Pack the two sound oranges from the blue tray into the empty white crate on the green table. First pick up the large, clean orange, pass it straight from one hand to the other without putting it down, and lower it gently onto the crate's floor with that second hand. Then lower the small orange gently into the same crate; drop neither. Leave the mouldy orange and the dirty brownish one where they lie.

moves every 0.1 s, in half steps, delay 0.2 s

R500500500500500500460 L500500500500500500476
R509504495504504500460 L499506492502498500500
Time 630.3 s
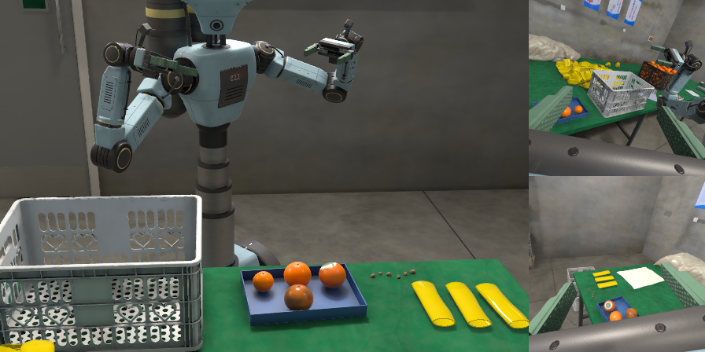C524 R451599654592507461466462414110e390668669 L548605733449506414414492551110e572657831

R519510488508510503460 L495514477504496498500
R535516478514516504460 L490522461506492497500
R546524469520522504460 L488530446509488495500
R552528468521526506460 L485538438511486495500
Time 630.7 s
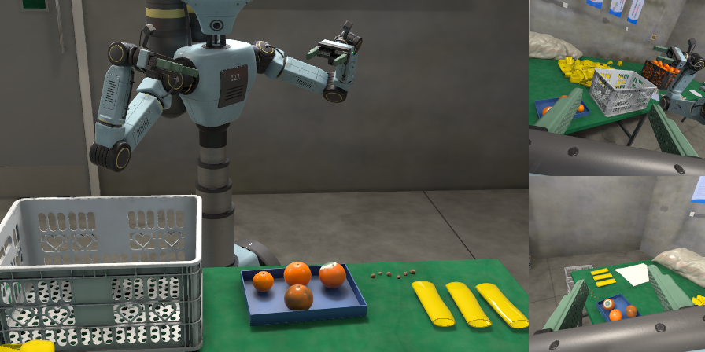C524 R454600652589510457462465414070e389667669 L547607730451508413413492549086e572657830

R552528466521528506471 L484540434511486495500
R554528466522526505500 L484542432511486495500
R554528466524526505500 L486542430511484495500
R550530468523528507500 L484540430511484495500
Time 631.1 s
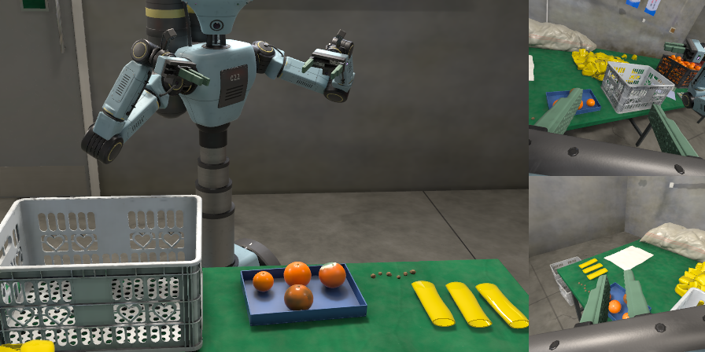C524 R465606645579522443447476418019e384659667 L543615716460517410408492539086e573655823

R546534469521528506500 L484540432511484495500
R542538469522526505500 L486540432511484495500
R536540466522526505500e479316524 L485540434513484495500
R534542468523526507500e511326523 L485540434513486495500
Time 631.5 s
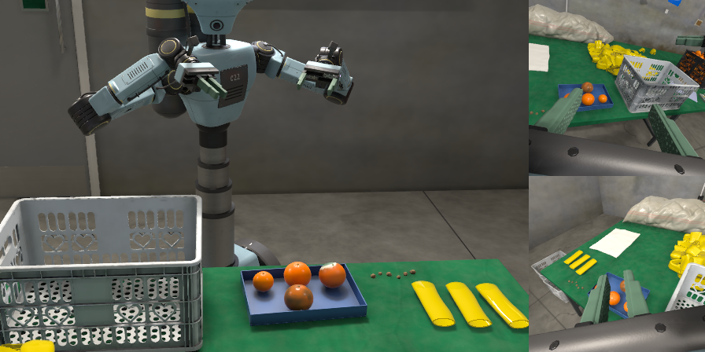C524 R475612639566535434434485426019e378636664 L540623702470525408405492529086e572654812

R535546472523524507500e545362513 L485542434511486495500
R532550469524526505500 L486542432511484493500
R524554469524526505500 L484540432511484493500
R520558468524526505500 L484540432513484495500
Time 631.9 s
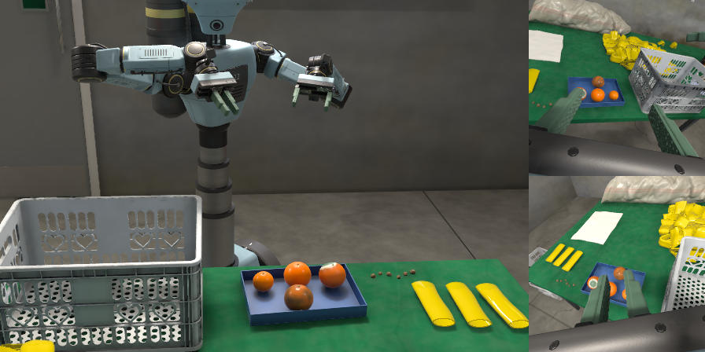C524 R483624631548551429419494441019e380600668 L537633686482535408402494516086e569653798

R518560470523526507500 L484542434513486495500
R514562469521526506500 L485544434511486495500
R512562469521526506500 L487546436509486495500
R512566465523526507500 L487550438506490497500
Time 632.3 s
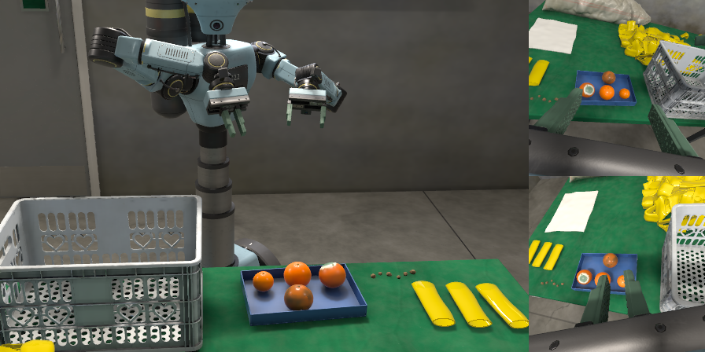C524 R487636624531565431409499459019e395587667 L533643671494544410400497505086e562653784

R513572457522526505500 L491554441506492497500
R514576451518520504500 L496556445504494498500
R514574445512514503500 L497552453502496500500
R512562449508508501500 L498544466502498500500
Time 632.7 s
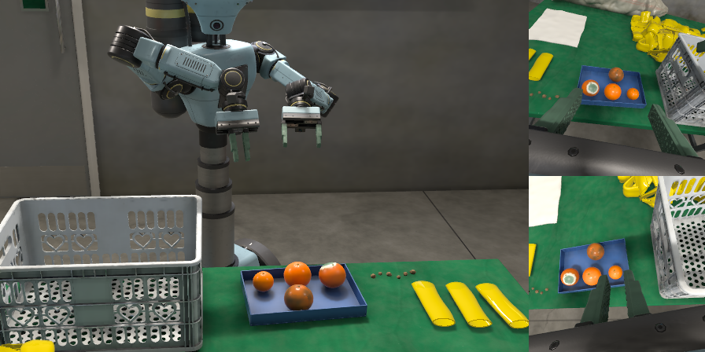C524 R489652615515577438403500478019e410586663 L531654657502548413400500497086e553653773

R509544459 L501532476
R503526474500500500500 L501520488
L498508496
hold
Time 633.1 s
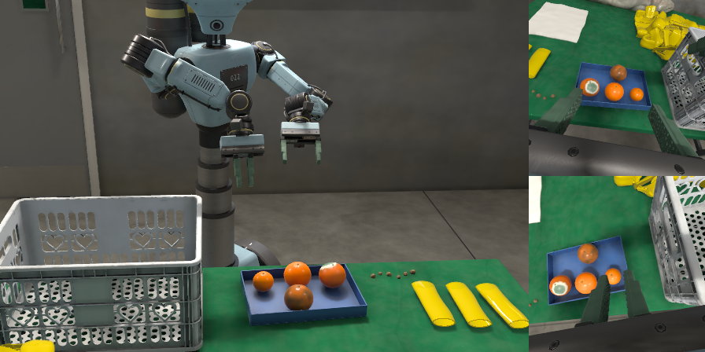C524 R491664605510580441402500483019e420591659 L531663650503549413400500496086e547655768

hold
hold
R500504500 L500502500
R500510500e498514498 L500510500e500510500
R500520500e498524500 L500520500e502520500
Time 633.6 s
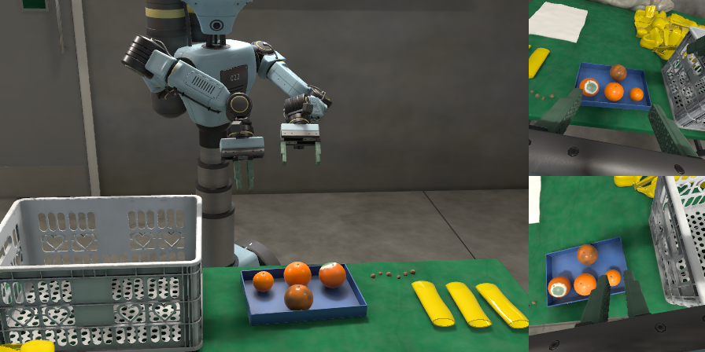C524 R491664604510580441402500483019e420592659 L531663650503549413400500496086e547656768

R500532500e500534500 L500532500e502532500
R502538500e500540500 L502538500e500540500
R500548500e500544498 L502548500e500546502
R500552500e502544498 L500552500e498546502
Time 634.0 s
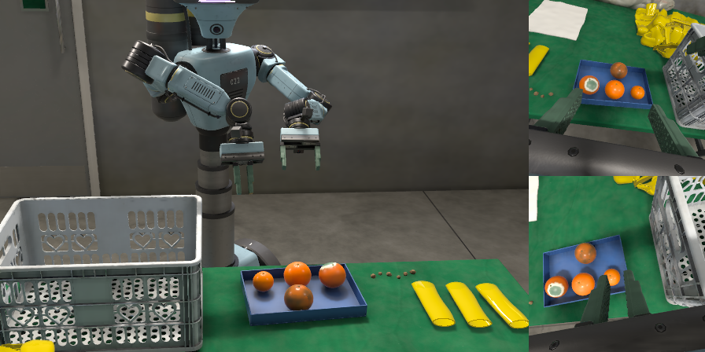C524 R491669604510580441402500483019e420596659 L530667650503549413400500496086e547660768

R500548500e502542498 L500548500e500544502
R500538500e500540500 L500538500e500540500
R500536500e500540500 L500536500e500538500
R500540500e500538500 L498538500e500538500
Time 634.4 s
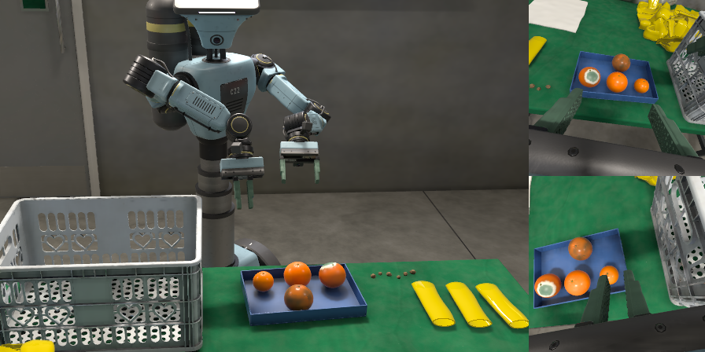C524 R491679604510580441402500482019e420606658 L531678650503549413400500496086e547670768

R500540500e500538500 L500540500e500538500
R500538500e500538500 L500538500e500538500
R500536500e500538500 L500534500e500538500
R500538500e500538500 L500538500e500538500
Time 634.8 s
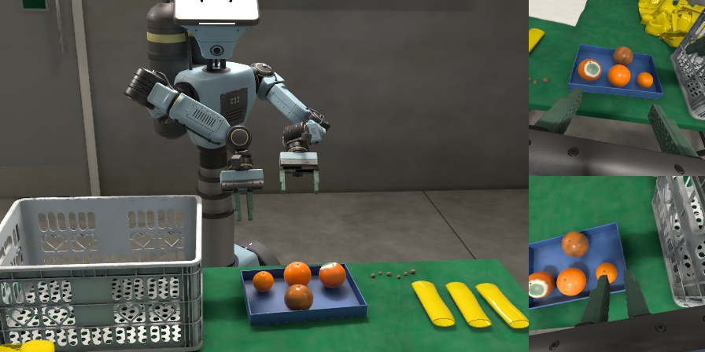C524 R491688604511580441402500482019e420615658 L531687650503549413400500496086e547678768

R500538500e500538500 L500538500e500538500
R500536500e500538500 L500536500e500538500
R500538500e500538500 L500538500e500538500
R500538500e500538500 L500538500e500538500
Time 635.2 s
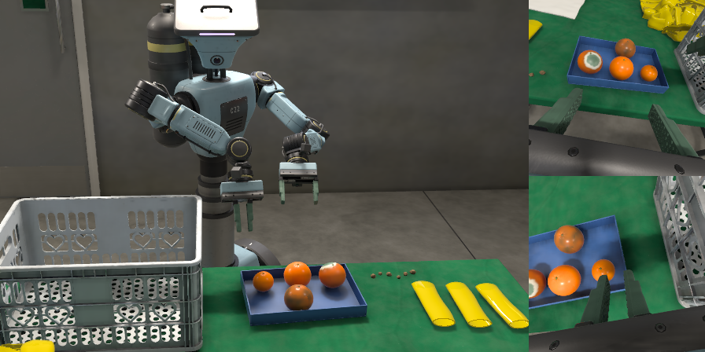C524 R491696604510580441402500483019e420623658 L531695650503549413400500496086e547687768

R500538500e500538500 L500538500e500538500
R500538500e500538500 L500538500e500538500
R500538500e500538500 L500538500e500538500
R500536500e500538500 L500538500e500538500
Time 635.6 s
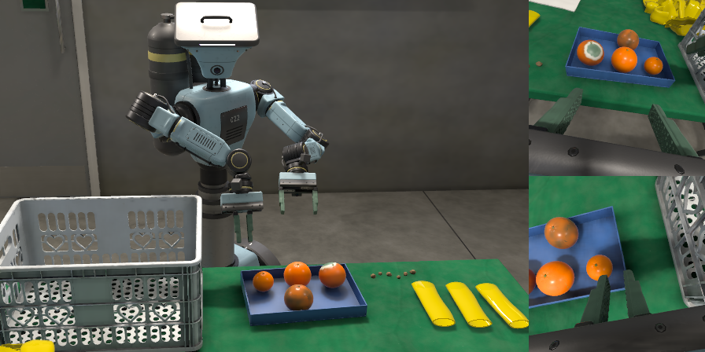C524 R491705604510580441402500482019e420631658 L531703650503549413400500496086e547695768

R500536500e500538500 L500536500e500536500
R500532500e498536502 L500532500e502534498
R500524500e498532504 L500524500e502530498
R500512500e498520502 L500512500
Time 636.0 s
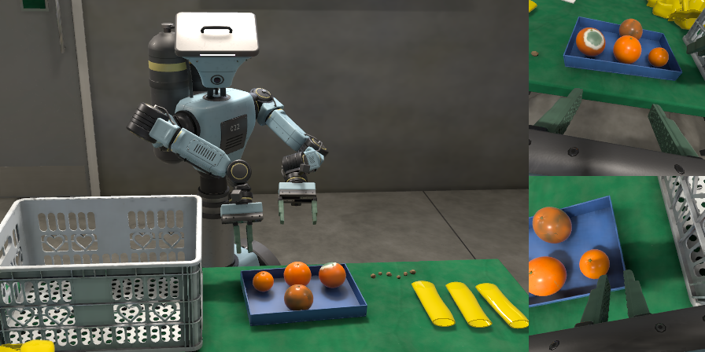C524 R491713604510580441402500483019e420640658 L531712650503549413400500496086e547703768

hold
L500500500
hold
hold
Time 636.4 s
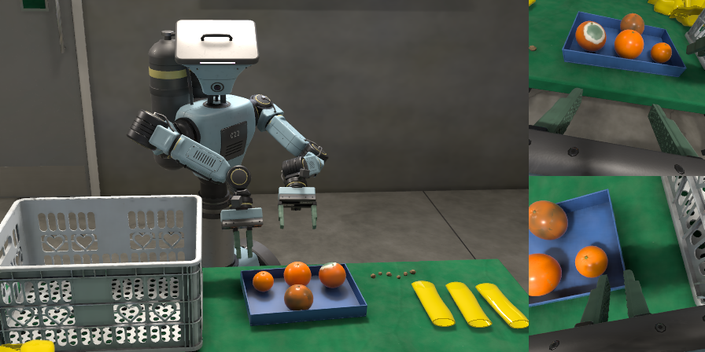C524 R491716604511580441402500482019e420644659 L531715650503549413400500496086e547707767

hold
R499518492
R496536483
R495548477
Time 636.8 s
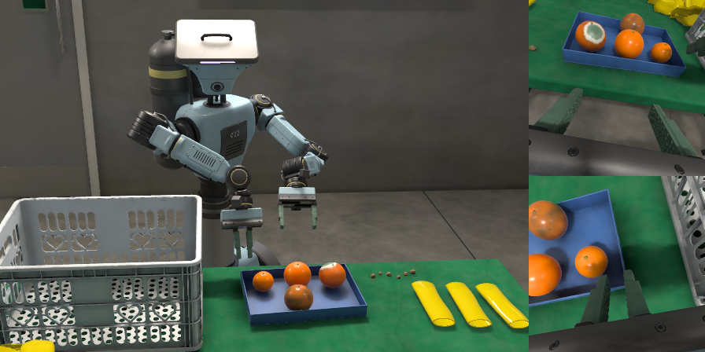C524 R491716604511580441402500483019e420644659 L531715650503549413400500496086e547707768

R495550475
R497548475
R501542478
R502532484
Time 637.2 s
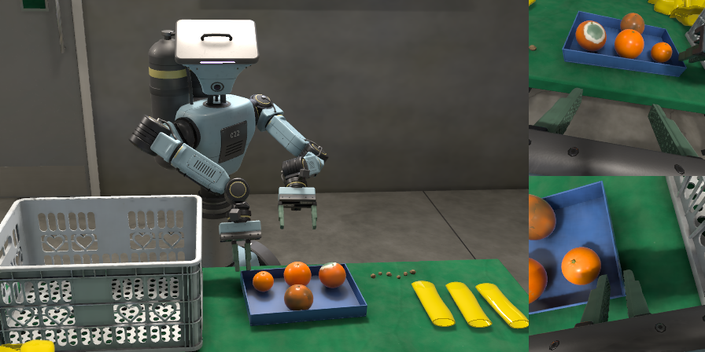C524 R490725600510580441402500483019e422648657 L531715650503549413400500496086e547708768

R501524488
R501514494
hold
R500500500
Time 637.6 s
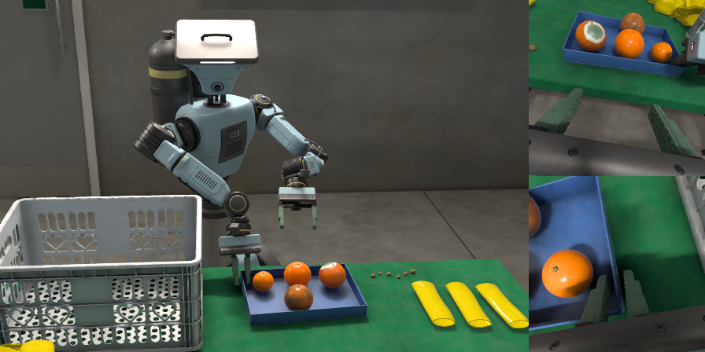C524 R490733596510580441402500482019e425652655 L531715650503549413400500496086e547708768

hold
R500500500500500500495
hold
R500500500500500500495
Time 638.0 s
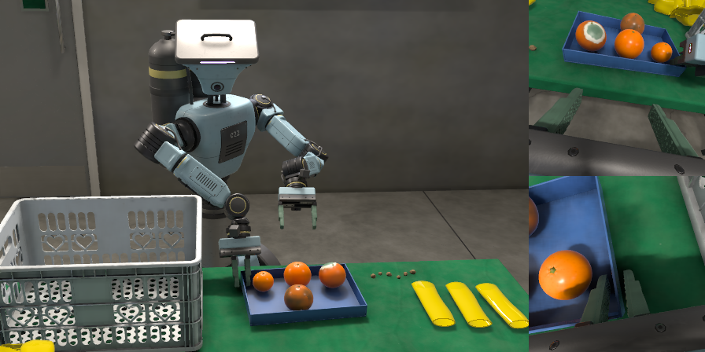C524 R490733596510580441402500482019e426653655 L531715650503549413400500496086e547708768

hold
R500500500500500500497
hold
R500500502500500500497
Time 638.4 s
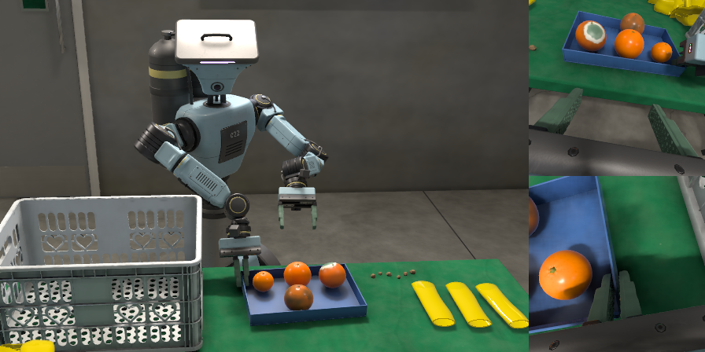C524 R490733596510580441402500482003e426653655 L531715650503549413400500496086e547708768

R502500516
R502500532
R503500547500498498504
R504500553
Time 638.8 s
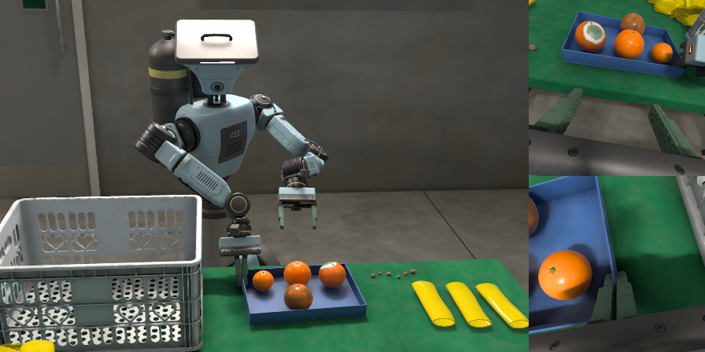C524 R490733598509580441401499483003e426652656 L531715650503549413400500496086e547708768

R504500555
R504500557
R503500559
R504500557
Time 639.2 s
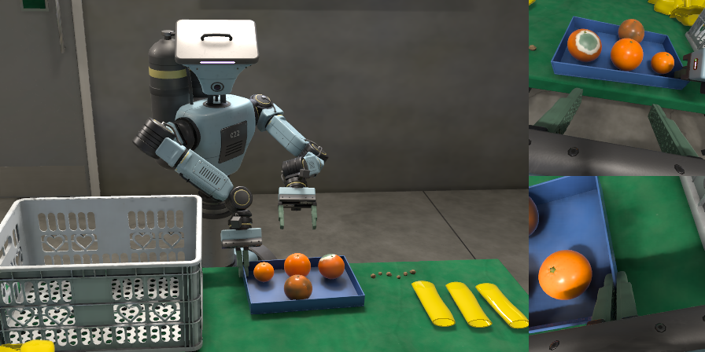C524 R491733609510580440401499483003e425650656 L531715650503549413400500496086e547708768

R505500557
R506500555
R504500553
R503500547
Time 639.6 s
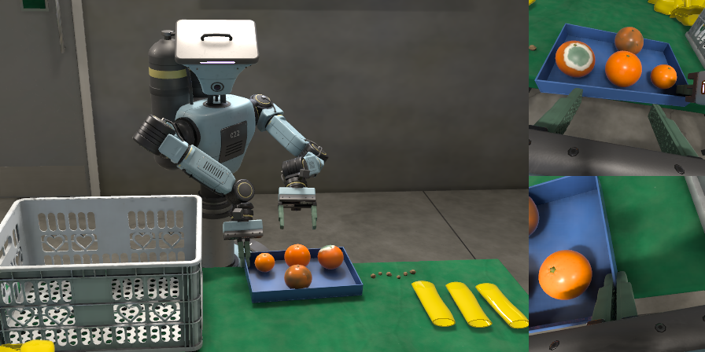C524 R491733621510580440401499484003e425647657 L531715650503549413400500496086e547708768

R502500536
R501500526
R502500514
hold
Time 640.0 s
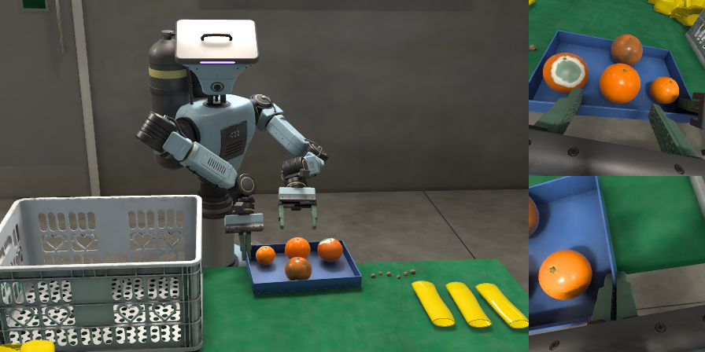C524 R492733630510580440401499483003e426646658 L531715650503549413400500496086e547708768

hold
L498512482
L496522461
L494530447
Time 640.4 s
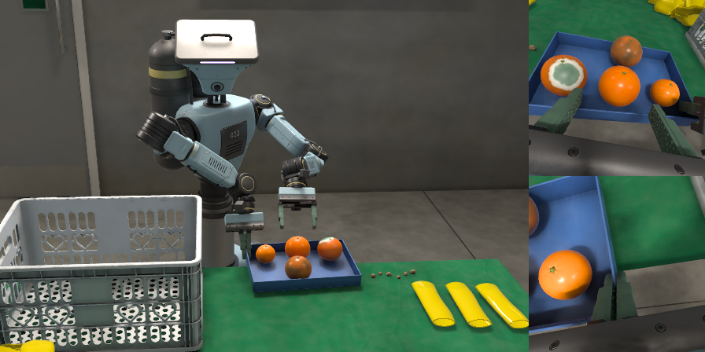C524 R492733631509580440401499483003e427645658 L531715649503549413400500496086e547708768

L496534443
L498534447
L499530458
L502526466
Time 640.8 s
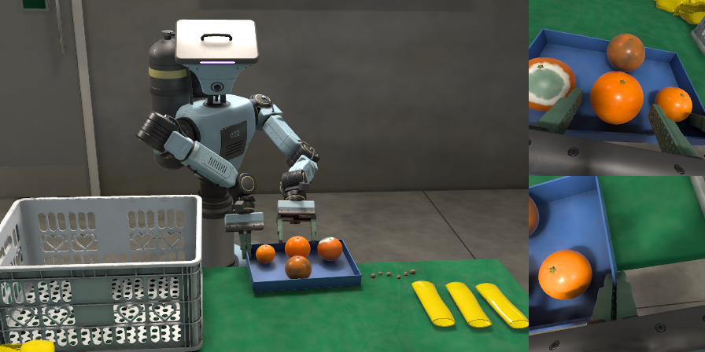C524 R492733631509580440401499484003e427645658 L530722638503549413400500496086e539706760

L501522474
L502512484
hold
hold
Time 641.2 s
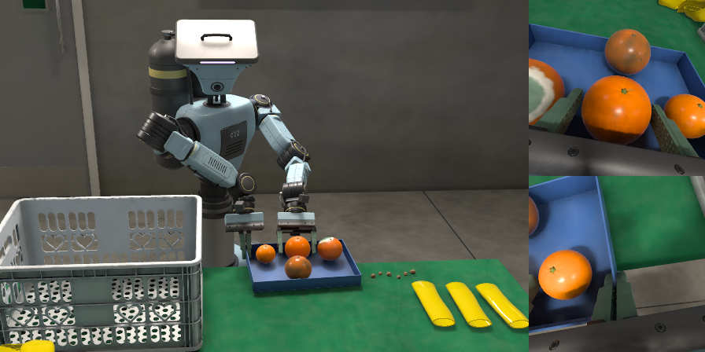C524 R492733631509580440401499484003e427645658 L530727631503549413400500496086e530702754

hold
L500500500500500500482
hold
hold
hold
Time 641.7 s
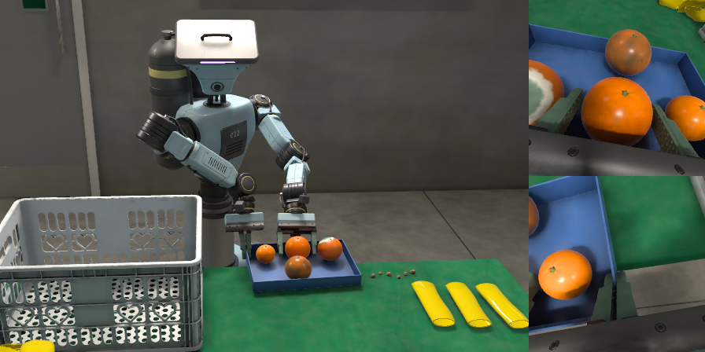C524 R492733631509580440401499483003e427645658 L530727631504549413400500496081e529702753

L498486504
L499464508
L498442516500500500497
L493428525500502502500
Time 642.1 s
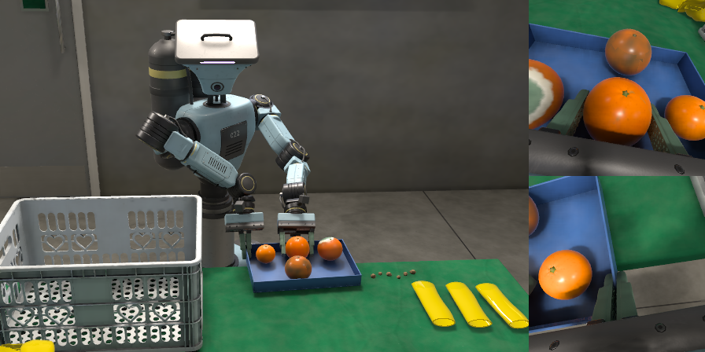C524 R492733631509580440401499483003e427645658 L530727631503549413400500496070e529702754

R501500492 L483426542502504504500
R501500478 L471434561503510508500
R498502464 L457448574503512512500
R498502451 L450456581502514514500
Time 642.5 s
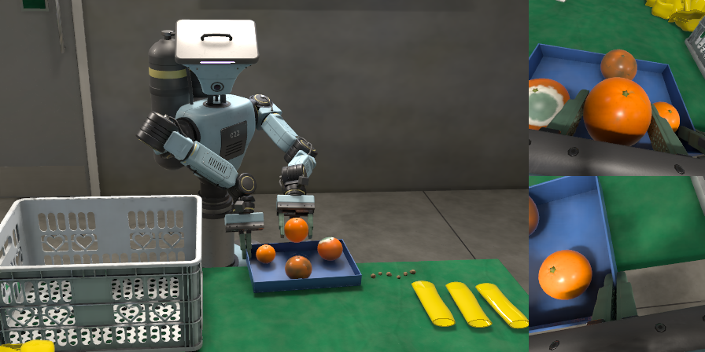C524 R492733631510580440402499483003e427645658 L528712637502550413400498497070e537700757

R496502445 L446460584504516515500
R496502443 L446460586504516515500
R498502443500502498500 L446460584504516515500
R498502443 L449462579504516515500
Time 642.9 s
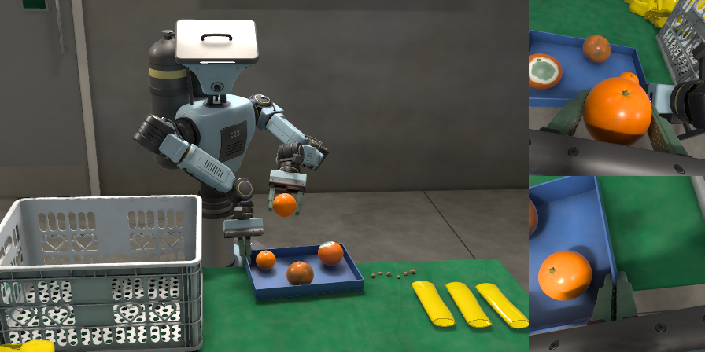C524 R492733621511580441402500481003e424647657 L518702654488551415401489507070e548702766

R496502443 L456468567505514513500
R496502443500502498500 L468478551503510510500
R498502445 L480486530501506506500
R500502450
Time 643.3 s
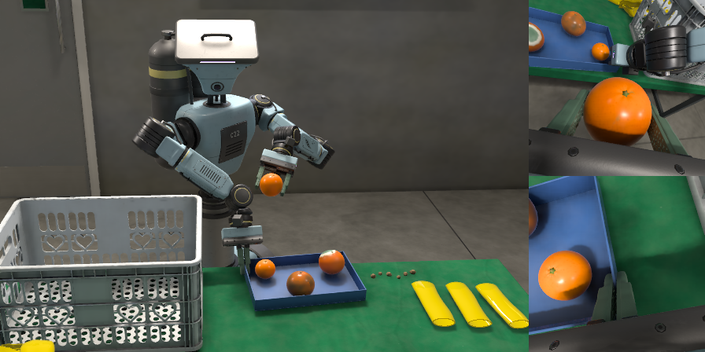C524 R491733609511580441402500481003e424649657 L507694671474552418404479517070e554704772

R499502458
R500502468
R498502480
L500498500
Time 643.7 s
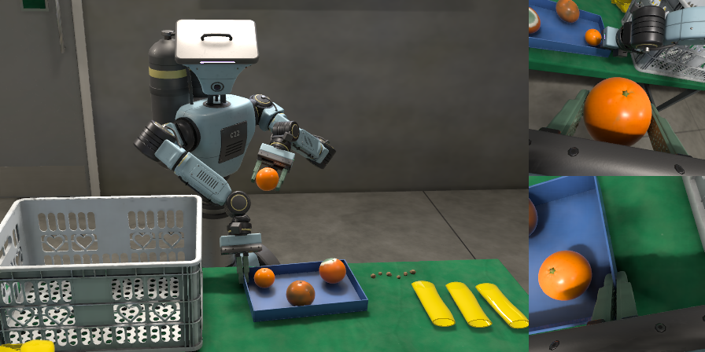C524 R491733599511580441402500481003e425652656 L505692675471551419405476520070e554704773

R500502496
hold
hold
R500502500500502498516
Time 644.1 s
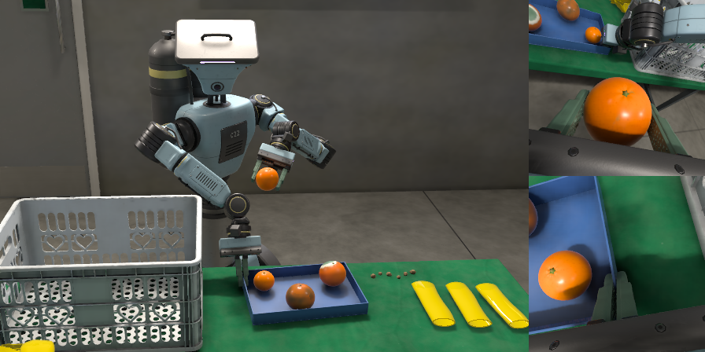C524 R491733596511580441402500481003e426652655 L505692675470551419405476520070e554704773

hold
hold
L500500500
R504492502
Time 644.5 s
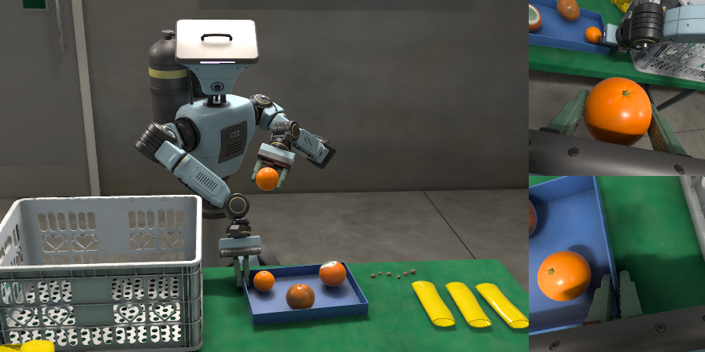C524 R491733596511580441402500481010e426652655 L505692675471551419405476520070e554704773

R502474504
R499452508
R495436511
R495438511500502498500
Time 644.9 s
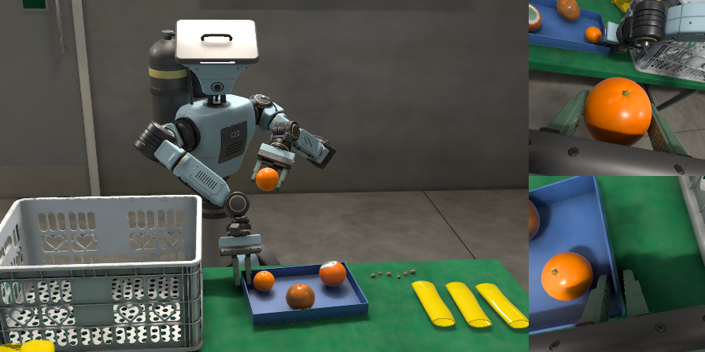C524 R491732596511580441402500482019e425651656 L505692675471551419405476520070e554704773

R495454509
R497472506500502500500
R500488504
hold
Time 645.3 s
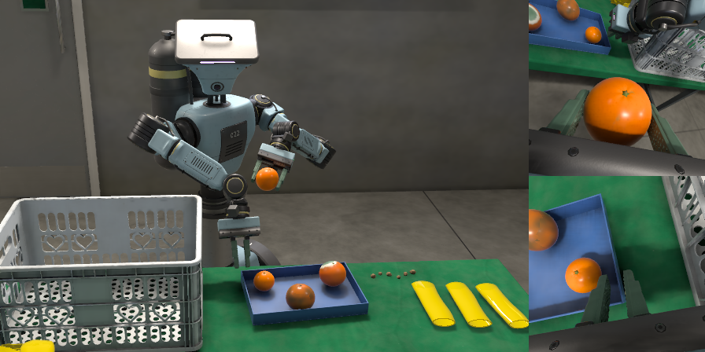C524 R490719598512580441402501482019e420646658 L505692675470551419405476520070e554704773

hold
hold
R504490517504496496540
R510482537511494491540
R511472558518490486540e457500503
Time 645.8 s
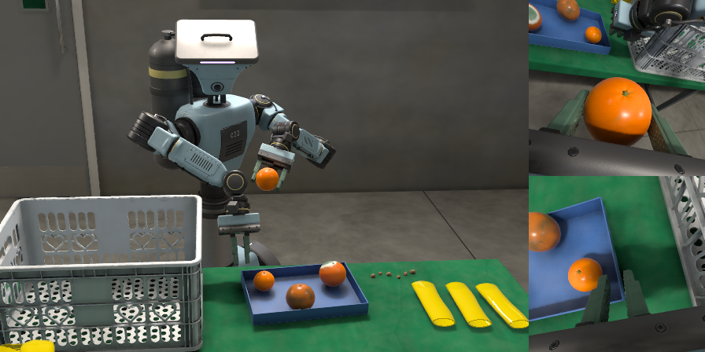C524 R490717599511580441401501483019e420645658 L505692675471551419405476520070e554704773

R514468568522488484540e449504502
R514464574522486482540
R513464576524486481535
R511466576524486481500
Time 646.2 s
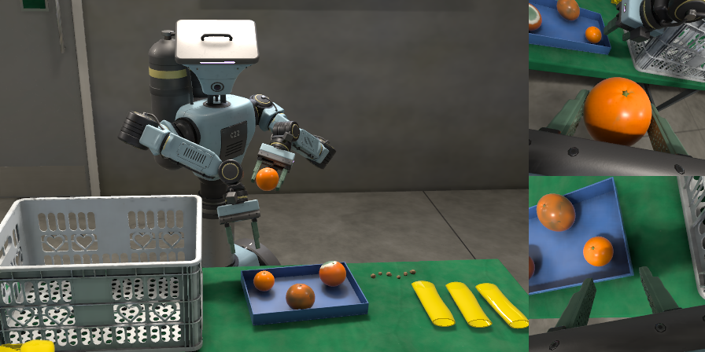C524 R492712610523585452404513477065e412645659 L505692675470551419405476520070e554704773

R512466574524486481500
R510466572524486481500
R506464571526484481500
R504466569526484481500
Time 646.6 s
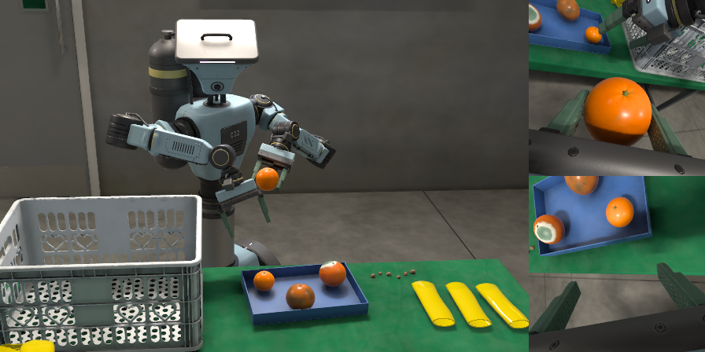C524 R495704627540587471410531471100e402647660 L505692675470551419405476520070e554704774

R502468567524486481500
R500468566524486481500
R499470564524486481500
R497470562524486481500
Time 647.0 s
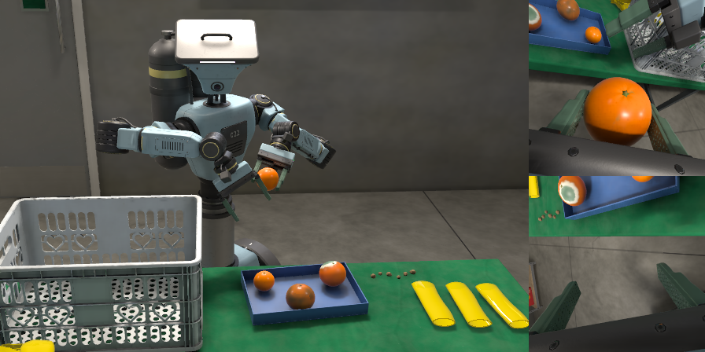C524 R497698640553584490418548469100e393652661 L505692675470551419405476520070e554704774

R497470562524486481500
R495470562524486481500
R493470560524486481500
R492470555524486481500
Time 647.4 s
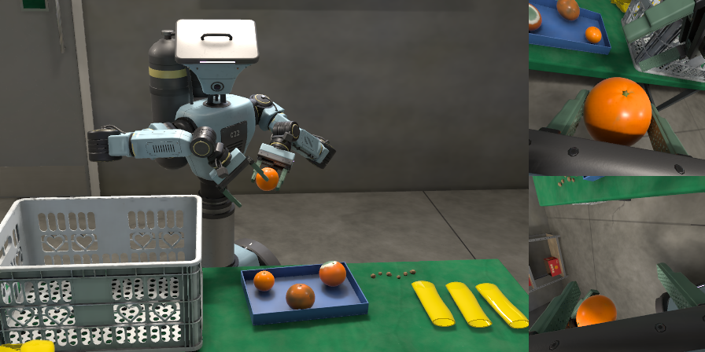C524 R496690656566574513431567472100e387659661 L505692675470551419405476520070e554704774

R492474549522486482500
R493480540518490486500
R495486528511494491500
R498492514
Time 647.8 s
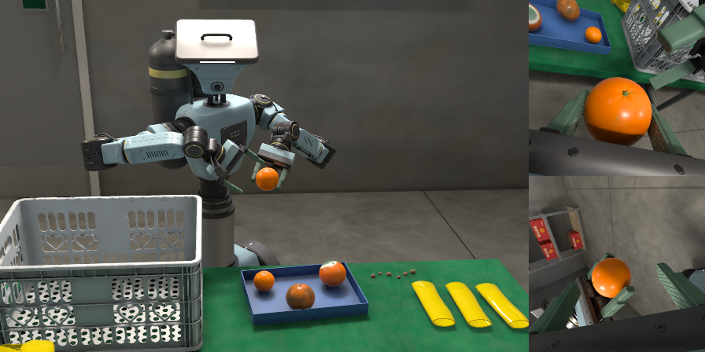C524 R495684669573560532444580479100e382666662 L505692675470551419405476520070e554704774

R500498504502498498500
hold
hold
hold
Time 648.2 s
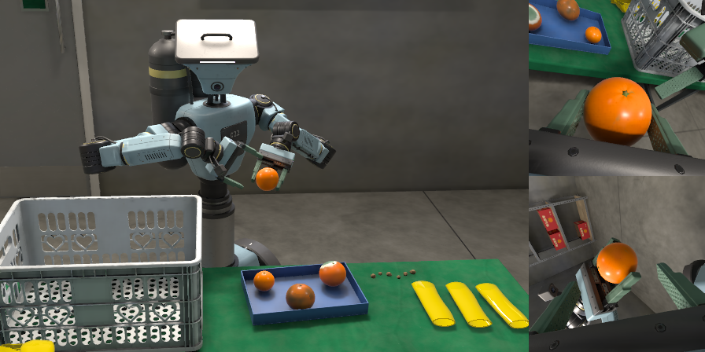C524 R494681672575555537448584481100e381668662 L505692675471551419405476520070e554704774

R502494500 L500494500
R500484500e502488498 L500484500e500484500
R500474500e500476498 L500472500e500472500
R500466500e500464500 L500462502e500462500
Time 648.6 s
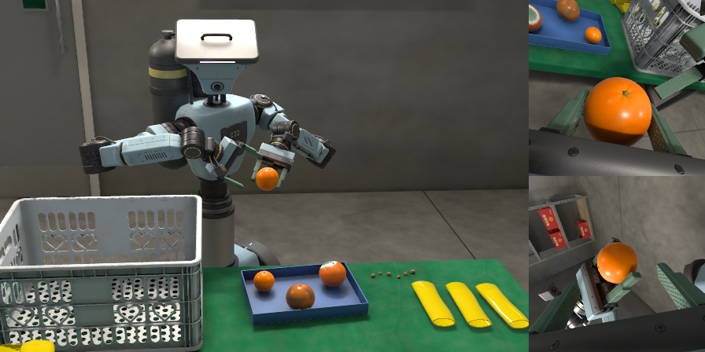C524 R494681672575554538448584481100e381667662 L505692675470551419405476520070e554704773

R500456500e500458500 L500456502e500458500
R500448500e502452500 L500446500e500450498
R500448500e502452500 L500446500e500450496
R500456500e502458500 L500456500e500458498
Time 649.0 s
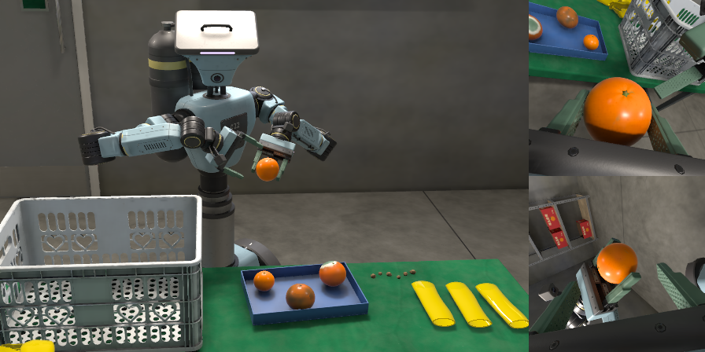C524 R494672672575554538449584481100e381660662 L505683675471551419405476520070e554696773

R500464500e500464500 L500466500e500464500
R500464500e500464500 L500464500e500464500
R500462500e500464500 L500462500e500462500
R500464502e500462500 L500462500e500462500
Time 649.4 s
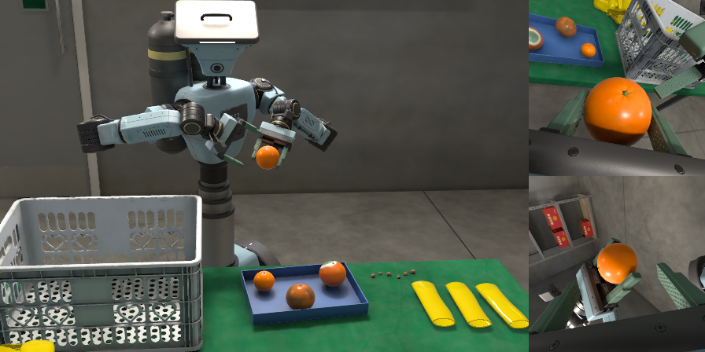C524 R494662672575555538448584481100e381651662 L505673675471551419405476520070e555686773

R500464502e500462500 L500464500e500464500
R500464500e500464500 L500464500e500464500
R500464500e500464500 L500462500e500464500
R500466500e500464500 L500464500e500464500
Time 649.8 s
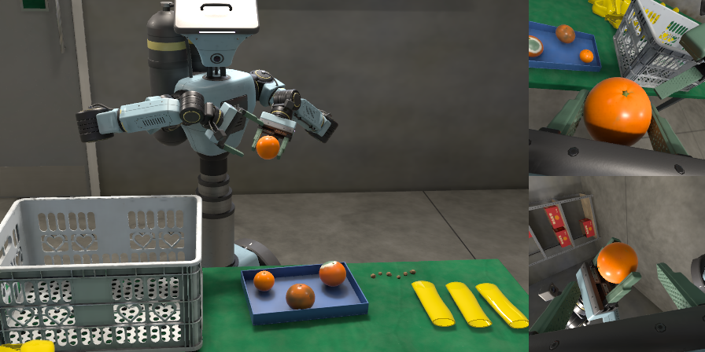C524 R494655672575555538448584481100e381643662 L505666675471551419405476520070e555678773

R500466500e500464500 L500464502e500464502
R500460500e500460500 L500460502e500460500
R500458500e500460500 L500458500e500460500
R500462500e500462500 L500460500e500462500
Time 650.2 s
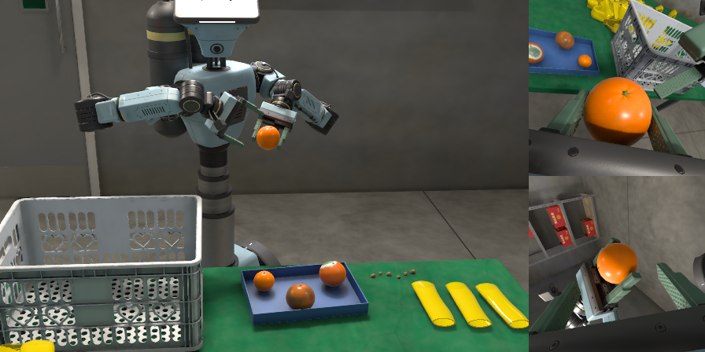C524 R494646672575555538448584482100e381635662 L505657675470551419405476520070e555670773

R500464500e500462500 L500462500e500462500
R500462500e500462500 L500462500e500462500
R500462500e500462500 L500462500e500462500
R500464500e500462500 L500462500e500462500
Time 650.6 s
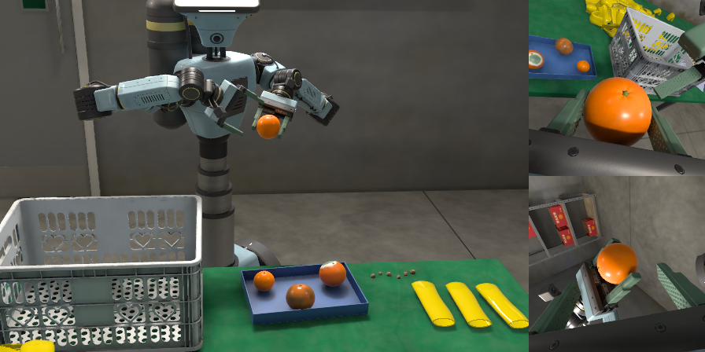C524 R494638672575555538448584481100e381626662 L505648675470551419405476520070e555662773

R500470500e498466500 L500468500e500466502
R500480502e498474500 L500480502e500476504
R500490500 L500490502
hold
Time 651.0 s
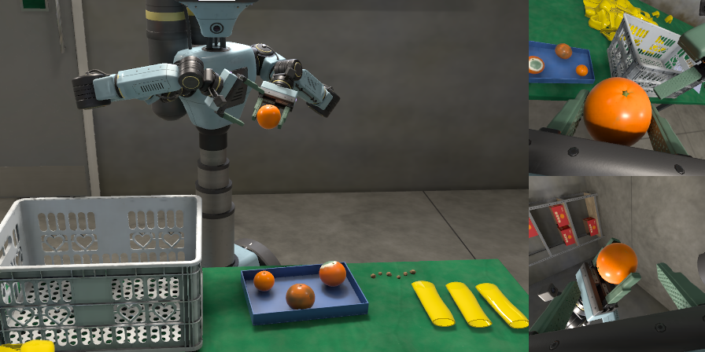C524 R494630672575555538448584481100e381618662 L505641675471551419405476520070e554654773

hold
hold
L500498500
R500500502
R509508509
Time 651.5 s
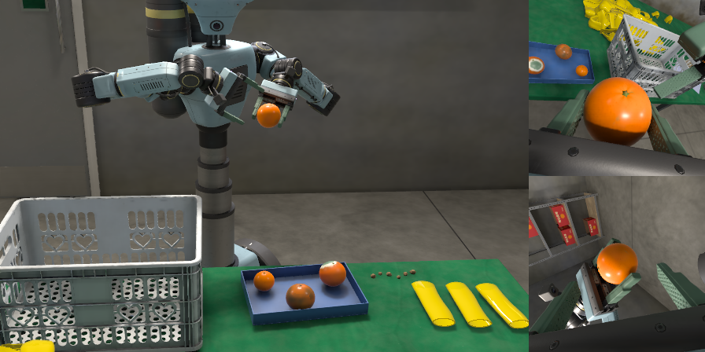C524 R494630672575555538448584481100e381616662 L505641675471551419405476520070e554652773

R522516517
R537526526
R545532531
R543532527
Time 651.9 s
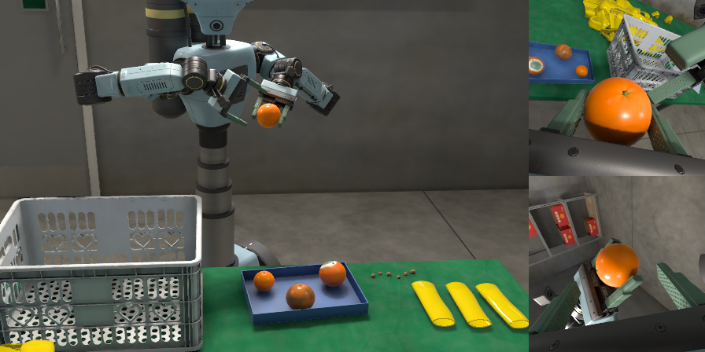C524 R498632675575555538448584481100e382615662 L505641675471551419405476520070e554652773

R538528522
R530522518
R525518513
R515510508
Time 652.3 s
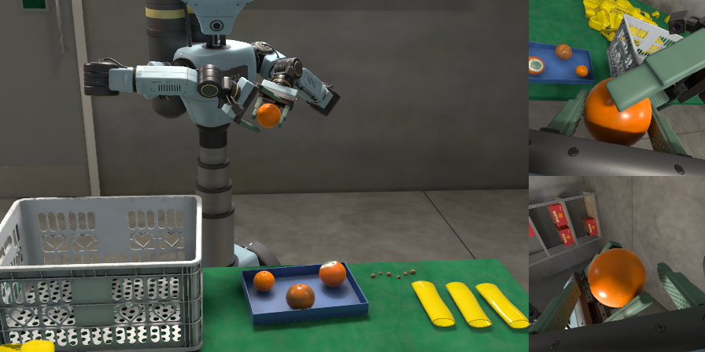C524 R506638680575555538448584481100e390608660 L505641675471551419405476520070e554652773

hold
hold
hold
hold
R500500500500500500469
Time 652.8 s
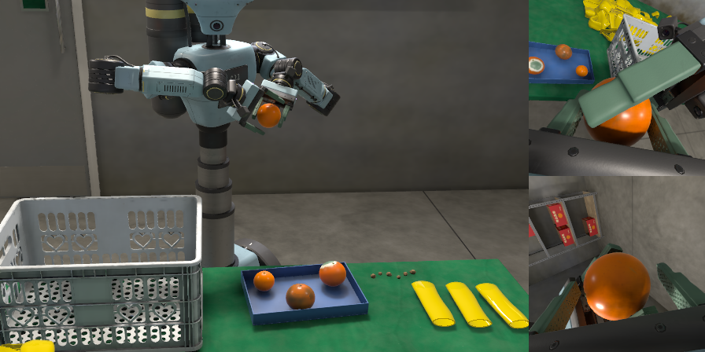C524 R509641682575555537448584481100e394606659 L505641675471551419405476520070e554652773

hold
hold
hold
R500498500500500500497
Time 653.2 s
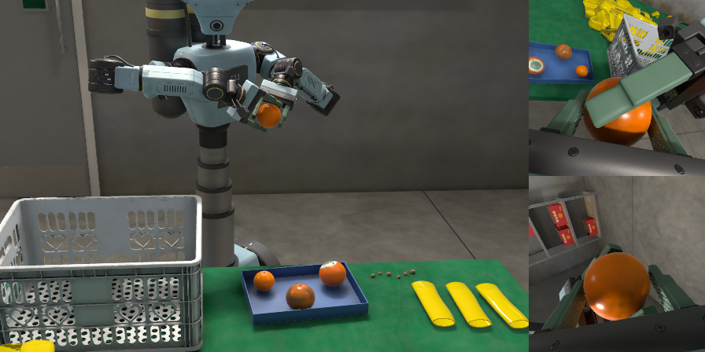C524 R509641682575555537448584481071e394606659 L505641675471551419405476520070e554652773

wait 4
L500500500500500500526
hold
hold
hold
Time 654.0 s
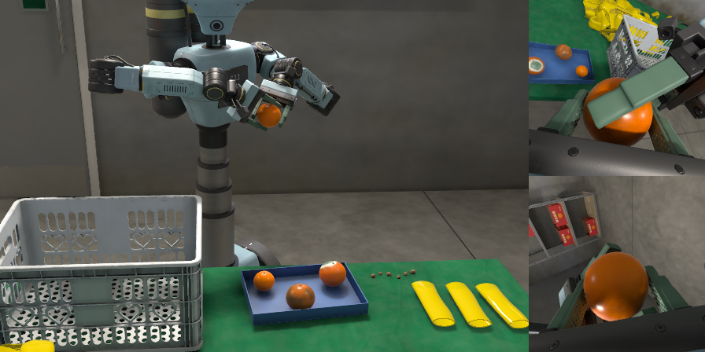C524 R509641682575555537448583481070e394606659 L505640675471551419405476520080e554652773

L500500502
L504490515
L512480534
R487496486498502504500 L526470555500498500500
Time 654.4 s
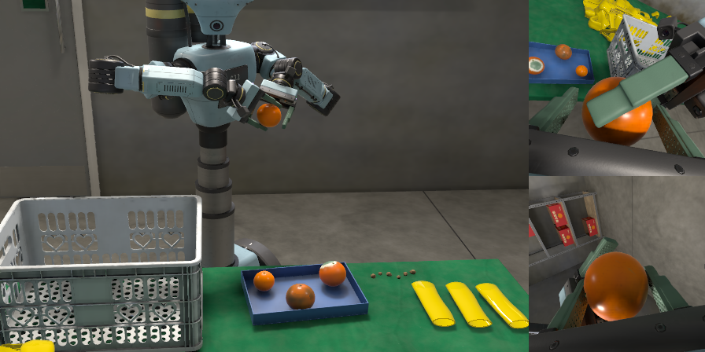C524 R509641682575555537448584481070e394606659 L505640676470551419405476520096e555652773

R469492468493506507500 L538466571502496498500
R450486448490508513500 L549472578502490498500
R435480432488510517500e454528513 L559484579504486496500
R426480423486512518500e458532513 L569496578504482496500
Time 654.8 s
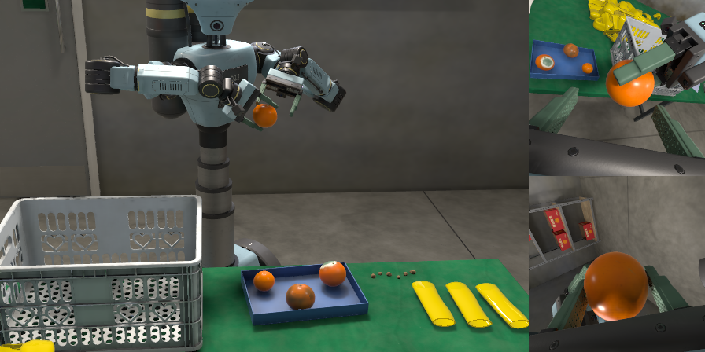C524 R505640677574559534444581480070e391607660 L511634688473552419404477517096e560651780

R425484419486512520500e467532510 L572498577504482496500
R423488421486512520500 L572500577507482495500
R421490418485512522500 L571498579507480495500
R421494418485512522500 L571500579504480496500
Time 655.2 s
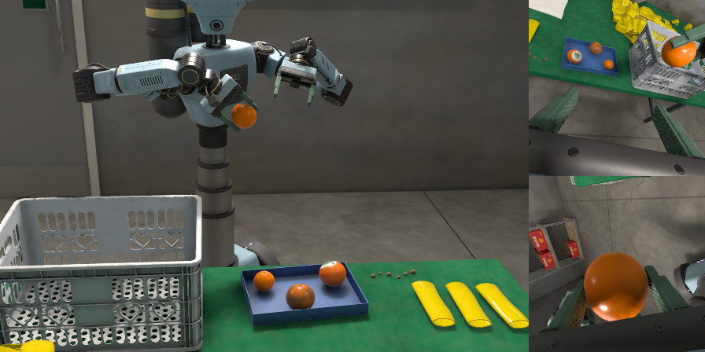C524 R489636660567571521432570478070e382613662 L526632706485555418402479504096e569650795

R423498419484512520500 L571500579504480496500
R423504419484512520500 L572500577507480495500
R421508418485512522500 L572498577507482495500
R421514418485512522500 L571498579504482496500
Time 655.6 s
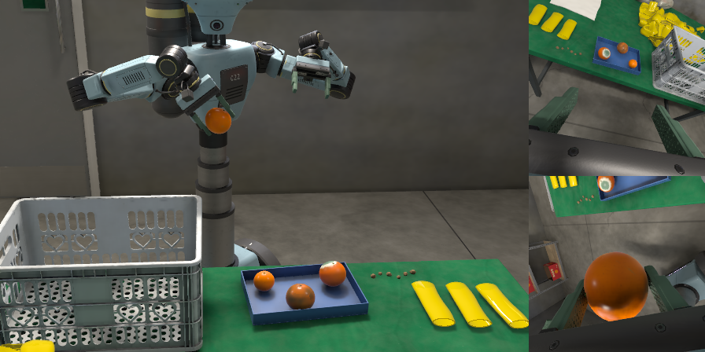C524 R472635643556582507420556477070e378619664 L541632723499558418402482488096e574648813

R421518420484512520500 L571498579504480496500
R421522420484512520500 L568498574505482494500
R421526420486512520500 L562498570505482494500
R424530423486512520500 L550498556504486496500
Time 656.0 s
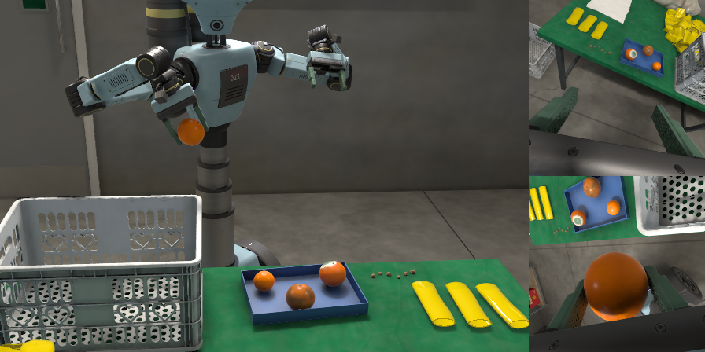C524 R455639625543590493411541479070e376623665 L557631740513560421404486474096e575646833

R424534423486512520500 L536500540504490498500
R424540423486512520500 L520500520
R426544425486510520500 L507500507
R428544425486510520500
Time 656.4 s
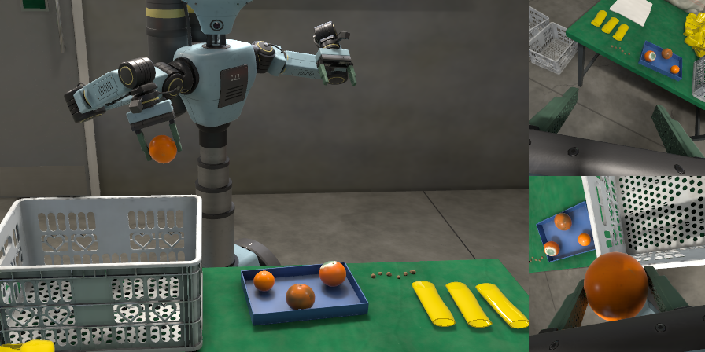C524 R438646609528594481405526484070e375628665 L567631751521562424407489465096e572644848

R428546427486510520500
R430546429486510518500
R433544434486510517500 L500500500
R448534448488508515500
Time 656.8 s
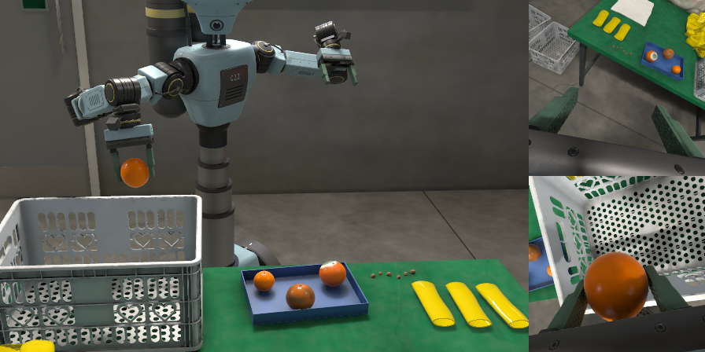C524 R423657593513595470401510490070e375631666 L567631751521562424407489465096e572644849

R464524462491506511500
R480510480
R491502493
hold
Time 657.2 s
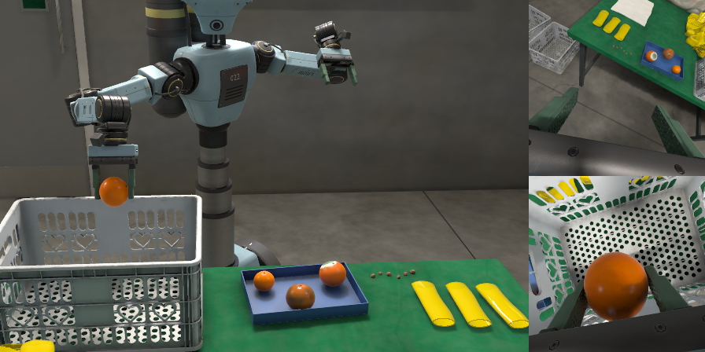C524 R412664583503593463400501495070e375631666 L567631751521562424407489465096e572644849

hold
R502498500500500502500
hold
hold
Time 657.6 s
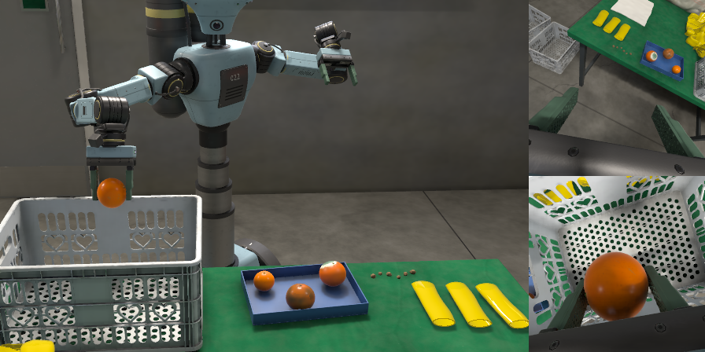C524 R412664582502593463400501495070e375631666 L567631751521562424407489465096e572644849

R500502500
R500506500
R498512502502500498500
R498518504504500498500
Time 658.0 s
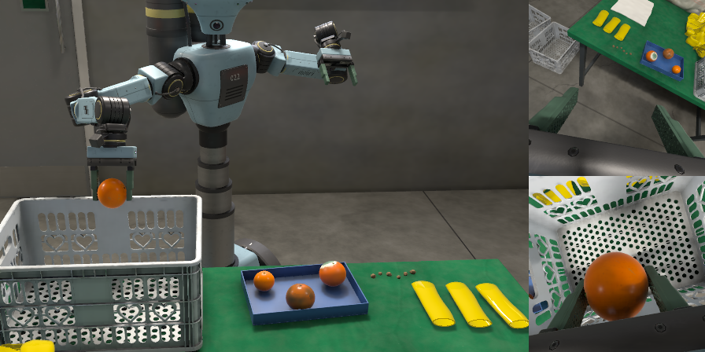C524 R412664582502593463400500495070e375631665 L567631751521562424407489465096e572644849

R498524504504500498500
R498530504506500501500
R498536504506500499500e502516500
R499544506508500499500e506530499
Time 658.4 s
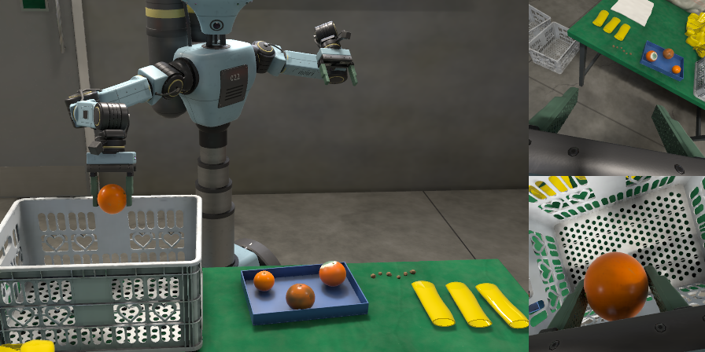C524 R412669583503594465400501495070e375632666 L567631751521562424407489465096e572644849

R503558508512500497500e508524497
R507566511514500498500e504498498
R507558511512498497500e500470498
R505536507508498499500e503464494 Le498500500
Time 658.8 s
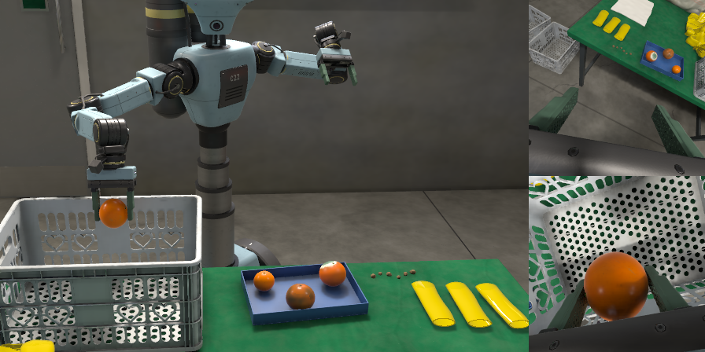C524 R412680584504596473400503495070e376636665 L567631751521562424407489465096e572644849

R504518504e503478494
R502510502502500500500e504498496 Le500496502
R504518504504500498500e504512496
R506524505506500499500e509518495
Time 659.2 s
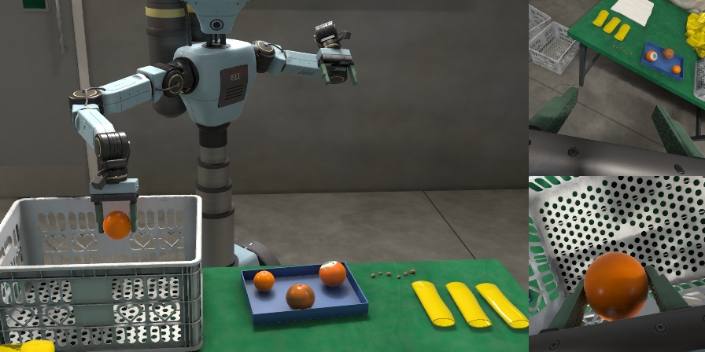C524 R413688586505597478400504494070e376631664 L567631751521562424407489465096e572644849

R507526505508500499500e513518493
R509526505508498499500e515516492
R507526505508498499500e515514492
R507526505508498499500e515512492
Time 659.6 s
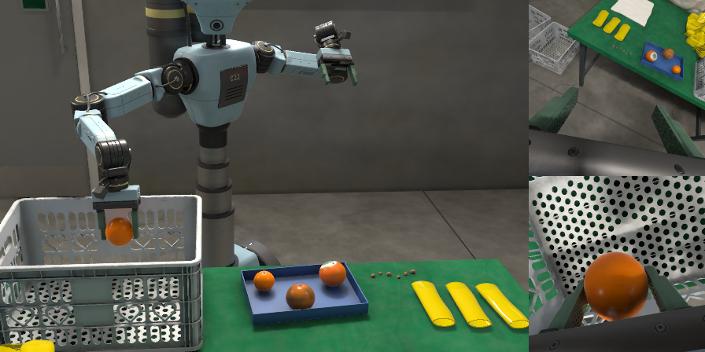C524 R414694587506598483400505494070e378634663 L567631751521562424407489465096e572643850

R507522505508498499500e515504490
R508518503506498499500e515506490
R506512501506500499500e513504495
R504512502506500499500e513500491
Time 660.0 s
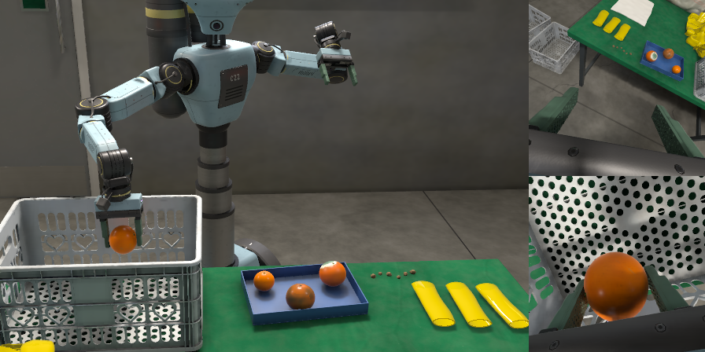C524 R416699588506599489400506493070e381636662 L567631751521562424407489465096e572643850

R504508500504500500500
R504506500504500500500
R502504502
hold
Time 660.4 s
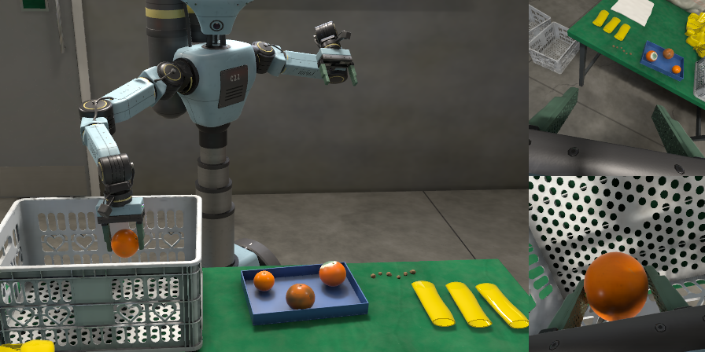C524 R417702588507600494400506493070e384637660 L567631751521562424407489465096e572644850

hold
R500498500
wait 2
R500500500
R500506500
R500516502e502496496
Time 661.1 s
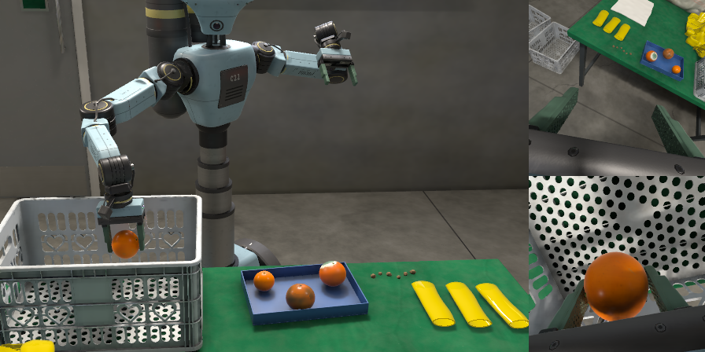C524 R417702588507600494400506493070e385638660 L567631751521562424407489465096e572643849

R502528504e505496494
R500536504500500502500e507504495
R500544504e509506495
R498546502500500502500e513504491
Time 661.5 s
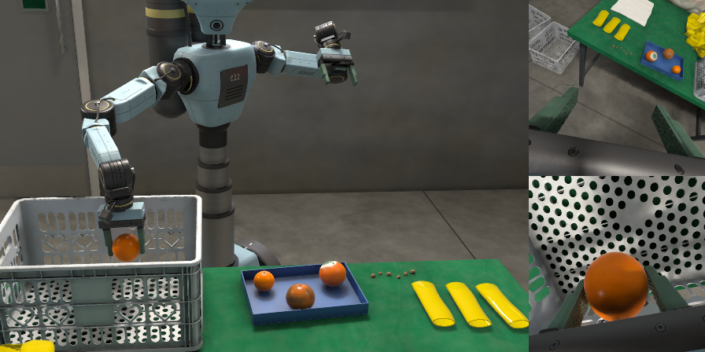C524 R417705588507600494400506493070e385637660 L567631751521562424407489465096e572643850

R496546500500502504500e517504492
R492542497e519506490
R489536493500502502500e521504490
R485528490502502504500e527502489
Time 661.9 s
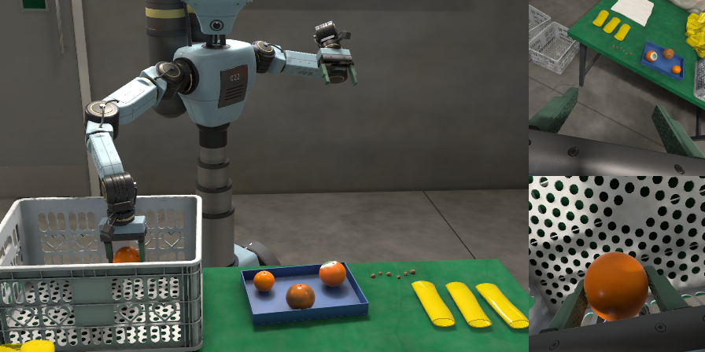C524 R417716589504600495400504493070e388639659 L567631751521562424407489465096e572643850

R485520486e529502491
R486512484500500502500e527502491
R486506484500502504500e527504491
R490502485e525506495
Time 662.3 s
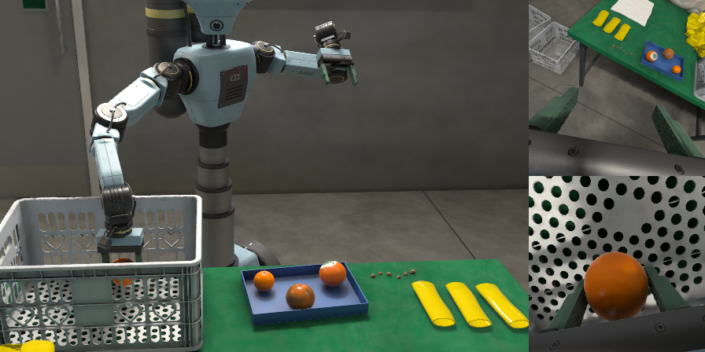C524 R414722587502600495400502494070e394640656 L567631751521562424407489465096e572643850

R493500489e516504498
Re508500497
R498498498
hold
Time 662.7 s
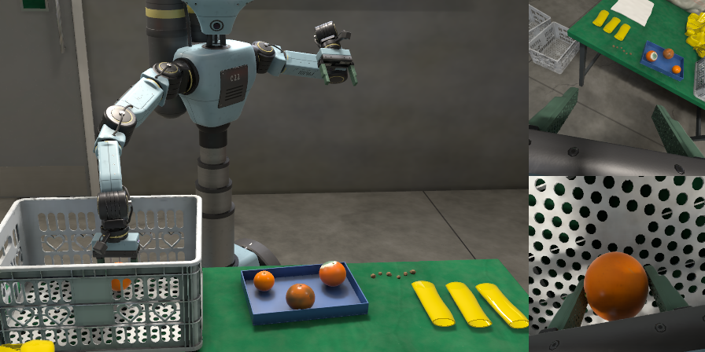C524 R411723583500600495400500495070e399641655 L567631751521562424407489465096e572643850

hold
hold
R500502502
R500506502
R500508500
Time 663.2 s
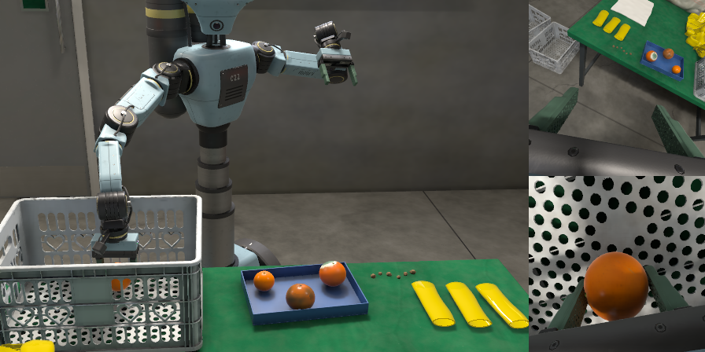C524 R411723583500600495400500495070e400641655 L567631751521562424407489465096e572643850

R500510500
R500510500
R500510500
R500510500
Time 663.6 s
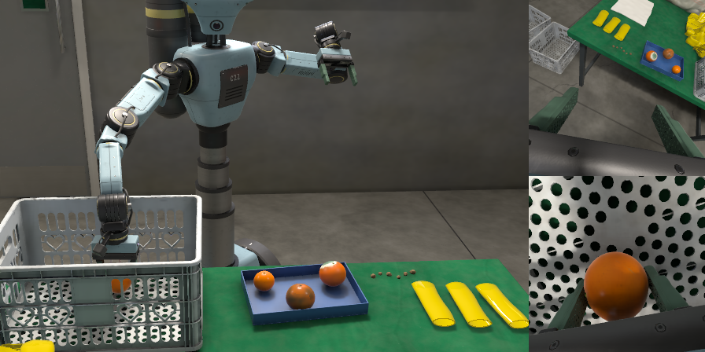C524 R411725583500600495400500495070e401642655 L567631751521562424407489465096e572643850

R500510500
R500510500
R500510500
R500498500
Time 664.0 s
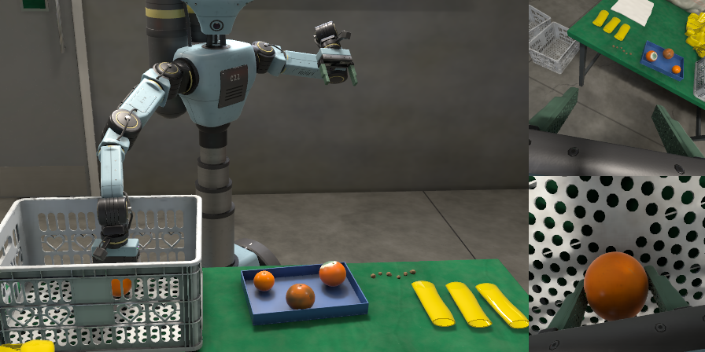C524 R411727583500600495400500495070e402644655 L567631751521562424407489465096e572643850

hold
hold
hold
hold
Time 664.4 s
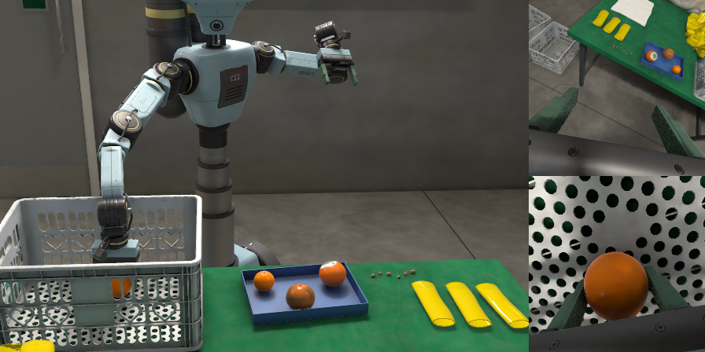C524 R411728583500600495400500495070e403644655 L567631751521562424407489465096e572643850

hold
R500500500500500500516
hold
hold
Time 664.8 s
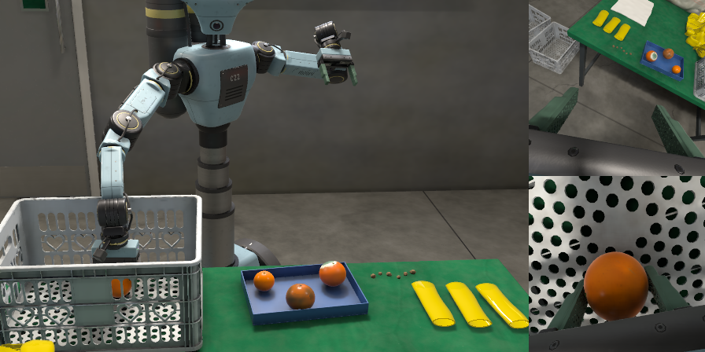C524 R411728583500600495400500495071e403644655 L567631751521562424407489465096e572643850

hold
R500498500
R500476500
R500450500498500500500
R498424500496498500500
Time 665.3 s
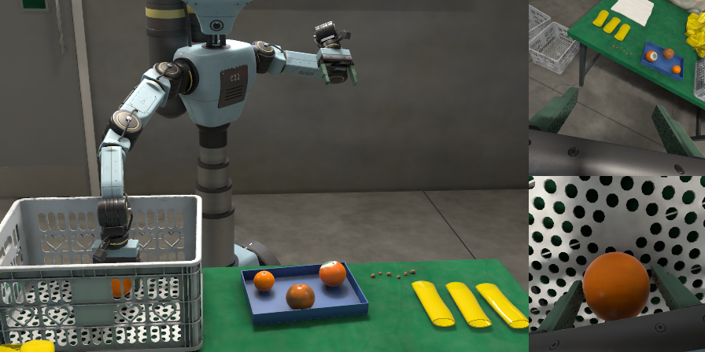C524 R411728583500600495400500495086e403644655 L567631751521562424407489465096e572643850

R500404500496498500500
R504394500496500500500
R508392503496500500500
R519396506494498499500
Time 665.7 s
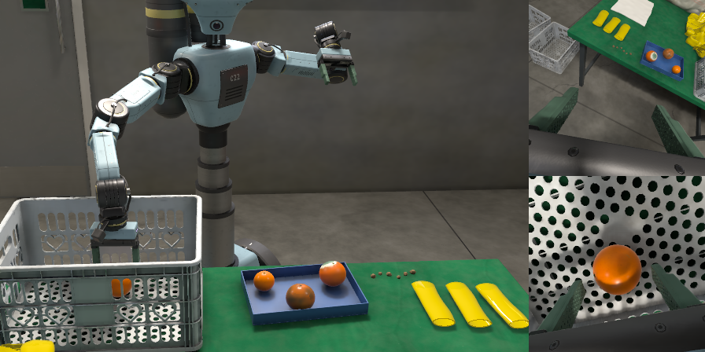C524 R411715583500600493400500495086e393635656 L567631751521562424407489465096e572643850

R531398508490498499500
R547406511488498501500
R560414517486500500500
R574424521482500498500
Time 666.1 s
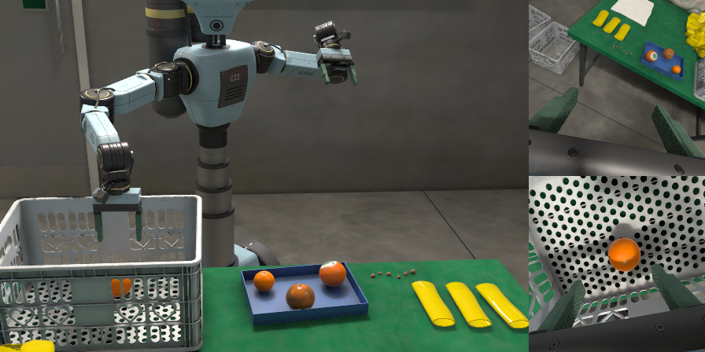C524 R415689584501599487400500494086e384628660 L567631751521562424407489465096e572643850

R582434522482498498500
R588444522480498498500
R594452525480498498500
R598460527480498498500
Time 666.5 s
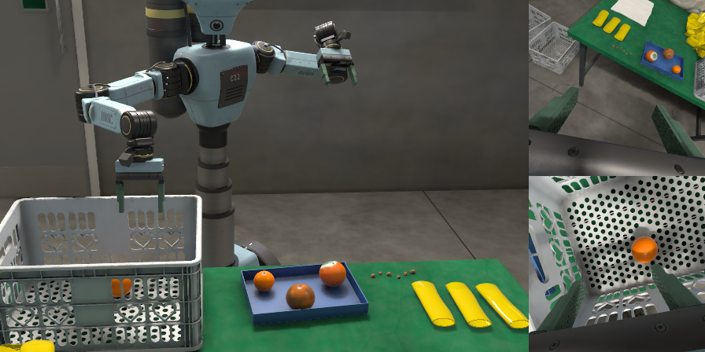C524 R431672588502597474400500493086e383626661 L567631751521562424407489465096e572643849

R600466526478498497500
R602478526476498497500e536490486
R603492528476498497500e540488484
R601508528474498497500
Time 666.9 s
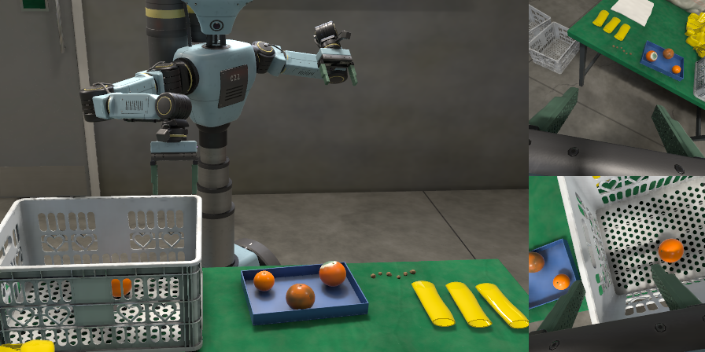C524 R452663594504591459400500492086e388625658 L567631751521562424407489465096e572643850

R599524528474498497500
R596538525476496497500
R592548523476496497500
R584560522478498497500
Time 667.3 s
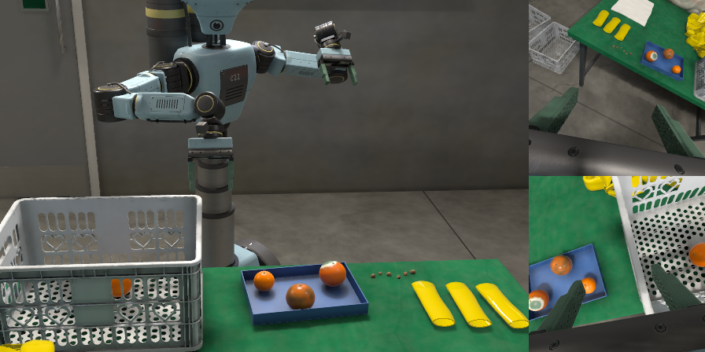C524 R474664600506581442401501490086e399624654 L567631751521562424407489465096e572643850

R576570521480498498500
R564580518482498498500
R554588516484500498500e561534499
R541596511488500499500e554538502
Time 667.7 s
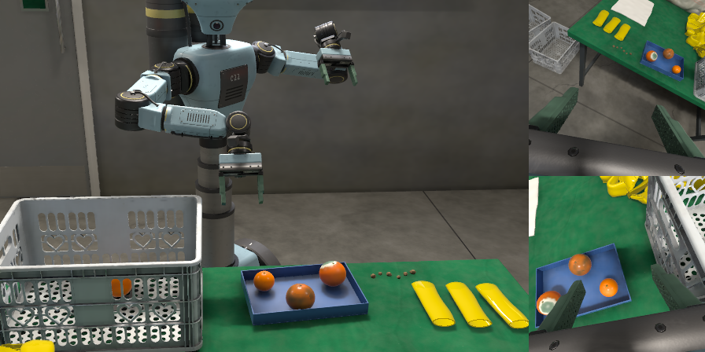C524 R493677605509570429401500488086e414629651 L567631751521562424407489465096e572643850

R529600507490498499500e546546505
R516604504e540546507
R506598503498500500500
R500578500
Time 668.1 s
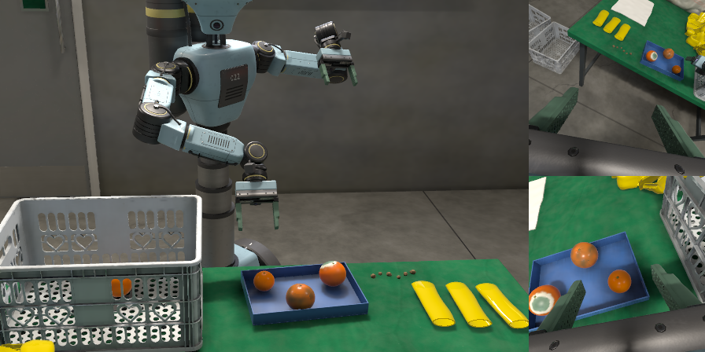C524 R502697608510563423401500487086e426638651 L567631751521562424407489465096e572643850

R500554500
R500528500
hold
hold
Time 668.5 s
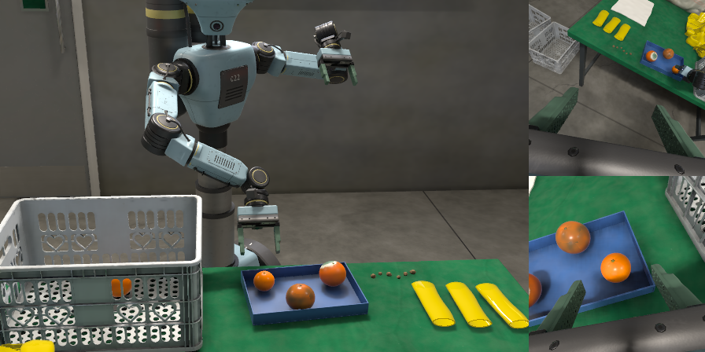C524 R503715608510562422401500487086e431646653 L567631751521562424407489465096e572644849

hold
R500500500500500500482
hold
hold
hold
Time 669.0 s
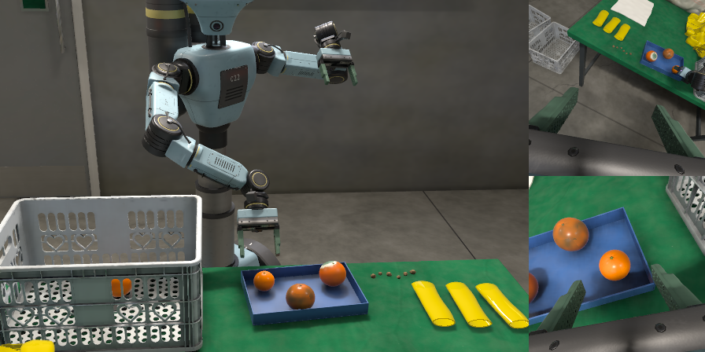C524 R503716608510562422401500487080e431646653 L567631751521562424407489465096e572644849

R503506494
R506520481
R510534467
R513544459
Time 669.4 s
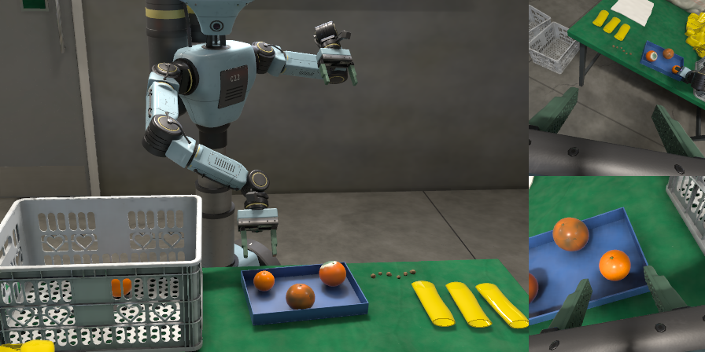C524 R503716608510562422401500487068e432646653 L567631751521562424407489465096e572644849

R511544459
R506538462
R504532468
R503528474
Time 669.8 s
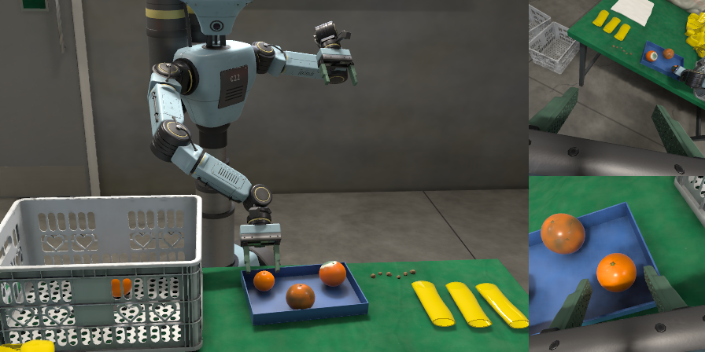C524 R506725599510562422401500487068e437652656 L567631751521562424407489465096e572644849

R502520482
R501510492
hold
hold
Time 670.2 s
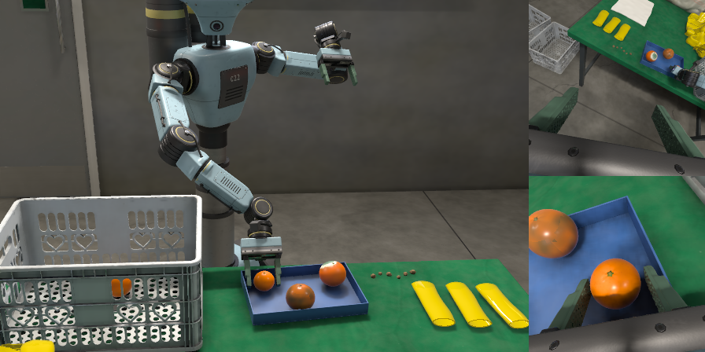C524 R506731594510562422401500487068e442656658 L567631751521562424407489465096e572644849

R500498500500500500483
hold
hold
hold
R502498500500500500496
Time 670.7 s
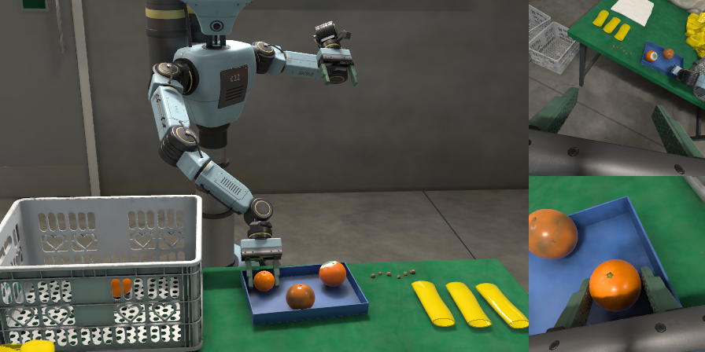C524 R506731593511562422401500487055e442656658 L567631751521562424407489465096e572644849

R502480504
R499458508
R499436510e476458481
R498424514e472452481
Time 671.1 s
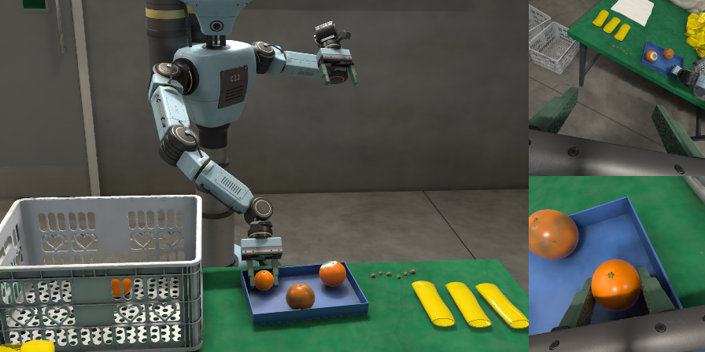C524 R507730594510562422401500487052e441655658 L567631751521562424407489465096e572644849

R499414512e470454482
R497410508e470454484
R496404502e469450486
R490402497502500500500
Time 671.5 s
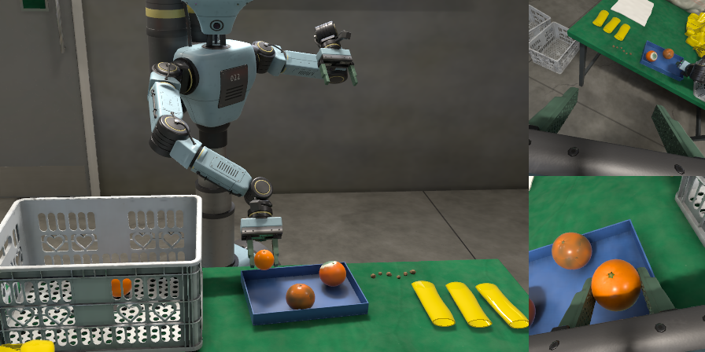C524 R506714596511562422401500487052e435646654 L567631751521562424407489465096e572643850

R477406493504500500500
R459414489508500501500
R444422483510500501500
R434430482510500501500
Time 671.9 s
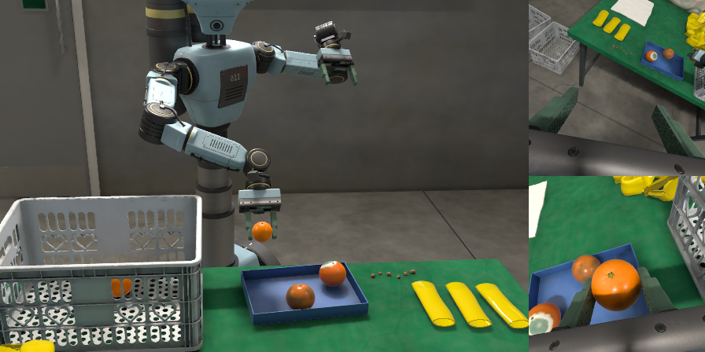C524 R503693596510563423401500487052e427635651 L567631751521562424407489465096e572643850

R430434482510500501500
R430434480512502503500
R428436480512502501500
R426438481512500501500
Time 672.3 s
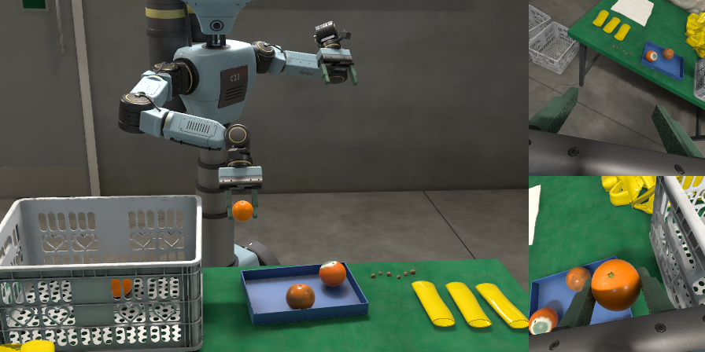C524 R490677592510569428401500487052e412628651 L567631751521562424407489465096e572644850

R420446481516500502500
R416458478520500502500
R410474480524502503500
R406488479526502503500
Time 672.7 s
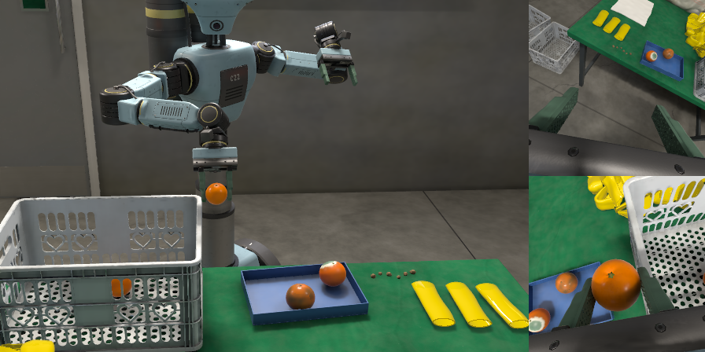C524 R473664588508576436401500487052e400624654 L567631751521562424407489465096e572644850

R408502479528502505500
R415514482528500505500
R435518486522500503500
R455516491514502502500
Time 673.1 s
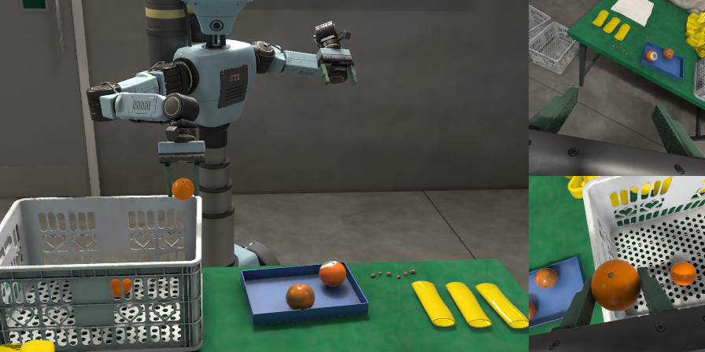C524 R453661583506588452401500489052e392624656 L567631751521562424407489465096e572644850

R476508495508502501500
hold
hold
hold
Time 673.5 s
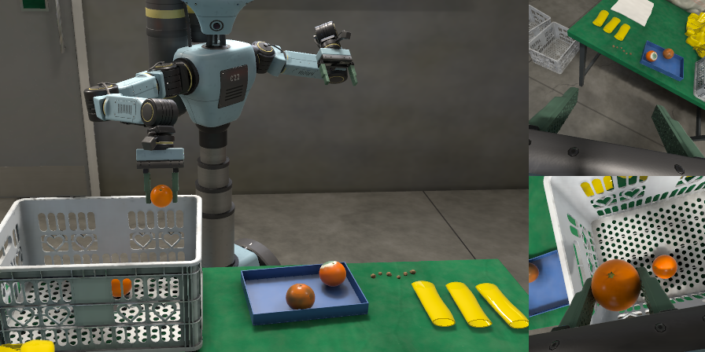C524 R443664581504593463401500489052e391624657 L567631751521562424407489465096e572643850

R494520503506500501500e500496502
R487546505512500501500
R483568506520500502500
R479586510524500503500
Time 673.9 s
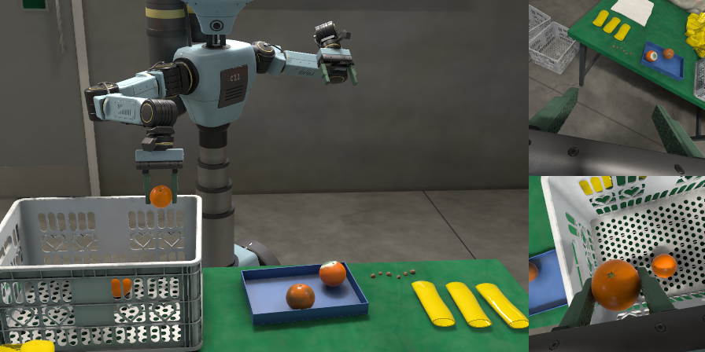C524 R442664581504593464401500489052e391624657 L567631751521562424407489465096e572643849

R479594510524500503500
R483596508524500503500
R487592507520500502500
R491584505516500502500
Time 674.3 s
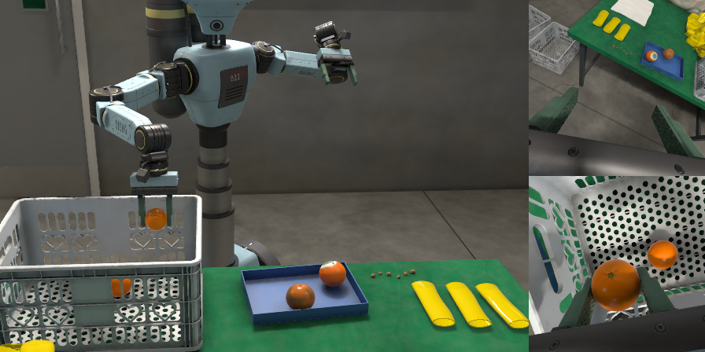C524 R438683583502598481401500489052e394627655 L567631751521562424407489465096e572643850

R496564504510500501500
R500544502506500501500
R500520500
R500506500
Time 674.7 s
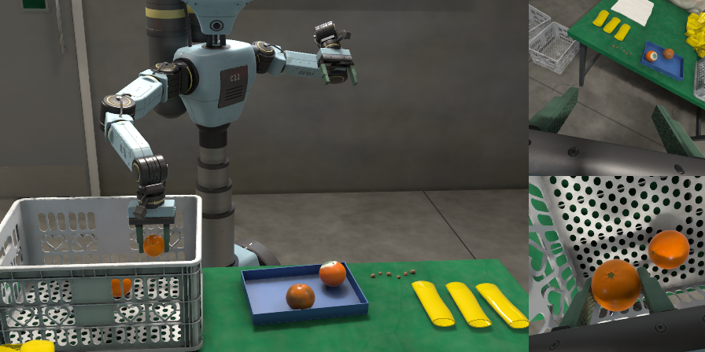C524 R436701584501600493401500489052e401632653 L567631751521562424407489465096e572643850

hold
hold
hold
R502504500
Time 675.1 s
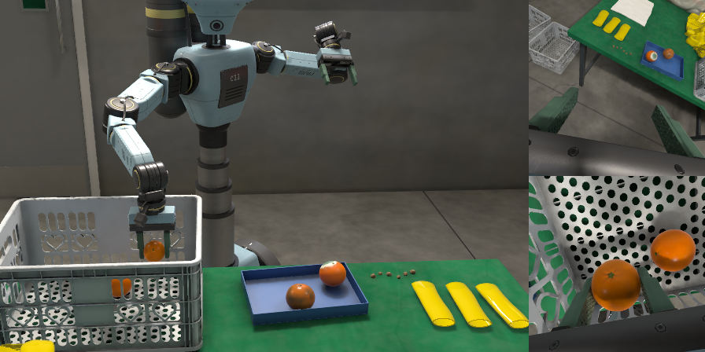C524 R436704584500600495401500489052e403633653 L567631751521562424407489465096e572643850

R506518505e504498498
R509538509e511500495
R509554511e512504497
R509562509e521508496
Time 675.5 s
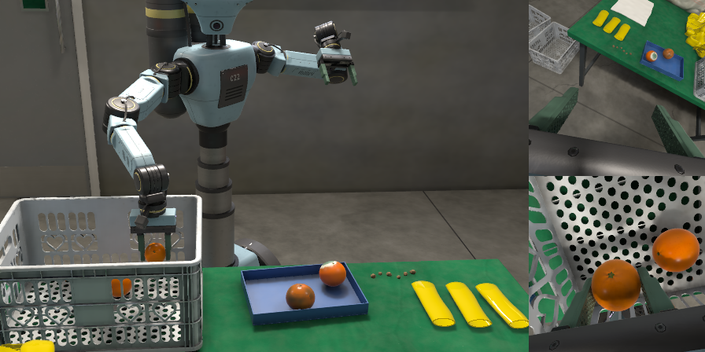C524 R436707585501600494401500489052e403633653 L567631751521562424407489465096e572643850

R507564507e531508494
R504562500e539514494
R501552494500502500500e545520495
R497540490e547520497
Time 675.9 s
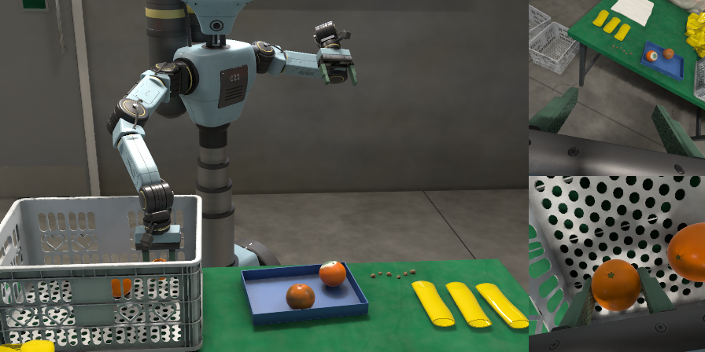C524 R438720587500600495401500489052e408635652 L567631751521562424407489465096e572644850

R499524488e538522498
R501512490e526518501
R500506496e514510500
hold
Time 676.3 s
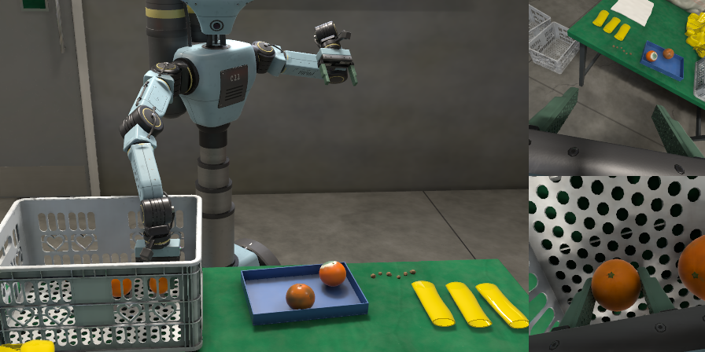C524 R438728584500600495400500490052e417639652 L567631751521562424407489465096e572643849

R500500500
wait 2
R500500500
R500504500
R500508500
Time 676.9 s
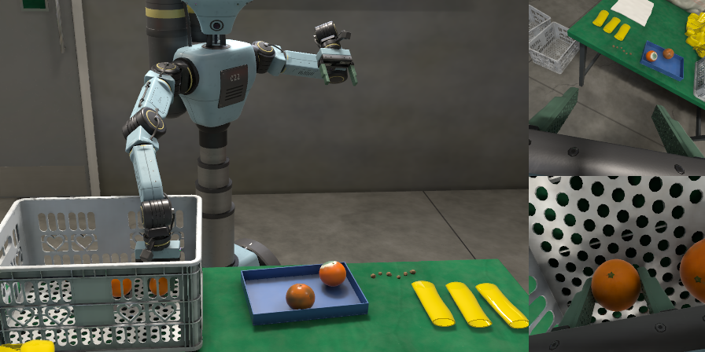C524 R438729584500600494400500490052e419641652 L567631751521562424407489465096e572643850

R500512500
R498512500
R500500500
hold
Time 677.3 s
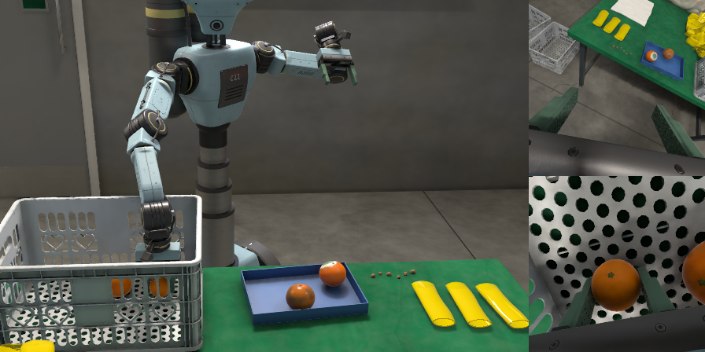C524 R438730584500600494400500490052e420642652 L567631751521562424407489465096e572643850

hold
hold
hold
hold
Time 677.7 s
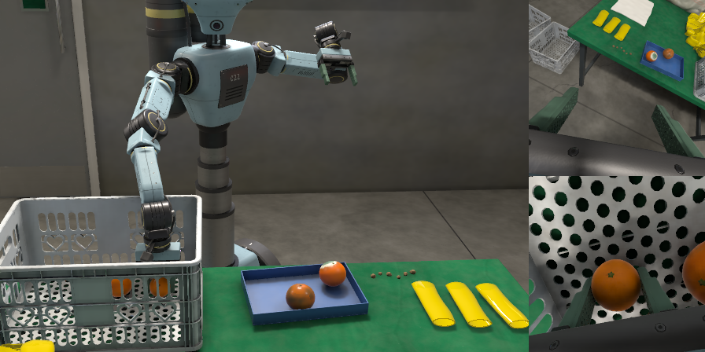C524 R438730584500600494400500490052e420642652 L567631751521562424407489465096e572643850

R500500500500500500522
hold
hold
hold
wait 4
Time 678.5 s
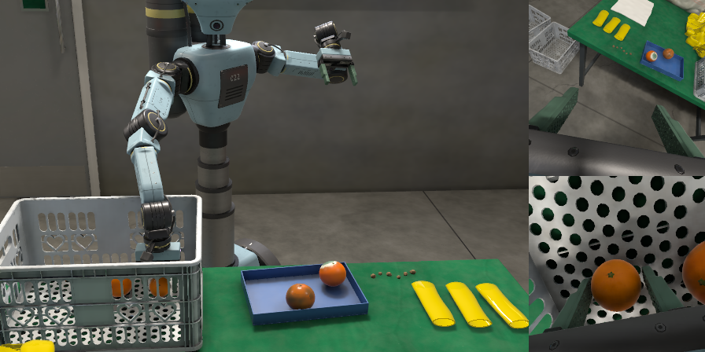C524 R438730584500600494400500490064e420642652 L567631751521562424407489465096e572643850

R500498500
R498478500
R498454500498502500500
R500426500496502500500e444448498
R500406500496502500500e435452503
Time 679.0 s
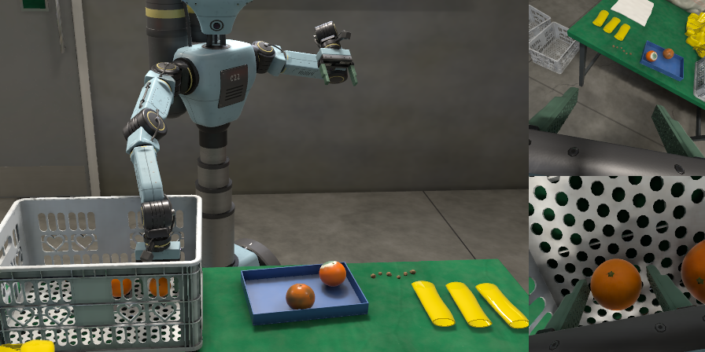C524 R438728584500600494400500490074e419640652 L567631751521562424407489465096e572643850

R500394496494504499500e439452509
R500394498494504499500
R500394500492504499500
R500396500488502499500
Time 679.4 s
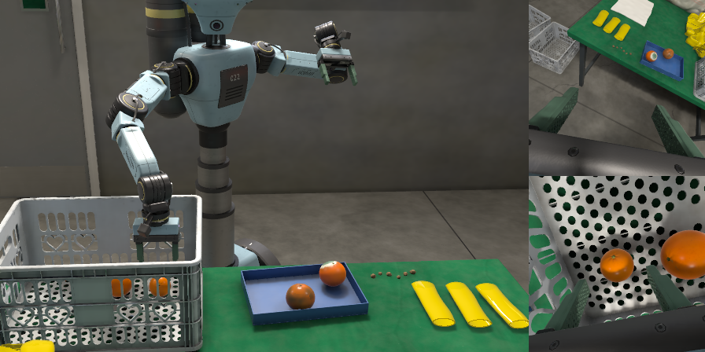C524 R438712584501600492400500492074e406629652 L567631751521562424407489465096e572643850

R498396502480502498500
R498396504476502499500
R499398506470502499500
R499404508466502498500
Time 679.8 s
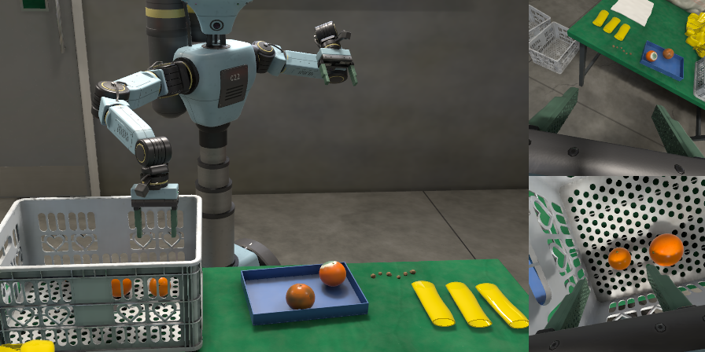C524 R438686584502598480400501494074e394622656 L567631751521562424407489465096e572643850

R497414508466502498500
R497424506468500500500
R499440506474500501500
R500458504482500500500
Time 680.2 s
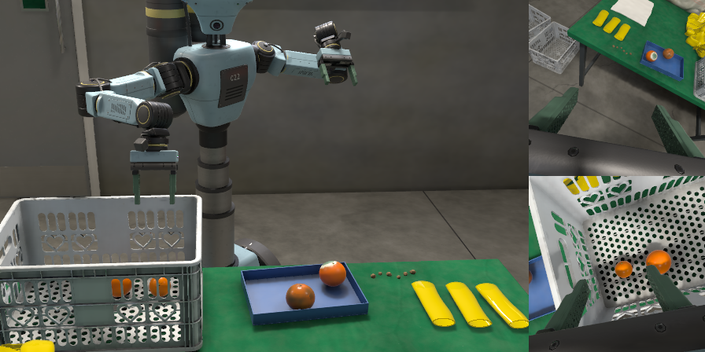C524 R437665585503590457400501495074e382623661 L567631751521562424407489465096e572643850

R500480502492500499500
R500496500498500500500
hold
hold
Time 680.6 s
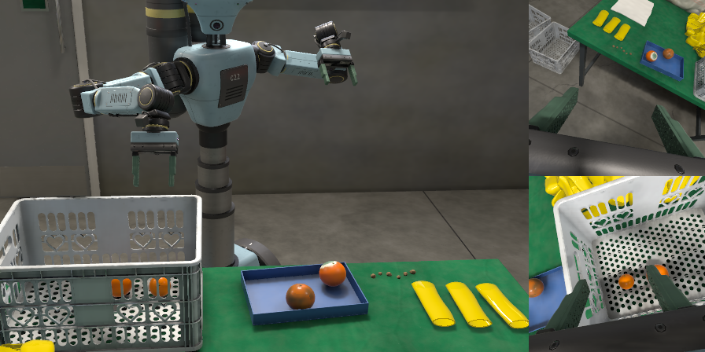C524 R437655586503583444400500495074e378624663 L567631751521562424407489465096e572643850

R500500500
hold
hold
hold
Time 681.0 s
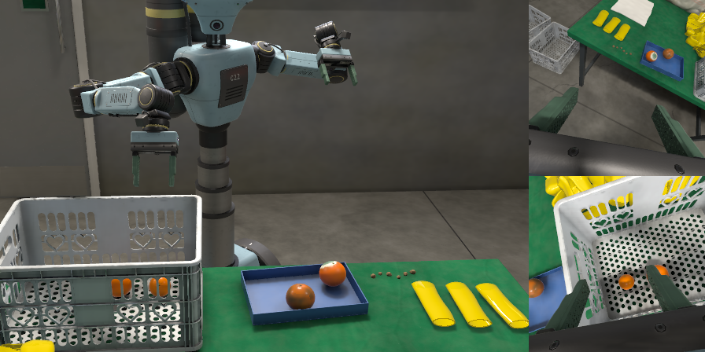C524 R437655586503583444400500495074e378624663 L567631751521562424407489465096e572643850

hold
hold
hold
hold
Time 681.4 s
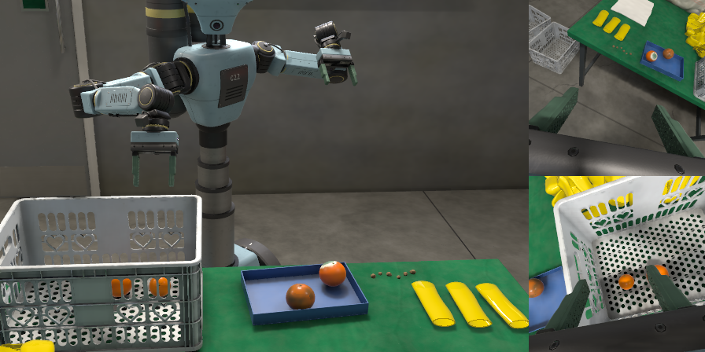C524 R437655586503583444400500495074e378624663 L567631751521562424407489465096e572643850

done
